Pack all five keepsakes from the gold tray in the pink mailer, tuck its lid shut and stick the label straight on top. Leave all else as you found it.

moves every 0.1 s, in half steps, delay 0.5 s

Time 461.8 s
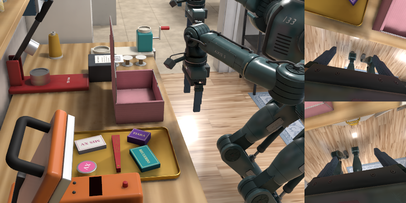C530 R544634599500600499484501599110e564591672 L535651506500600500483500599110e588606453

hold
R497500512500506500500
R491500526500514500500
R484500541500522500500
R480500550500528500500
R478502556500532500500
R478502556500532500500
R478500556502532499500
R478500556502532499500
R480500550500528500500
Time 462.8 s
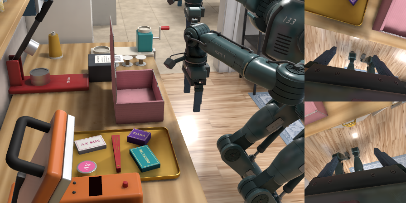C530 R541634607500600499499501600110e568593677 L535651506500600500483500599110e588606453

R483500545500524500500
R490498530502516501500
R494500513
R498500501500502500500
hold
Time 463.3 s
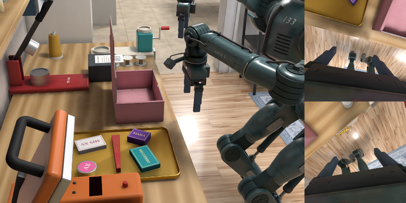C530 R534634622500600500528500596110e575596684 L535651506500600500483500599110e588606453

hold
hold
L496500499499500502500
L490502499498500508500
L482504499495502511500
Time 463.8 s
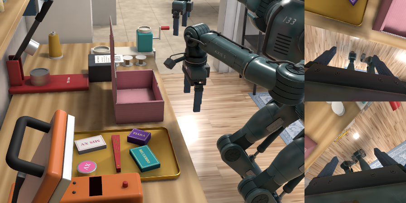C530 R533634626500600500535500594110e577597685 L535651506500600500483500599110e588606453

L476504497493502517500
L468502497494502521500e502486499
Re504492501 L462498496493504525500
L457496498490506530500
L452494501488510534500e500492500
L447488504487514538500e502484499
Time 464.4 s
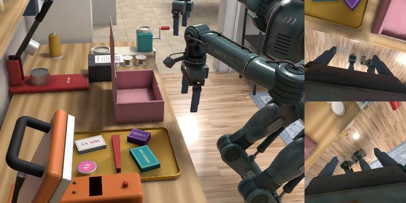C530 R533634626500600500535500594110e577597685 L532652505492600497484502599110e587606453

L443482505488516542500e502482501
L443474511488520544500e502484501
L443466519487524546500e502482501
L448460529485530548500e502484501
L454454539484536550500e504482499
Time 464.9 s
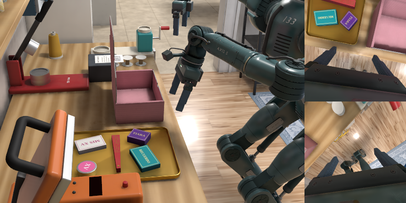C530 R533634626500600500535500594110e577595685 L519650505463592489490508599110e587602453

L463448552484542550500e504482499
L474444563482550549500e507480498
L489442576480556549500e509478496
L506440585476562549500e512480493
L524440592470570550500e515482492
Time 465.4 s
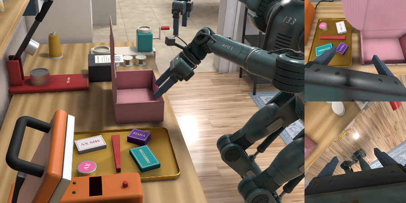C530 R533634626500600500535500594110e577596685 L505641511426566493510521597110e588598453

L542444595463576550500e518484488
L558454589459578549500e520486487
L568464575455576550500
L577476559451572551500
L580490541448570552500
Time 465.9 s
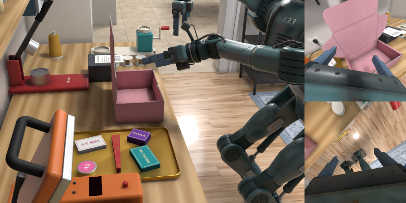C530 R533634626500600500535500594110e577596685 L504625532410530530542553574110e590592452

L582502525446568552500
L581516508444564551500
L579532493445562549500
L572542479444560547500
L566550462442558544500e525502484
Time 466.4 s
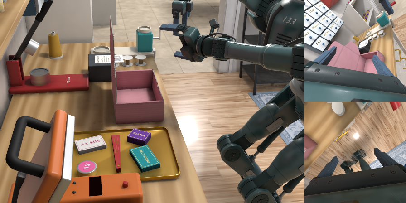C530 R533634626500600500535500594110e577596685 L522617551438519576538592507110e597589448

L558556448443554540500e525506484
L550560433443552534500e525504486
L542558422444550530500e524502488
L534554416445546526500e522502489
L529550410446542522500e522502489
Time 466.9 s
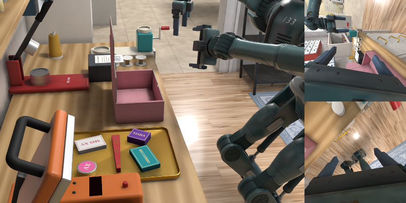C530 R533634626500600500535500594110e577596685 L543626548474545585482585450110e604588444

L524542407448538517500e519502491
L518534403451536513500
L514526406454532510500
L512520412459526505500
L510514418462522504500
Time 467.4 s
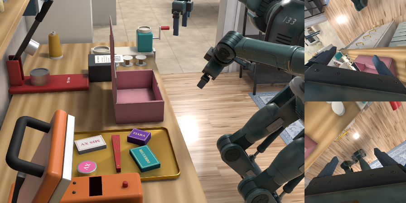C530 R533634626500600500535500594110e577596685 L554641526491579560437542435110e611590440

L511508424464520502500
L510504434469516500500e510506494
L507500444475512499500
L507498452480510499500
L506498462484508500500
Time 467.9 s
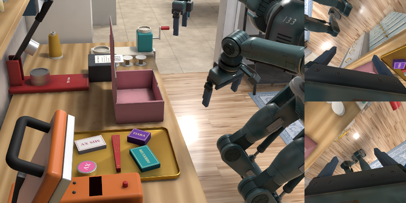C530 R533634626500600500535500594110e577596685 L559648501497597525417512445110e617590438

L503500474488504499500
L502500486492502498500
hold
hold
hold
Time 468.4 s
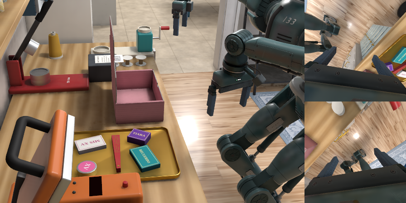C530 R533634626500600500535500594110e577596685 L561648487499600503411501454110e619591437

B506502500
B518505500
B532509499
B544513498
B552515498
B556516499
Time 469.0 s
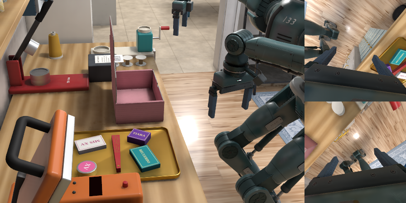C530 R533634626500600500535500594110e577596685 L561648485500600500411500455110e619591437

B556516499
B550515499
B541512499
B529509499
L502498501 B515504499
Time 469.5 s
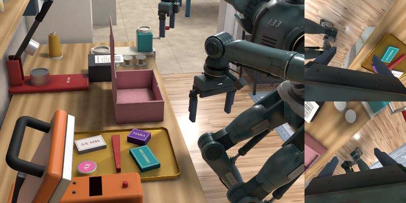C530 R513634617500600500536500593110e555596675 L541648476500600500410500456110e596591426

hold
hold
hold
hold
hold
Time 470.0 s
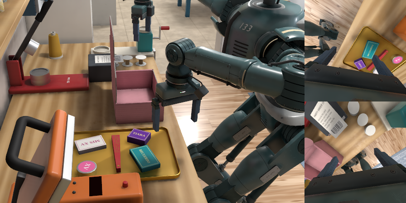C530 R492634607501600500536500593110e537596666 L519648466501600500410501456110e576591417

L498502499500500500460
L480516497
L460532495500502500500
L438548491
L427558488500504500500
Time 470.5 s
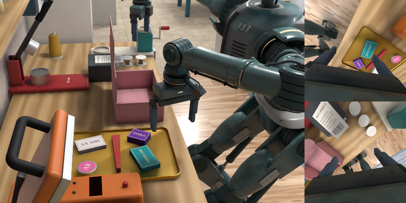C530 R492634607500600500536500593110e537596666 L520648466500600500410500456110e577591418

L434554490
L450540492499502502500
L472520496
hold
hold
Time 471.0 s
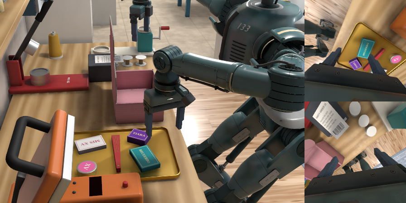C530 R492634607500600500536500593110e537596666 L509656464501600500410501457073e568592421

L500500500
L500504500
L501516498
L499530498e496506501
L499542498500498500500e493508502
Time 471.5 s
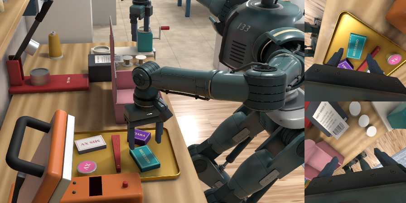C530 R492634607500600500536500593110e537596666 L501663463500600500409500459070e563594423

L498544499e493510502
L500542500
L500534500
L500520500
hold
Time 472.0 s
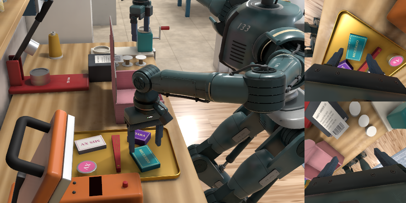C530 R492634607500600500536500593110e537596666 L500667462500600500409500458070e562595423

hold
L500498500502500501496
hold
L500500500500500500496
L500500500500500500496
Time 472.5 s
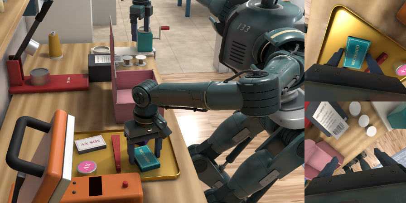C530 R492634607500600500536500593110e537596666 L500676462500600500409500458070e560598423

hold
L500500500500500500496
hold
L500500500500500500496
hold
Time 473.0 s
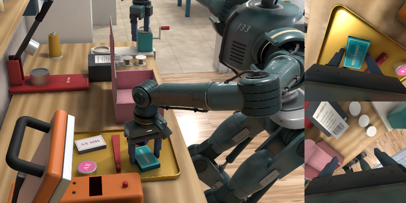C530 R492634607500600500536500593110e537596666 L500676462500600500409500458062e561598423

L500500500500500500496
L500496500
L500476500
L500450500
L500424500
L500408500
L501418498
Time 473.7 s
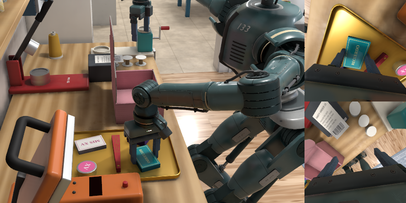C530 R492634607500600500536500593110e537596666 L500676462500600500409500458057e561598423

L500438500e505474504
L500466500
hold
hold
hold
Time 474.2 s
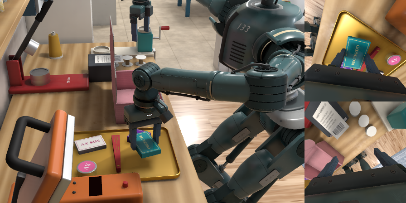C530 R492634607500600500536500593110e537596666 L500658462499600501409500458057e564592423

hold
L501500525498516499500
L502500554498532499500
L502498584500546500500
L503496601500558500500
L504496611500564500500e443482549
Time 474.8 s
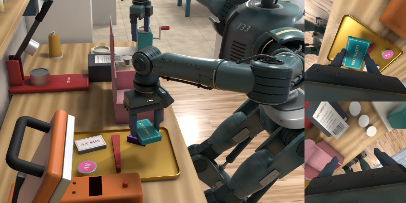C530 R492634607500600500536500593110e537596666 L500652462500600501409500458057e564590423

L503498611500564500500e441484554
L498498605500566500500e443490557
L493500600500568500500e444496561
L488500590502572501500e448504560
L483498583502576501500e454504560
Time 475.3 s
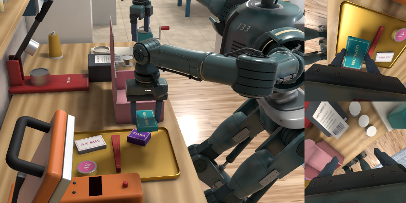C530 R492634607500600500536500593110e537596666 L501652481500600499400500495057e552587432

L481498578499578502500
L479500577499578502500
L478504573499578502500
L480514565500574500500
L486540552502556501500
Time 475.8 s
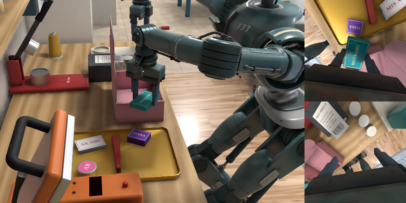C530 R492634607500600500536500593110e537596666 L498651508501600500418501557057e537586448

L489566539502534501500
L493582519499516502500
L498584506
L500570500e495530505
L500550500502500501512e498518501
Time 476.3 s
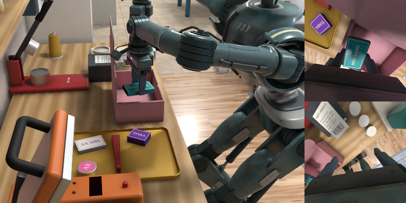C530 R492634607500600500536500593110e537596666 L492654528501600499474501597057e528591464

L500526500
hold
hold
hold
hold
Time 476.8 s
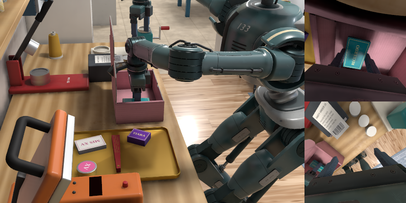C530 R492634607500600500536500593110e537596666 L491674531500600499485501599057e525601467

L500474500
L500446500
L500418500
L502406494498500499497
L505414468
L507436436
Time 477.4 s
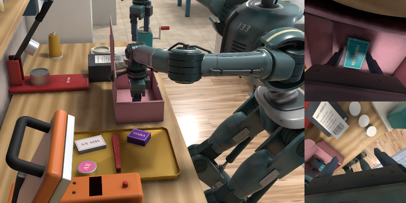C530 R492634607500600500536500593110e537596666 L491675531500600500485500599069e525600467

L510466411501498498500
L512488397500498500500
L513500394500498500500e550498418
L511500391
L511500391500498500500
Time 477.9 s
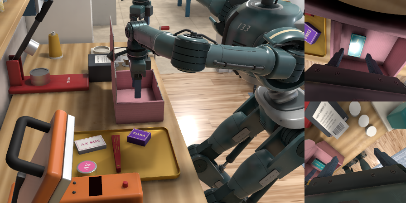C530 R492634607500600500536500593110e537596666 L492654527500600499485501599066e529590460

L509500393
L488500399498496499500
L461500410498492499500
L427502440498488499500e487504511
L405502469498486499500e458500540
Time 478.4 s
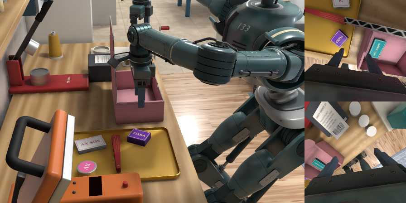C530 R492634607500600500536500593110e537596666 L495651499500600500484500599066e544591438

L393500491498486499500e439502562
L391500497500486500500e437508572
L395502498499488502500e439512579
L401502499499488502500e440514589
L424514506499486502500
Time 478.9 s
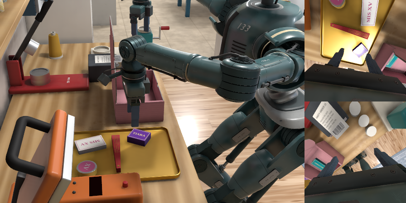C530 R492634607500600500536500593110e537596666 L486651476500600500477500597066e546593435

L452534516499484502500
L475552514499488502500
L492558508
L499542504
L499518502
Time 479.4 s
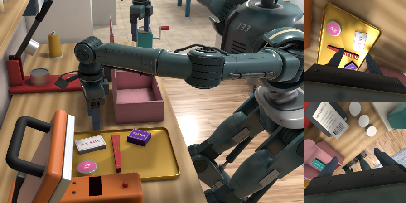C530 R492634607500600500536500593110e537596666 L459651474501600500465500594066e530596456

hold
hold
hold
hold
L502498501
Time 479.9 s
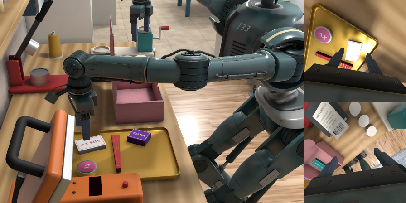C530 R492634607500600500536500593110e537596666 L454663476500600500459500591066e527602459

hold
hold
hold
L499516498
L497532495
L497542495
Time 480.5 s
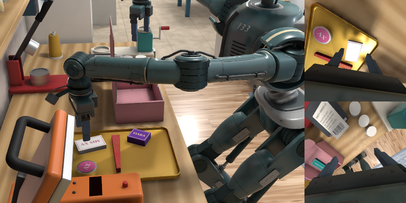C530 R492634607500600500536500593110e537596666 L455663476500600500459500591066e527602459

L497542497
L499540498
L498534499
L500520500
hold
hold
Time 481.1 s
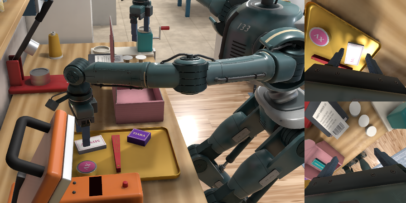C530 R492634607500600500536500593110e537596666 L454670475500600500459500591066e527607460

L501500498500500500496
hold
L500500500500500500496
hold
L500500500500500500496
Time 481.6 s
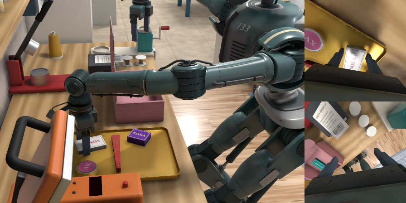C530 R492634607500600500536500593110e537596666 L454675475500600500459500591066e527609461

hold
L500500500500500500496
hold
L500496500500500500496
L500476500
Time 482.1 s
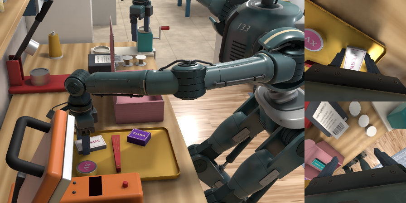C530 R492634607500600500536500593110e537596666 L454675475500600500459500591055e527609460

L500450500
L500424500500500500506
L500410500
L500416500
L500436500
L499468502
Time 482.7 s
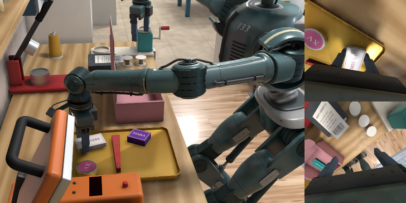C530 R492634607500600500536500593110e537596666 L454670475500600500459500591053e527606460

L500490500
L500500500
hold
L504500499
L524498494500502500500
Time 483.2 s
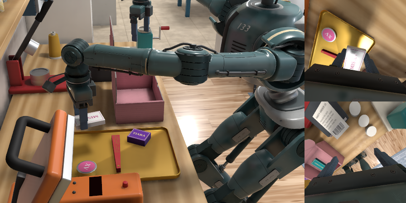C530 R492634607500600500536500593110e537596666 L454652475500600500459500591053e527598460

L551494489502504501500
L579494493502506501500
L599494501502508501500e559480413
L608496515501508498500e562480426
L609498526501508498500e556486441
L607500534501508498500e548490453
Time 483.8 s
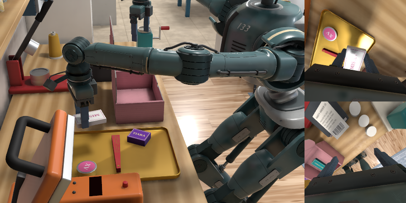C530 R492634607500600500536500593110e537596666 L458652475500600499460500592053e531596453

L601500540501508498500
L576500563501508498500
L546500588501508498500
L513498603501508498500
L489500607501508498500e442488569
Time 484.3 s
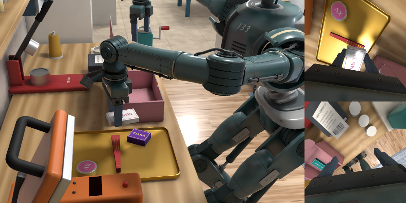C530 R492634607500600500536500593110e537596666 L484651478499600500466499594053e547592434

L476500608501506498500e440488581
L475500607500506500500
L475498607502506501500
L476498608502506501500
L477500606500506500500
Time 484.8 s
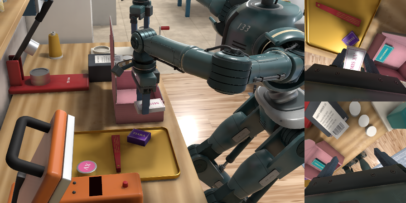C530 R492634607500600500536500593110e537596666 L497651499500600500473500596053e541590442

L475500605499508502500
L473502605501508502500
L474510601502506501500
L480540580502504501500
L487570555e490538559
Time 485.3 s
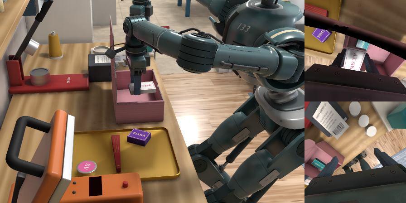C530 R492634607500600500536500593110e537596666 L490651528501600500479500598053e527590467

L493586527499502502500e492542535
L496584507e497538512
L498570499
L501550498500500500513
L500526500
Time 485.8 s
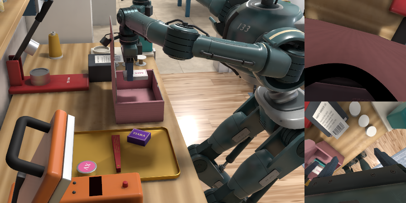C530 R492634607500600500536500593110e537596666 L483657553501600500484500599053e522596490

L500508500
hold
hold
hold
L500478500
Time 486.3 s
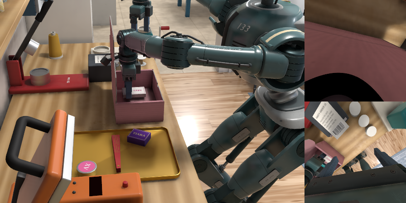C530 R492634607500600500536500593110e537596666 L482675555500600500485500599059e521604493

L501452498
L501426498
L499410496500500500496
L504414476
L511430451
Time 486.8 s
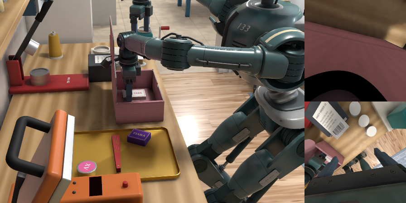C530 R492634607500600500536500593110e537596666 L482674555500600500485500599066e521604493

L518460426
L523486409
L523500401
L521502400500502500500
L521502402500510500500e534492408
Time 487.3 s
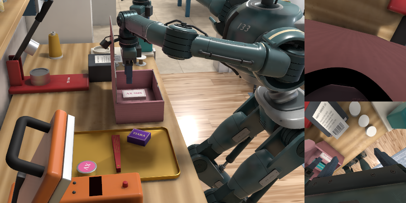C530 R492634607500600500536500593110e537596666 L484653550500600500485500599062e523592486

L519502401498518499500
L515502400498528499500
L511504399498538499500
L511504399500542500500
L513506402500542500500
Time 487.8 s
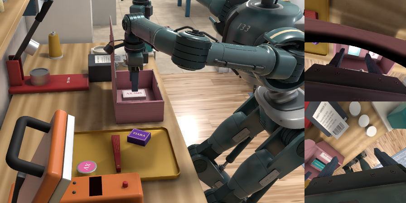C530 R492634607500600500536500593110e537596666 L490651524499600501488499599062e529590460

L511522408498540499500
L507540423498536499500e540522453
L505552454498522499500e521518475
L503550482
L501532496
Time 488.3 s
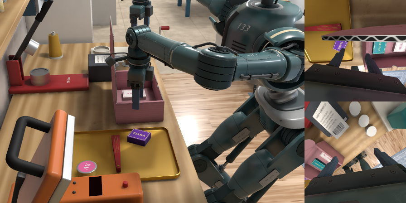C530 R492634607500600500536500593110e537596666 L495652497500600501521499598062e542593439

hold
hold
hold
L502512501499500502500
L504528501499498502500
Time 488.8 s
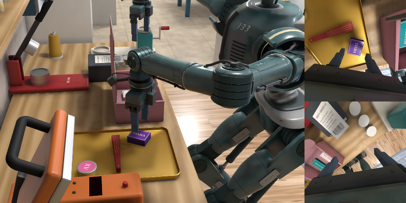C530 R492634607500600500536500593110e537596666 L496663486501600500538499593062e547598433

L504538499
L502538501
L502536501
L500530500
L500518500
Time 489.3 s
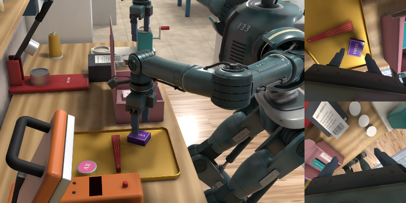C530 R492634607500600500536500593110e537596666 L497666486500600500537500593062e547599432

hold
hold
L500500500500500500496
hold
L498500499500500500496
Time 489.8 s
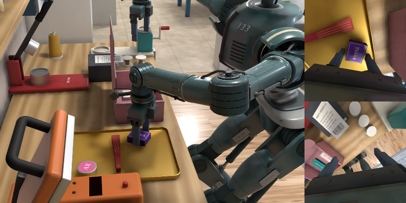C530 R492634607500600500536500593110e537596666 L497675486500600500537500593062e547603432

hold
L500500500500500500496
hold
L500500500500500500496
hold
L500496500
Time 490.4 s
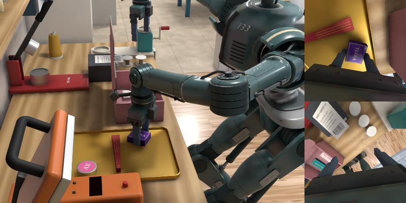C530 R492634607500600500536500593110e537596666 L497675486500600500537500593054e547603433

L500478500500500500496
L500452500
L502426499
L502412499500500500506
L500420500e508462500
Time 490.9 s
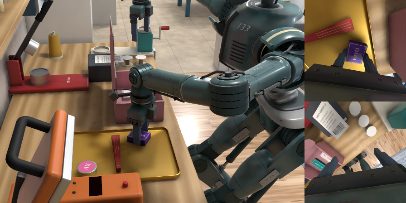C530 R492634607500600500536500593110e537596666 L497675486500600500537500593049e547603433

L500442500e506470502
L500468500
hold
hold
hold
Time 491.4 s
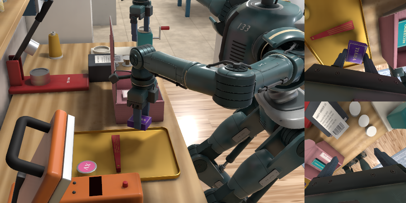C530 R492634607500600500536500593110e537596666 L497656486499600500537500593048e549595432

hold
hold
L500502500
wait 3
L500498523500482500500
L499496549500462500500
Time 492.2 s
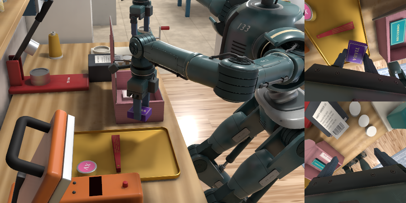C530 R492634607500600500536500593110e537596666 L497652486500600500537500593048e549594432

L498496574500446500500
L496496588502440499500
L492496597502458499500e450484567
L486498602502482501500e450486577
L484498603500492500500e452490582
L482500603502494501500
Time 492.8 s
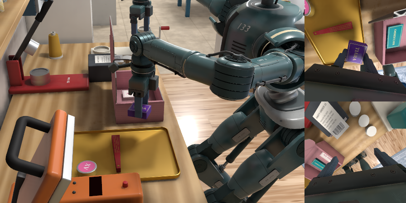C530 R492634607500600500536500593110e537596666 L497652493500600499519501598048e544592437

L480500602502494501500
L480500602502494501500
L482500603500494500500
L482504601500496500500
L484524589502496501500
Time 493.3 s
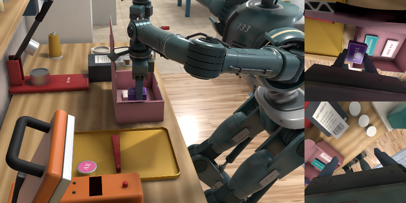C530 R492634607500600500536500593110e537596666 L493651520500600500491500600048e530589458

L484548572502496501500
L491568541
L496574513
L498564499
L501548498500500500513
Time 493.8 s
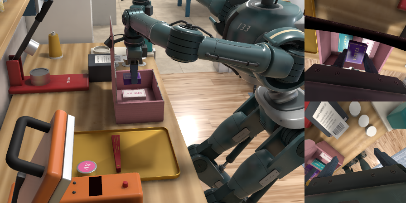C530 R492634607500600500536500593110e537596666 L487652547500600500486500599048e523592484

L501526498
hold
hold
hold
hold
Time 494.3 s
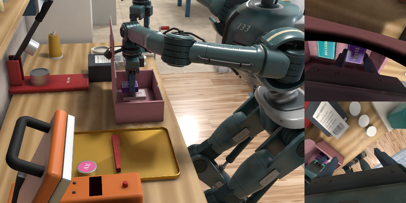C530 R492634607500600500536500593110e537596666 L485669555500600500485500599048e521602490

hold
hold
hold
L500498500
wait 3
L500476500e502480501
L500450500
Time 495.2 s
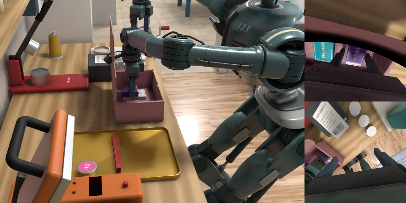C530 R492634607500600500536500593110e537596666 L485671555500600500485500599061e521602490

L503424497
L505414483500498500507
L511432451500488500500
L520464420500480500500
L525486403500476500500
L526496399500476500500
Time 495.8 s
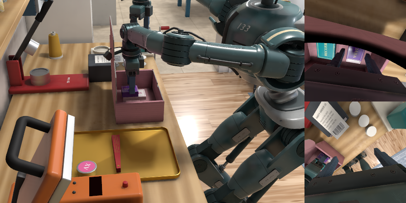C530 R492634607500600500536500593110e537596666 L485664555500600500485500599061e522596489

L526500399499476498500e532486407
L526502399499476498500
L526500399500474500500
L526502397500474500500
L524500397499476498500
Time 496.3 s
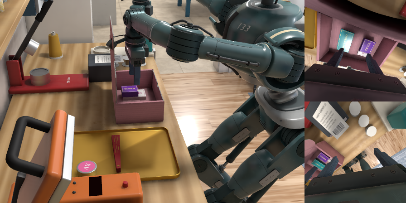C530 R492634607500600500536500593110e537596666 L490651537499600501471499596068e527589468

L520500398499476498500
L505500400498476499500e556502434
L488502399498478499500e550504447
L464502407500482500500e532508467
L442502416500484500500
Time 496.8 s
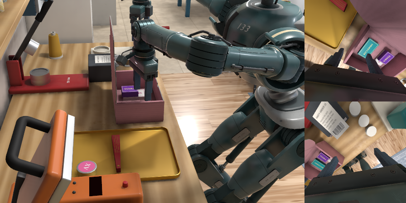C530 R492634607500600500536500593110e537596666 L498651509499600500449499586068e540588444

L430500423498486499500
L427502426498488499500
L425502427500488500500
L425502427499488502500
L425502427499488502500
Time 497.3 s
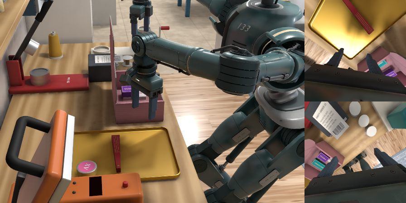C530 R492634607500600500536500593110e537596666 L495651483499600500433499574068e550590432

L424504429499488502500
L429520435498488499500
L439538444498490499500
L462552465499494502500
L483552487
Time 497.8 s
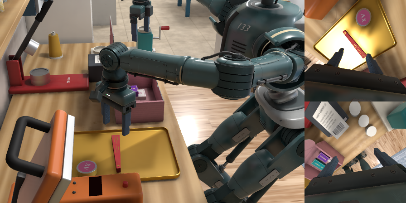C530 R492634607500600500536500593110e537596666 L476652462500600500425500566068e545594436

L494532498
L498512501
hold
hold
L499514504
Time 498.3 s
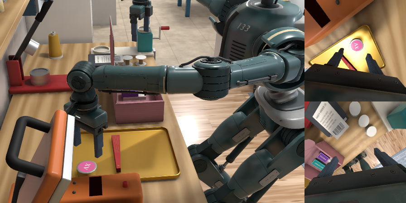C530 R492634607500600500536500593110e537596666 L462660448500600500419500559068e537601444

L497530503
L497540503
L498540501
L499538502
L500532500
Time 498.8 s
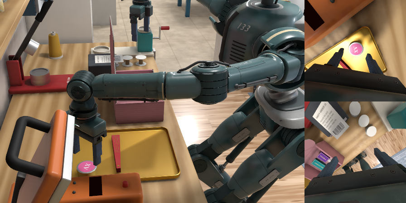C530 R492634607500600500536500593110e537596666 L462663448499600500419500559068e536602444

L500518500
L500506500
hold
L500500500500500500496
hold
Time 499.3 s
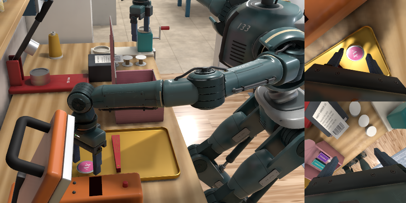C530 R492634607500600500536500593110e537596666 L461674448500600500419500559068e535607445

L500500500501500498496
hold
L500500500500500500496
hold
L500500500500500500496
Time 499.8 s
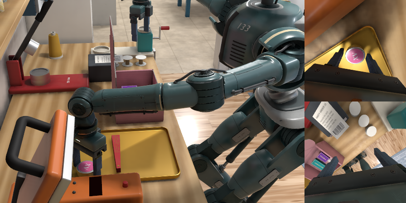C530 R492634607500600500536500593110e537596666 L461675448500600500419500559064e535608445

hold
L500496500500500500496
L500476500
L500450500
L500424500e504454499
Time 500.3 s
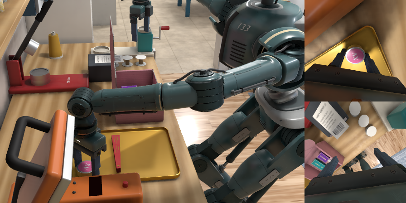C530 R492634607500600500536500593110e537596666 L461675448500600500419500559055e535608445

L500412500e506450502
L500418500
L500440500
L500468500
hold
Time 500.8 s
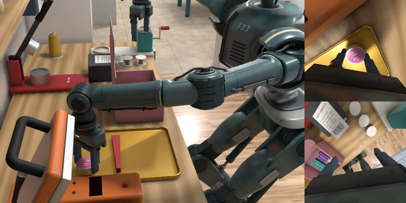C530 R492634607500600500536500593110e537596666 L461668449500600500419500559054e536603445

hold
hold
hold
hold
L500502500
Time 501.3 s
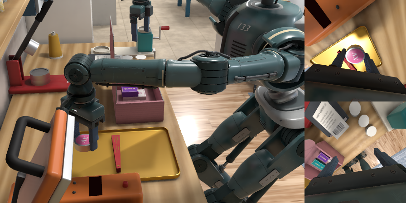C530 R492634607500600500536500593110e537596666 L461652448500600500419500559054e536596445

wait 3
L518498517500508500500
L540498536498516499500
L562496554499524502500
L575496566500530500500
L582498572501534498500
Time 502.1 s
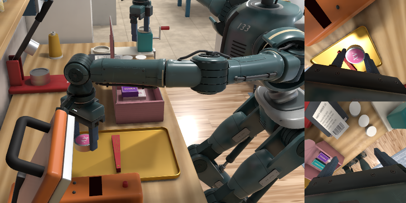C530 R492634607500600500536500593110e537596666 L461652448500600500419500559054e536596445

L581498574501536498500
L582498572500536500500
L581496574500534500500
L575496581501536498500e507486498
L562498590501536498500e490484514
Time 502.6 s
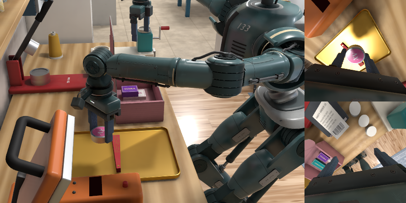C530 R492634607500600500536500593110e537596666 L475652461500600499433500574054e546593435

L533500598501528498500e465488536
L506500605501518498500e447490556
L485500608502514499500e439492572
L475500607502512501500
L469500605500512500500
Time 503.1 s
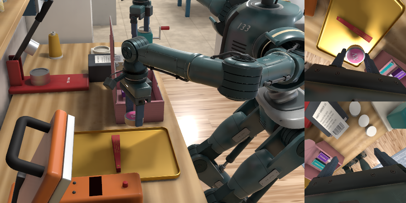C530 R492634607500600500536500593110e537596666 L495651482499600499461501592054e550590432

L469504604500512500500
L472522594502512501500
L476542578502510501500
L485566546
L493578517
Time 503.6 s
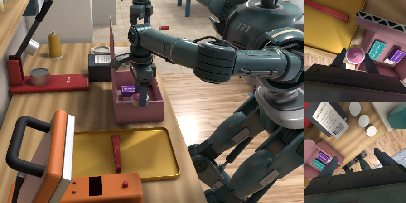C530 R492634607500600500536500593110e537596666 L494652511500600499476501597054e534589452

L498568501e495526503
L501550498499500502513
L501526498
hold
hold
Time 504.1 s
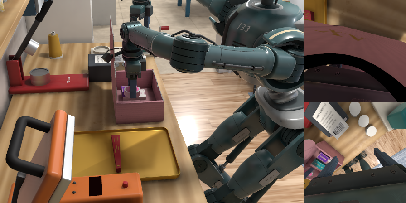C530 R492634607500600500536500593110e537596666 L487663530501600499484501599054e525597467

hold
L500500500
hold
hold
L500474500
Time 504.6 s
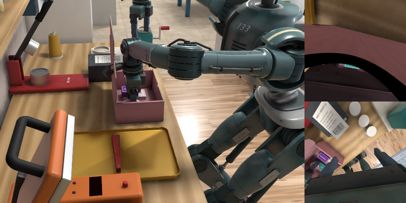C530 R492634607500600500536500593110e537596666 L487672530500600499484501599067e525599468

L501446498
L502418494
L507410483500500500462
L522432452501494498500
L535464420501486498500
L539488403500482500500
L542498400500482500500e557492408
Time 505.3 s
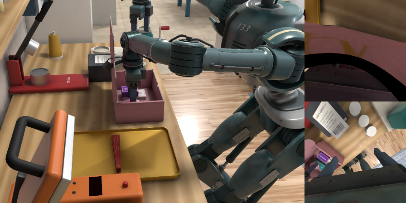C530 R492634607500600500536500593110e537596666 L487661529499600499484501599067e526594466

L538500399501482498500e561496413
L530500398501478498500e563502422
L508502405501464498500
L484502415501448498500
L461500425499434498500
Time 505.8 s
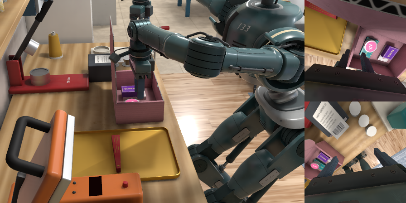C530 R492634607500600500536500593110e537596666 L497651509499600500473500596029e537589447

L448500432498426499500
L442500438500422500500
L442502440500422500500e495500505
L447504444500422500500e489498509
L452506447500424500500e492498508
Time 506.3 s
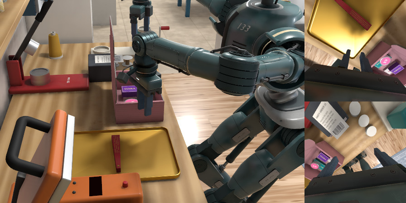C530 R492634607500600500536500593110e537596666 L497651485501600501437500578029e550590432

L468520458500430500500
L481538472500440500500
L492552485500464500500
L495554495500488500500
L501536498
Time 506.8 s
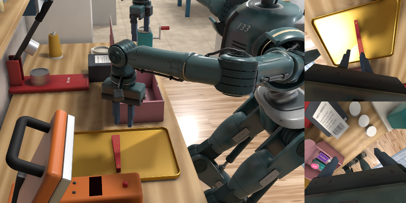C530 R492634607500600500536500593110e537596666 L483652469500600500401500516029e549591433

hold
hold
hold
hold
hold
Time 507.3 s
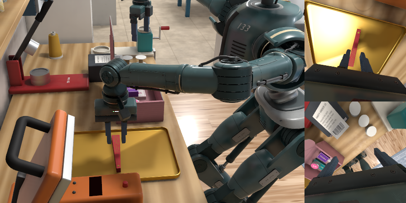C530 R492634607500600500536500593110e537596666 L480664465501600500401501487029e547595433

hold
L500498500
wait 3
L499516502500498500500
L499532502499496502500
L501542502
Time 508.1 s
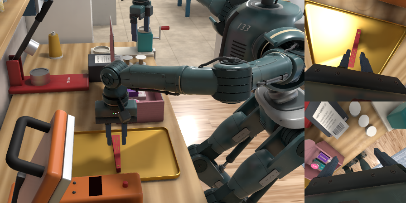C530 R492634607500600500536500593110e537596666 L480663465500600500401500487029e547595433

L501542502
L499540502
L500534500
L500520500
hold
hold
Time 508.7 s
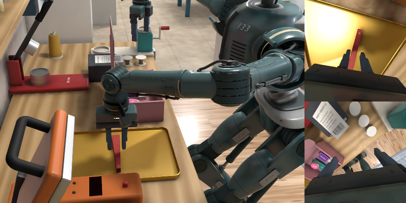C530 R492634607500600500536500593110e537596666 L481670465500600500401500485029e546599433

L500498500500500500496
hold
L500500500500500500496
L500500500500500500496
L500500500500500500496
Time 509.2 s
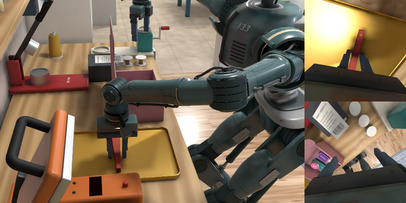C530 R492634607500600500536500593110e537596666 L480676465500600500401500485029e546601434

L500500500500500500496
L500500500500500500496
hold
L500496500500500500496
L500476500
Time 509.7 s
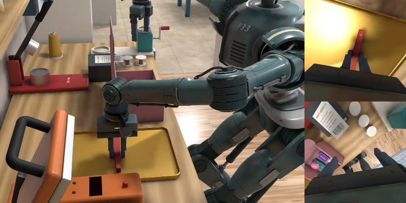C530 R492634607500600500536500593110e537596666 L480676465500600500401500485019e546601434

L500450500
L500424500e508460500
L500410500
L502416501
L500438500
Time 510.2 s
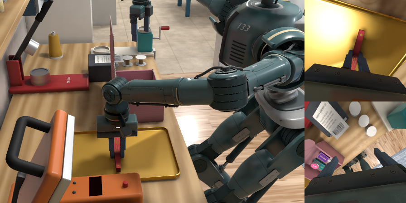C530 R492634607500600500536500593110e537596666 L480674465500600500401500485018e546600433

L501468498
L500490500
hold
hold
hold
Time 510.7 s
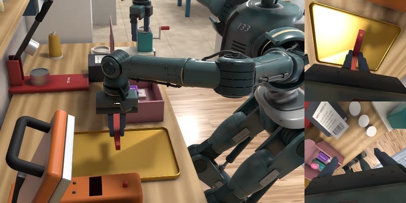C530 R492634607500600500536500593110e537596666 L481654465499600500401499485018e548591433

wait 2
L499502502
hold
L500500500
hold
B498499500
B491496500
B478489499
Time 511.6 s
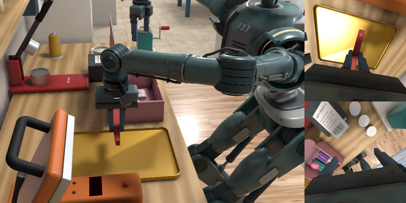C530 R492634607500600500536500593110e537596666 L480653465500600500401500485018e548591434

B465483499
B459479499
B461481499
B471486499
B486493500
hold
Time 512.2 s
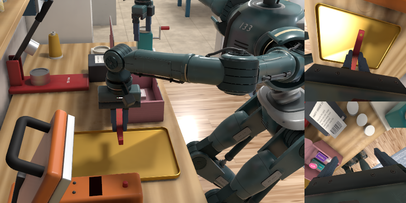C530 R497634611501600500536500593110e545596672 L486653469500600500401500485018e556591439

hold
hold
hold
hold
hold
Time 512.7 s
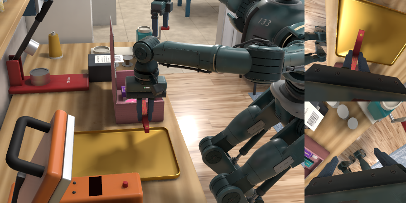C530 R512634622500600500536500593110e557596680 L500652480499600500401499486018e567590447

L499500525
L500498552
L502498582
L501498600
L501498608
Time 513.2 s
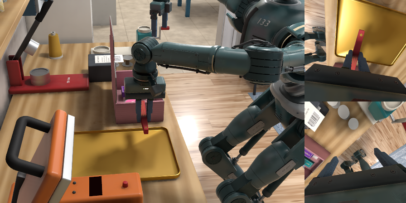C530 R511634621500600500536500593110e556596680 L499652479500600500401500486018e567590447

L501498610e459488559
L501498610502498499500e459488565
L501498610
L501498610
L502502606
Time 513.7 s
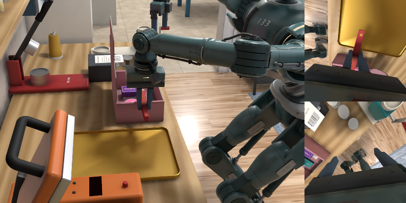C530 R511634621500600500536500593110e556596680 L499652501500600499401500486018e559589456

L500520598
L500544581
L501568548
L500578516
L499568502
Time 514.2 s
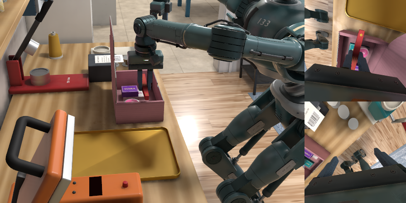C530 R511634621500600500536500593110e556596680 L498652531500600500401500485018e548587475

L500550500500500500511
L500528500
hold
hold
hold
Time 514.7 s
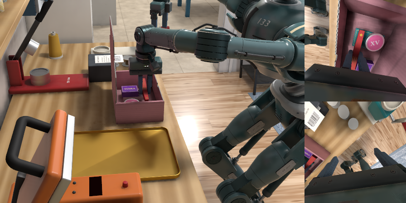C530 R511634621500600500536500593110e556596680 L498668542500600500401500485018e543596484

hold
hold
hold
L499498498
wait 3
R479496486495512496460 L500474500
R454492471490526491460 L498446499e507466498
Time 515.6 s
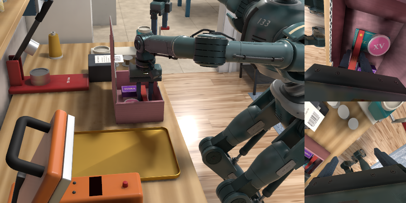C530 R511634621500600500536500593110e556596680 L498672542500600500401500485029e543598485

R431488456485538487460 L497420495
R415484445479548486460 L498406485502500501500
R409482439477552485460 L496408463510500501500
R407478437480554484460 L489418441520500501500
R410476434480554484460 L485426427526500503500
R412472430477554485468e452488426 L484432423526500503500
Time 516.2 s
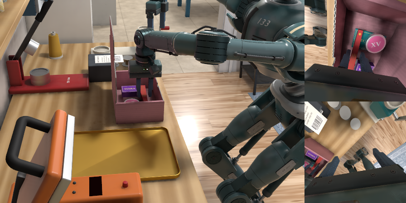C530 R505633617505600495548503588094e549594674 L498664542500600500401500485029e544592484

R412470430477554485500 L486434423526500503500
R415468431477554485500 L485434421526500503500
R430474439481546486500 L479436419526500503500
R448480455486534490500 L470440421526500505500
R472488476493518496500 L454454425524500504500
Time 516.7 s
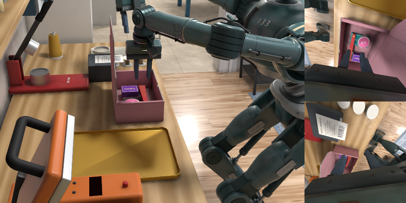C530 R481627599512595471584506554049e534592655 L495641528497599515401500485029e553586466

L440468432522500502500
L437486449516500500500
R498500501 L445500466510498501500
L469502485
L489502495
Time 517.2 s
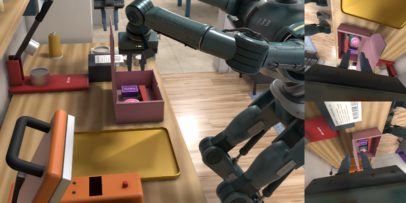C530 R463621583508587451599499516030e527591637 L490624507494592539401500485029e560589455

L498500499499500502500
L500500500
hold
R501502498 L500502500
R504512493 L500512508
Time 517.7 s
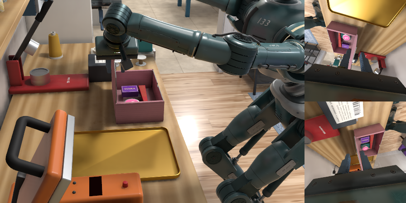C530 R463620583508587451599500515030e527591637 L478621497493586550401501484029e554591461

R507524483 L499524518
R508534477 L497536526500502500500
R507540473 L498542531
R507538475 L499540527
R505530481 L499530520e498504501
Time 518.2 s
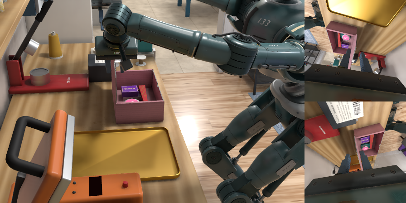C530 R463621583508587451599500515030e527591637 L477621497492586550401500484029e555591461

R503516490 L499518510
L499504504
hold
R498500499498500501469 L501500498500500500471
L500500500
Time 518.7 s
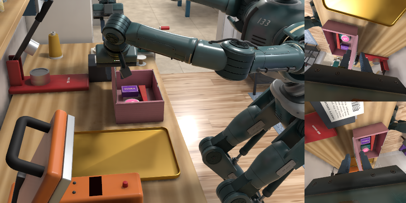C530 R465630577508587451599500515030e526596639 L477631503493587550401500485029e554595461

R500500500500500500500
hold
hold
hold
hold
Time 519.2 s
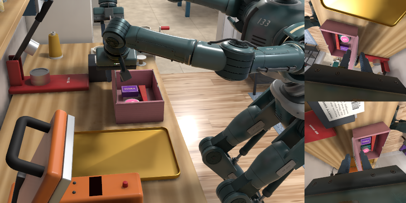C530 R465631576507586450599500515025e526596639 L477633504492587550401500485024e554595461

hold
R504500501500510500500 L502500501500492500500
R506500502500520500500 L506500502500482500500
R510500501500528500500 L510498503500472500500
R511500499501536498500 L512498503500464500500
R513500497501544498500e524482542 L513498506500456500500
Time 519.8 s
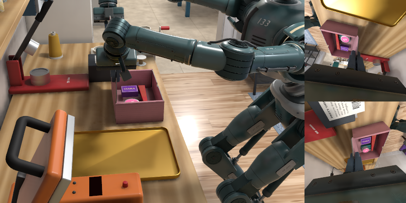C530 R465631576507586450599500515002e526596639 L477632504493587550401500485002e553595461

R516500496501548498500 L512498508500452500500
R516500496501550498500 L514498510500450500500
R516502494501552498500 L513498512501448498500
R515500492501552498500 L513498512501448498500
R515500490501552498500 L511498513501450498500
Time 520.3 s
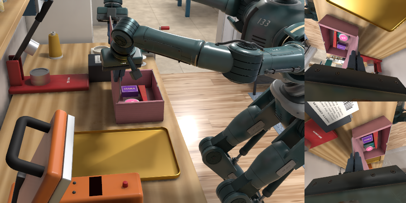C530 R467631576495586450600500491002e531594649 L479633505481587546407500462002e560593453

R513500489502552499500 L508498515501450498500
R512500487502550499500 L508498517501450498500
R510500486500550500500e500464477 L508498517500450500500e496460524
R510500486500550500500 L505500518500450500500
R511502484499550504500 L507500519501450502500
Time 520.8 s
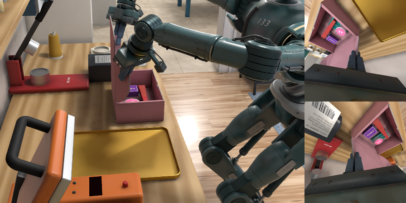C530 R471631575473586457584500446002e536588656 L482633507462587532435500424002e567587449

R513504483500550508500 L511502520502452507500
R517506484496546513500 L515506521503454513500
R520508487494540521500 L517510519501458519500
R527514491493530531500 L526516518500470529500
R533520495493520540500 L532522513500482537500
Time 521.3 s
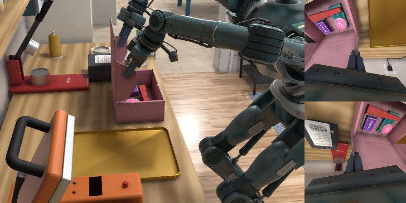C530 R474631572456586475549500413002e536580651 L484633511450586510478499402002e566578454

R532524498495510540500e495504495 L533526509500492539500e493504504
R527524499496502536500e491512495 L529526508499498535500
R521520500498500531500e488516490 L523524506499502527500
R515516498500500523500 L517518507499502518500
R507508498501498511500 L509512505500502508500
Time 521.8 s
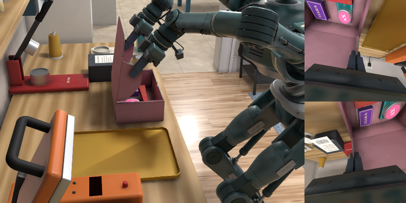C530 R480634570432573490513499401002e536576646 L489635514432572488516499401002e564573460

hold
hold
R497500495502500501524 L501504504
hold
hold
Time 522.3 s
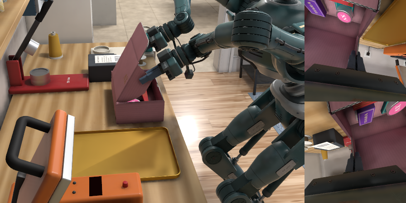C530 R486639570414550489511497401002e534580645 L495640516414549484519501402002e561576461

hold
hold
hold
R502498501
R518482503
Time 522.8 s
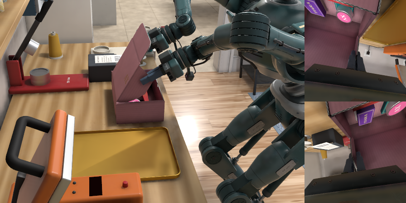C530 R486639570414550489512497401018e533580645 L495640516414549484518501402002e561576461

R535466508499500498506
R537458515486500484500
R530460519472500467500
R518468524456500450500e561510596
R510474524443498436500e566528599
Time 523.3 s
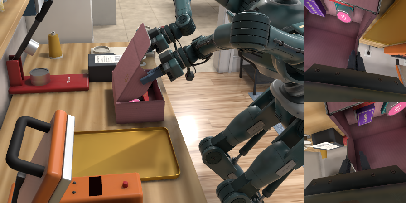C530 R488638570414550489512498401026e534579645 L495640516414549485518501402002e561576461

R506474524438498433500
R505474520436500432500
R505474514436500430500
R502474509438498431500
R499474504438498431500
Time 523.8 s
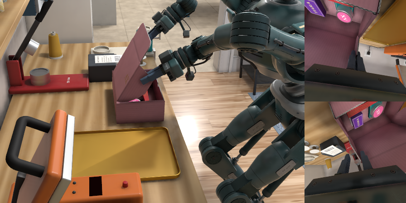C530 R495628575436571470505465406032e547580665 L495640516414549485518501402002e561577461

R499474498436498432500
R496476493436498432500
R492478490436498430500
R490476485436498430500
R490476483439498435500
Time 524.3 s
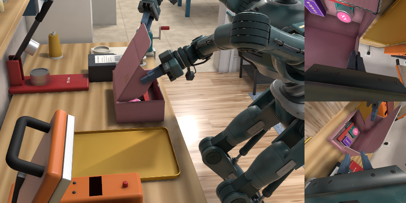C530 R495620579484567427468427440032e553593677 L495640516414549485518501402002e561576461

R493482467454498450500
R495488451472500467500
R501492442486500484500
R506496448495500495468
R505500468e489494489
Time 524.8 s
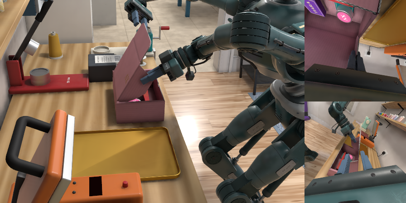C530 R492614577513515402423439480032e547607674 L495640516414549485518501402002e561576461

R501502488
hold
R500500500
hold
hold
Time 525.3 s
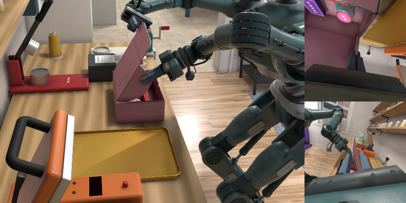C530 R493612564515500401414450487018e542611668 L495640516414549485518501402002e561576461

hold
hold
hold
R496498499
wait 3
L500506500501500498524
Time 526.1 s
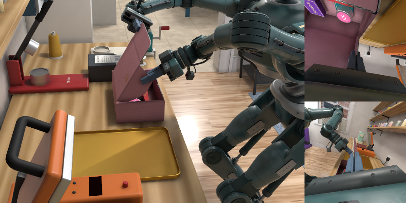C530 R493613564515500401414450487002e542611668 L495639516414549485518501402002e561576461

hold
R500500500
hold
hold
hold
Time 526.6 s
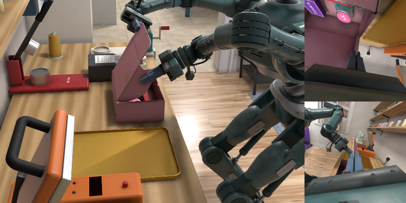C530 R492612564515500401414450487002e542610668 L495640516415550485518501402008e561576461

R504502499500500506500 L508490500
R508506500497500518500 L527474501
R514510502496498530500 L538462498499504498500
R518514501495498540500 L538458492494514490500e550466468
R520518501495500548500 L530460481488526482500e572466451
R520522501493500556500 L521468475484538475500e583476440
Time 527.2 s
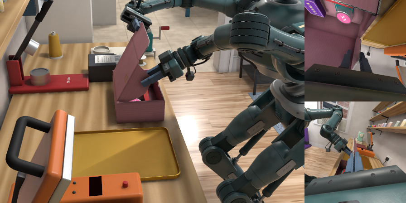C530 R492612564514500401414450488002e542611669 L495640516415550485518501402026e561576461

R520526501493500562500 L513474468481546470500
R520530501493500562500 L510474465480548467500
R518532503493500562500 L509474467479548469500
R514532502493498562500 L510476470481548470500
R512536501493498562500 L510480472480550467500
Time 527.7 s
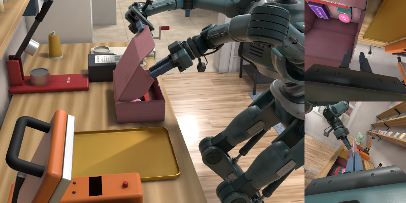C530 R496615565514499401436424491002e545615671 L504630514419558494504494400026e576569451

R515540500493500562500 L510482480480550467500
R514542502493500562500 L506488493480550467540
R512542501493500562500 L499492510480550467540
R508542500493500562500e508522500 L491500533481546470540
R506542500494500560500 L482512557484540475540
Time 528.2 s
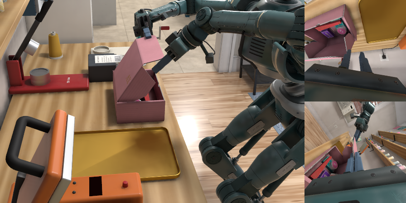C530 R501623566515500401488401499002e548622673 L507624505442580514458485411026e589569442

R504542499494500560500 L476520572487534478540
R502544501493500562500 L474522578487530480540
R498540499492500558500 L476520578488528482540
R496536499494500552500 L477520577488528482534e435508594
R496530499495500546500 L475522574489528480500e439514601
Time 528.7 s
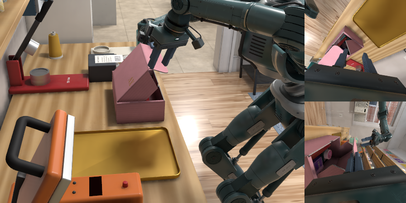C530 R505634566515499401544411507002e551630673 L507621508476595518420491441054e575568452

R496522499496500536500 L473520576489530480500
R498514499498500522500 L475518568490526485500
R498504499 L480516557491522487500
R498500499501502504500 L488510536494514492500
L493504517
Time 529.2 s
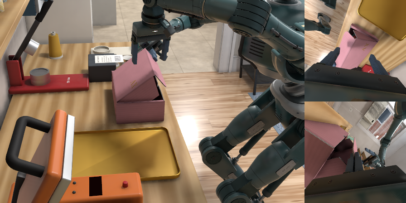C530 R505644566515499401583445513002e553637671 L500627529500599510406503466099e555570477

L498500501500500500500
hold
hold
L502522501
L504544501
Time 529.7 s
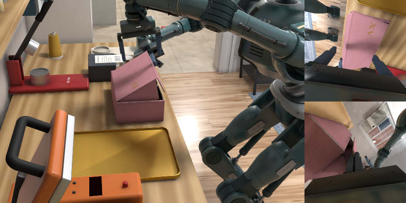C530 R505647566516499401589457514002e553639670 L495630544514599502402514485110e547577497

L504560501502498501500
L504562501
L506556502500498500500
R500500500 L503542503
R504498499 L500524500
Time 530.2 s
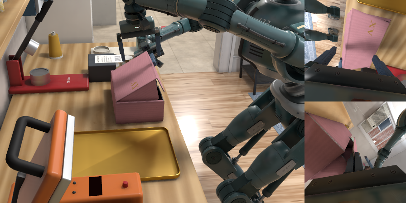C530 R505647566515499401589457514002e553639670 L495634544514599502402514485110e546578496

R506498500 L496508499
L496502499
R502498501 L498502499
hold
R502498501499500504511 L500500500500500500493
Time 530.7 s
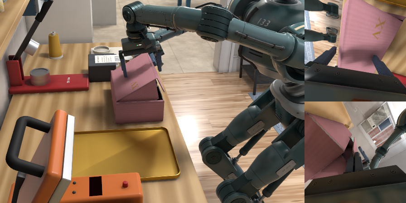C530 R505647566515499401589457514002e553639671 L496647544514599502402514483110e544583493

hold
hold
hold
R497502503
R495502517
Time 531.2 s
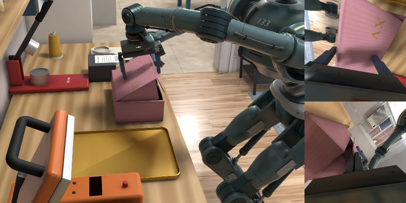C530 R505646566515500401589457513002e553639671 L495648544514599502402514483110e544584494

R493502533
R494502546
R494500546
R495500534 L496504499
R497500520 L492504498500500500491
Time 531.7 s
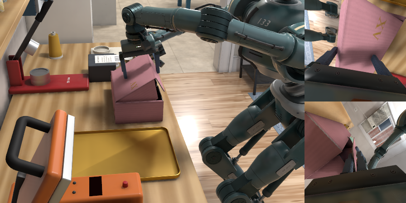C530 R505646567515499401590458514013e554638672 L495647544513599503402514483104e544583494

R499500510 L490506497
L494506498
L496506499
hold
hold
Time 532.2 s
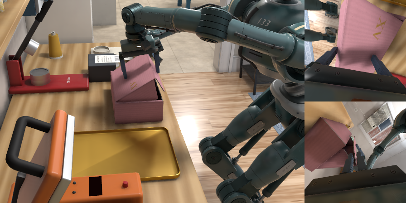C530 R504646577514499401590458513013e557636675 L495647544513599502402513483100e544584494

L498506499501500498493
hold
hold
hold
L504506499
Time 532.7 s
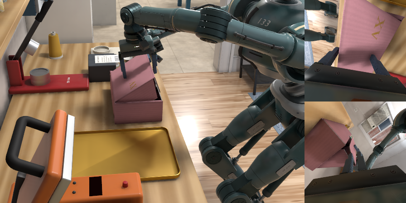C530 R504646578515499401590458513013e557636675 L494647544513599502402513483095e544584495

L506512500499500504500
L508518500499500512500e508482486
L510524501497500520500e511476482
L510526503496500522500
L508524502497500520500
L508522502498500516500
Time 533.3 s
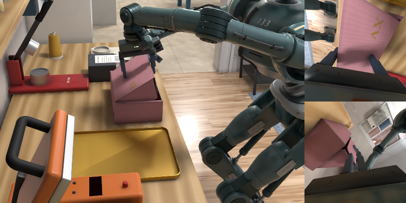C530 R504646578515499401590458513013e557636675 L494648544510599502402510483090e544584494

hold
L504508501
hold
hold
hold
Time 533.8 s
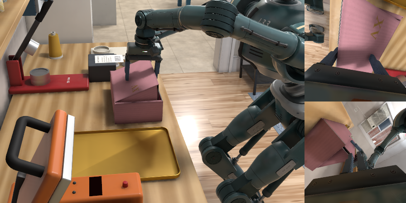C530 R504646578515499401590458514013e557636675 L495653544490599498402489483090e547578490

hold
R500502500
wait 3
R495496511505510489517 L508504502502500492500
R489490524509522475500 L514502502504502487509
R483488539512536464500 L518500503503502482500
R476488547512546456500 L516500502502500484514
R473490551507552452500 L512504503501500488500
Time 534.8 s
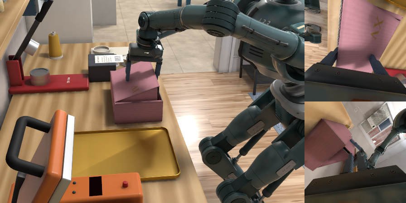C530 R504646578515499401590458513013e557636675 L495653544489599498402488483090e547577490

R472496548503554451500 L506508502
R469502543498556454500 L504514501
R468506541493556459500 L506520502
R467510538485556463500 L506522502
R466514534484554467500 L504524501
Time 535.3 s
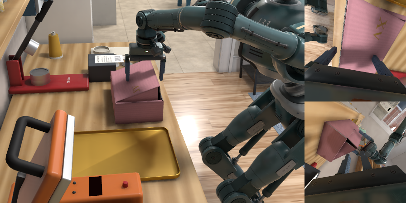C530 R499643588481509402569430480030e569625686 L498652544498600500401498483110e547579490

R475516524486542475500 L502520501
R482514514488530484500 L502516501
R485514510491524487500 L502512501
R485512510491524489500 L500512500
R483512510486526490500 L500514500
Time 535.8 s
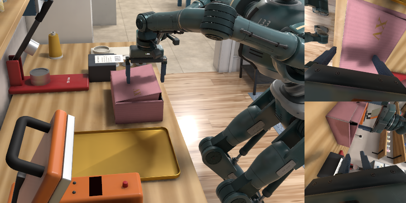C530 R490645599441518422521409464030e578617691 L499656544499600500401499483110e546580490

R473522515479538486500 L500518500
R467530520473550484500 L502520501
R472530517474544489500
R478524511479532494500 L502518501
R486514506488518497500
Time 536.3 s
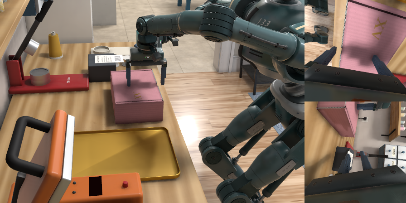C530 R486649603425519437500404471030e581628689 L499658544499600500401499483109e546581490

hold
hold
R497502497 L502514501
R480506490 L502494501
R463512485502498501500 L500470500502500492460
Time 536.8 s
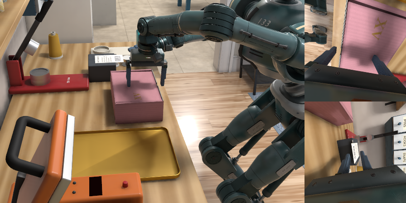C530 R480655606409517461484401494030e585654678 L499658544497600499401497483109e546581490

R457512482 L484438498502500494460
R463508484 L472424496501500498460
R477506492 L480450499500500500460
L492482500500500500460
L500498500500500500460
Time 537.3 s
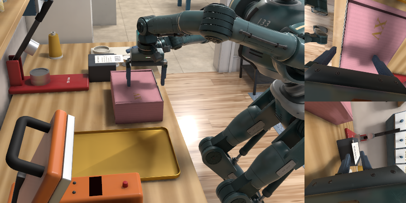C530 R476657605410517461484401493030e582655676 L499656544499600500401499483109e546580489

R500500500500500500470 L500500500500500500460
R500500500 L500502500500500500460
L500500500500500500460
L500500500500500500460
L500500500500500500463
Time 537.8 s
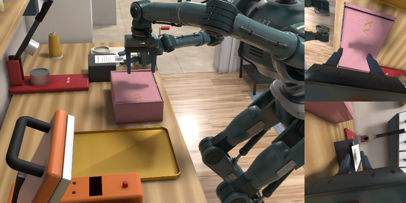C530 R471658602410517461484401493030e577657673 L495645544500600500401500483064e547578491

hold
R500502500 L494496498
R502486501 L468472495e499496518
R502464501 L444450491
R508438500 L444448491
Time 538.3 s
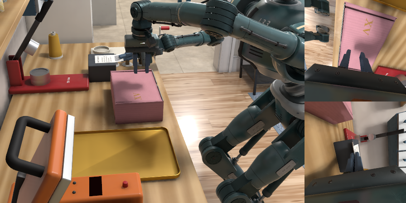C530 R471657602410517461485401494001e577657673 L495645544500600500401500483019e547578491

R512426501 L458462495
R512430501502500499500 L478480496
R508444500 L492494498
R504470499
hold
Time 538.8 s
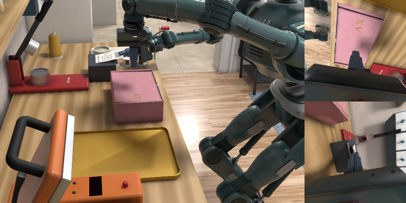C530 R471650602410517461484401493000e575652676 L486636542500600500401500483000e546578497

hold
R500500500
R501500498
R507498481
R516498459
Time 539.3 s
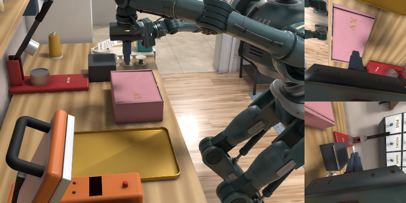C530 R473638602410518461484402492000e572645679 L483634542500600500401500483000e545579500

R524500434
R531500417
R533500410501502498500
R534500408
R534500406
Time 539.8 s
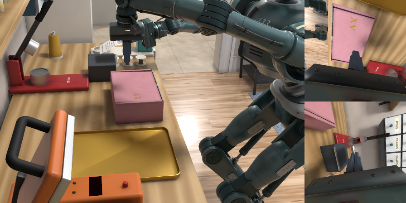C530 R475638598410518461484402492000e570648677 L483634542500600500401500483000e545579500

R534500406501500498500
R536498406
R536500408
R535510410499500498500
R534522414
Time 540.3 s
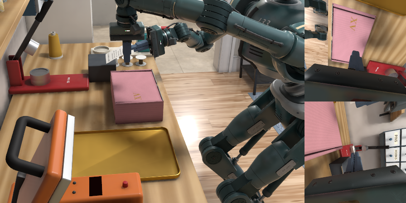C530 R484638574410519461483402492000e561662657 L483634542500600500401500483000e545579500

R533542432
R531558455
R521558477
R513546491
R504526499
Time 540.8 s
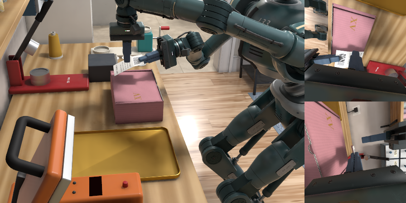C530 R495640549410521462481402492000e557671632 L483634542500600500401500483000e545579500

hold
R500502500
hold
L500504500
L498522501
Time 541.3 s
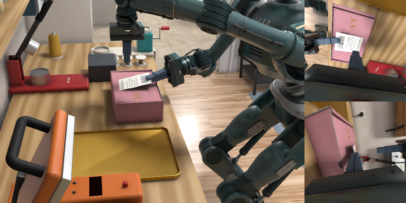C530 R500652543410521462481402492000e564676630 L483634542500600500401500483000e545579500

L494546500
L489572501
L489586503
L489580503
L491566502
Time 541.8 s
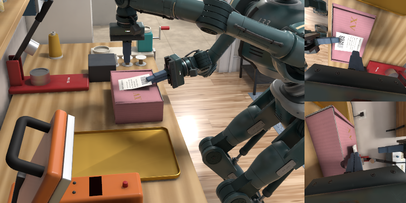C530 R500652543410521462481402492000e564676630 L483636542500600500401500483000e545580500

L496550501
L500538500
L500530500
R502500501502500501514
hold
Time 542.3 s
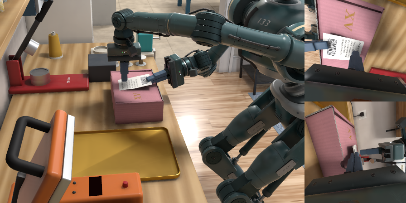C530 R500652543410521462481402492000e564676630 L480655542500600500401500483000e542590501

hold
hold
R504500501
R519496507
R535492516 L500526500
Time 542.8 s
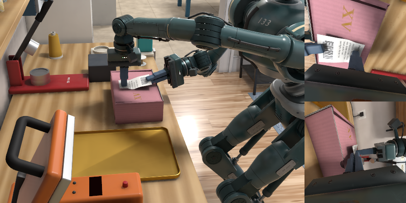C530 R500652543410521462481402492012e564676630 L480657542499600500401499483000e541591500

R531490529 L500506500
R519488543 L506486500
R495486563 L534478505e511462476
R472484577 L561484511
R460484584 L550514508
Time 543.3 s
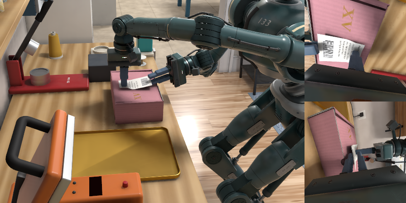C530 R504651545410520462481402492014e566676631 L480657542499600500401499483000e541592501

R458486584 L522538502
R458486584 L504534499
R458486584500500500526 L502526501
R456488583
R457490579501500498500 L502522501
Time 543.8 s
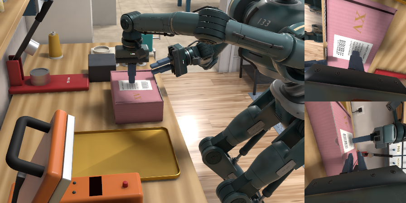C530 R501647563410521462481402492014e567671649 L489656544499600500401499483000e544585495

R465492565 L502504501
R475494547 L506482502
R487496525 L534476505
L560484508
R500500500 L548516507
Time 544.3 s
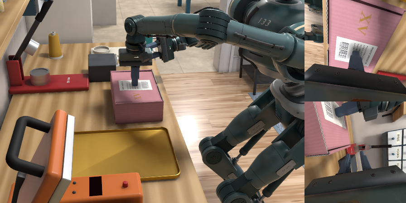C530 R490644585410521461481402492037e570655671 L489657544499600500401499483000e544585494

L520538503
L504536501
L500524500
hold
hold
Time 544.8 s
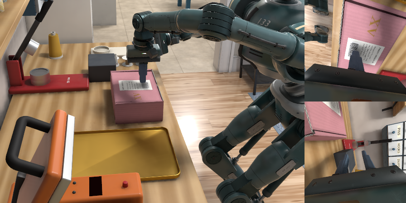C530 R486642592410521462481402492040e572649676 L498656545499600500401499483000e546581490

hold
hold
R496504501
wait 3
L500502500
L498476499501500498540
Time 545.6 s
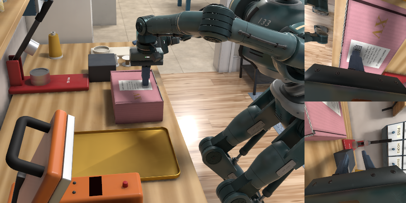C530 R486642592410521462481402492040e572650676 L499658545499600500401499483000e545582491

L495436496502500501540e513468499
L488408492502500501540
L478402488500500500540
L473410486500500500534
L476424489
L482446491
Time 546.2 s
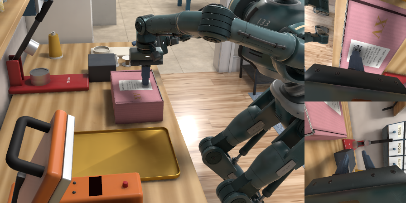C530 R486643592410521462481402492040e572650676 L498654545500600499401500483002e547579490

L491472495
hold
L500500500
hold
hold
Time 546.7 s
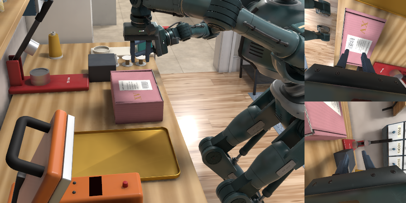C530 R486643592410521462481402492040e572650676 L493631542499600500401500483047e549573492

hold
hold
hold
hold
hold
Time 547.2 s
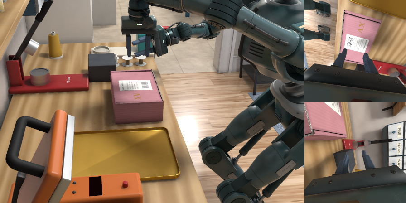C530 R486643592410521462481402492040e572650676 L492628542499600500401500483049e549572492

hold
hold
hold
hold
hold
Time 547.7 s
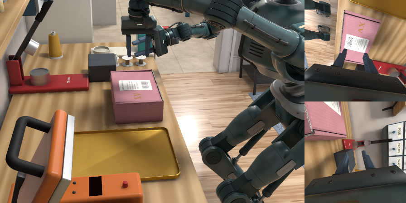C530 R486643592410521462481402492040e572650676 L492628542499600500401500483049e549572492

done
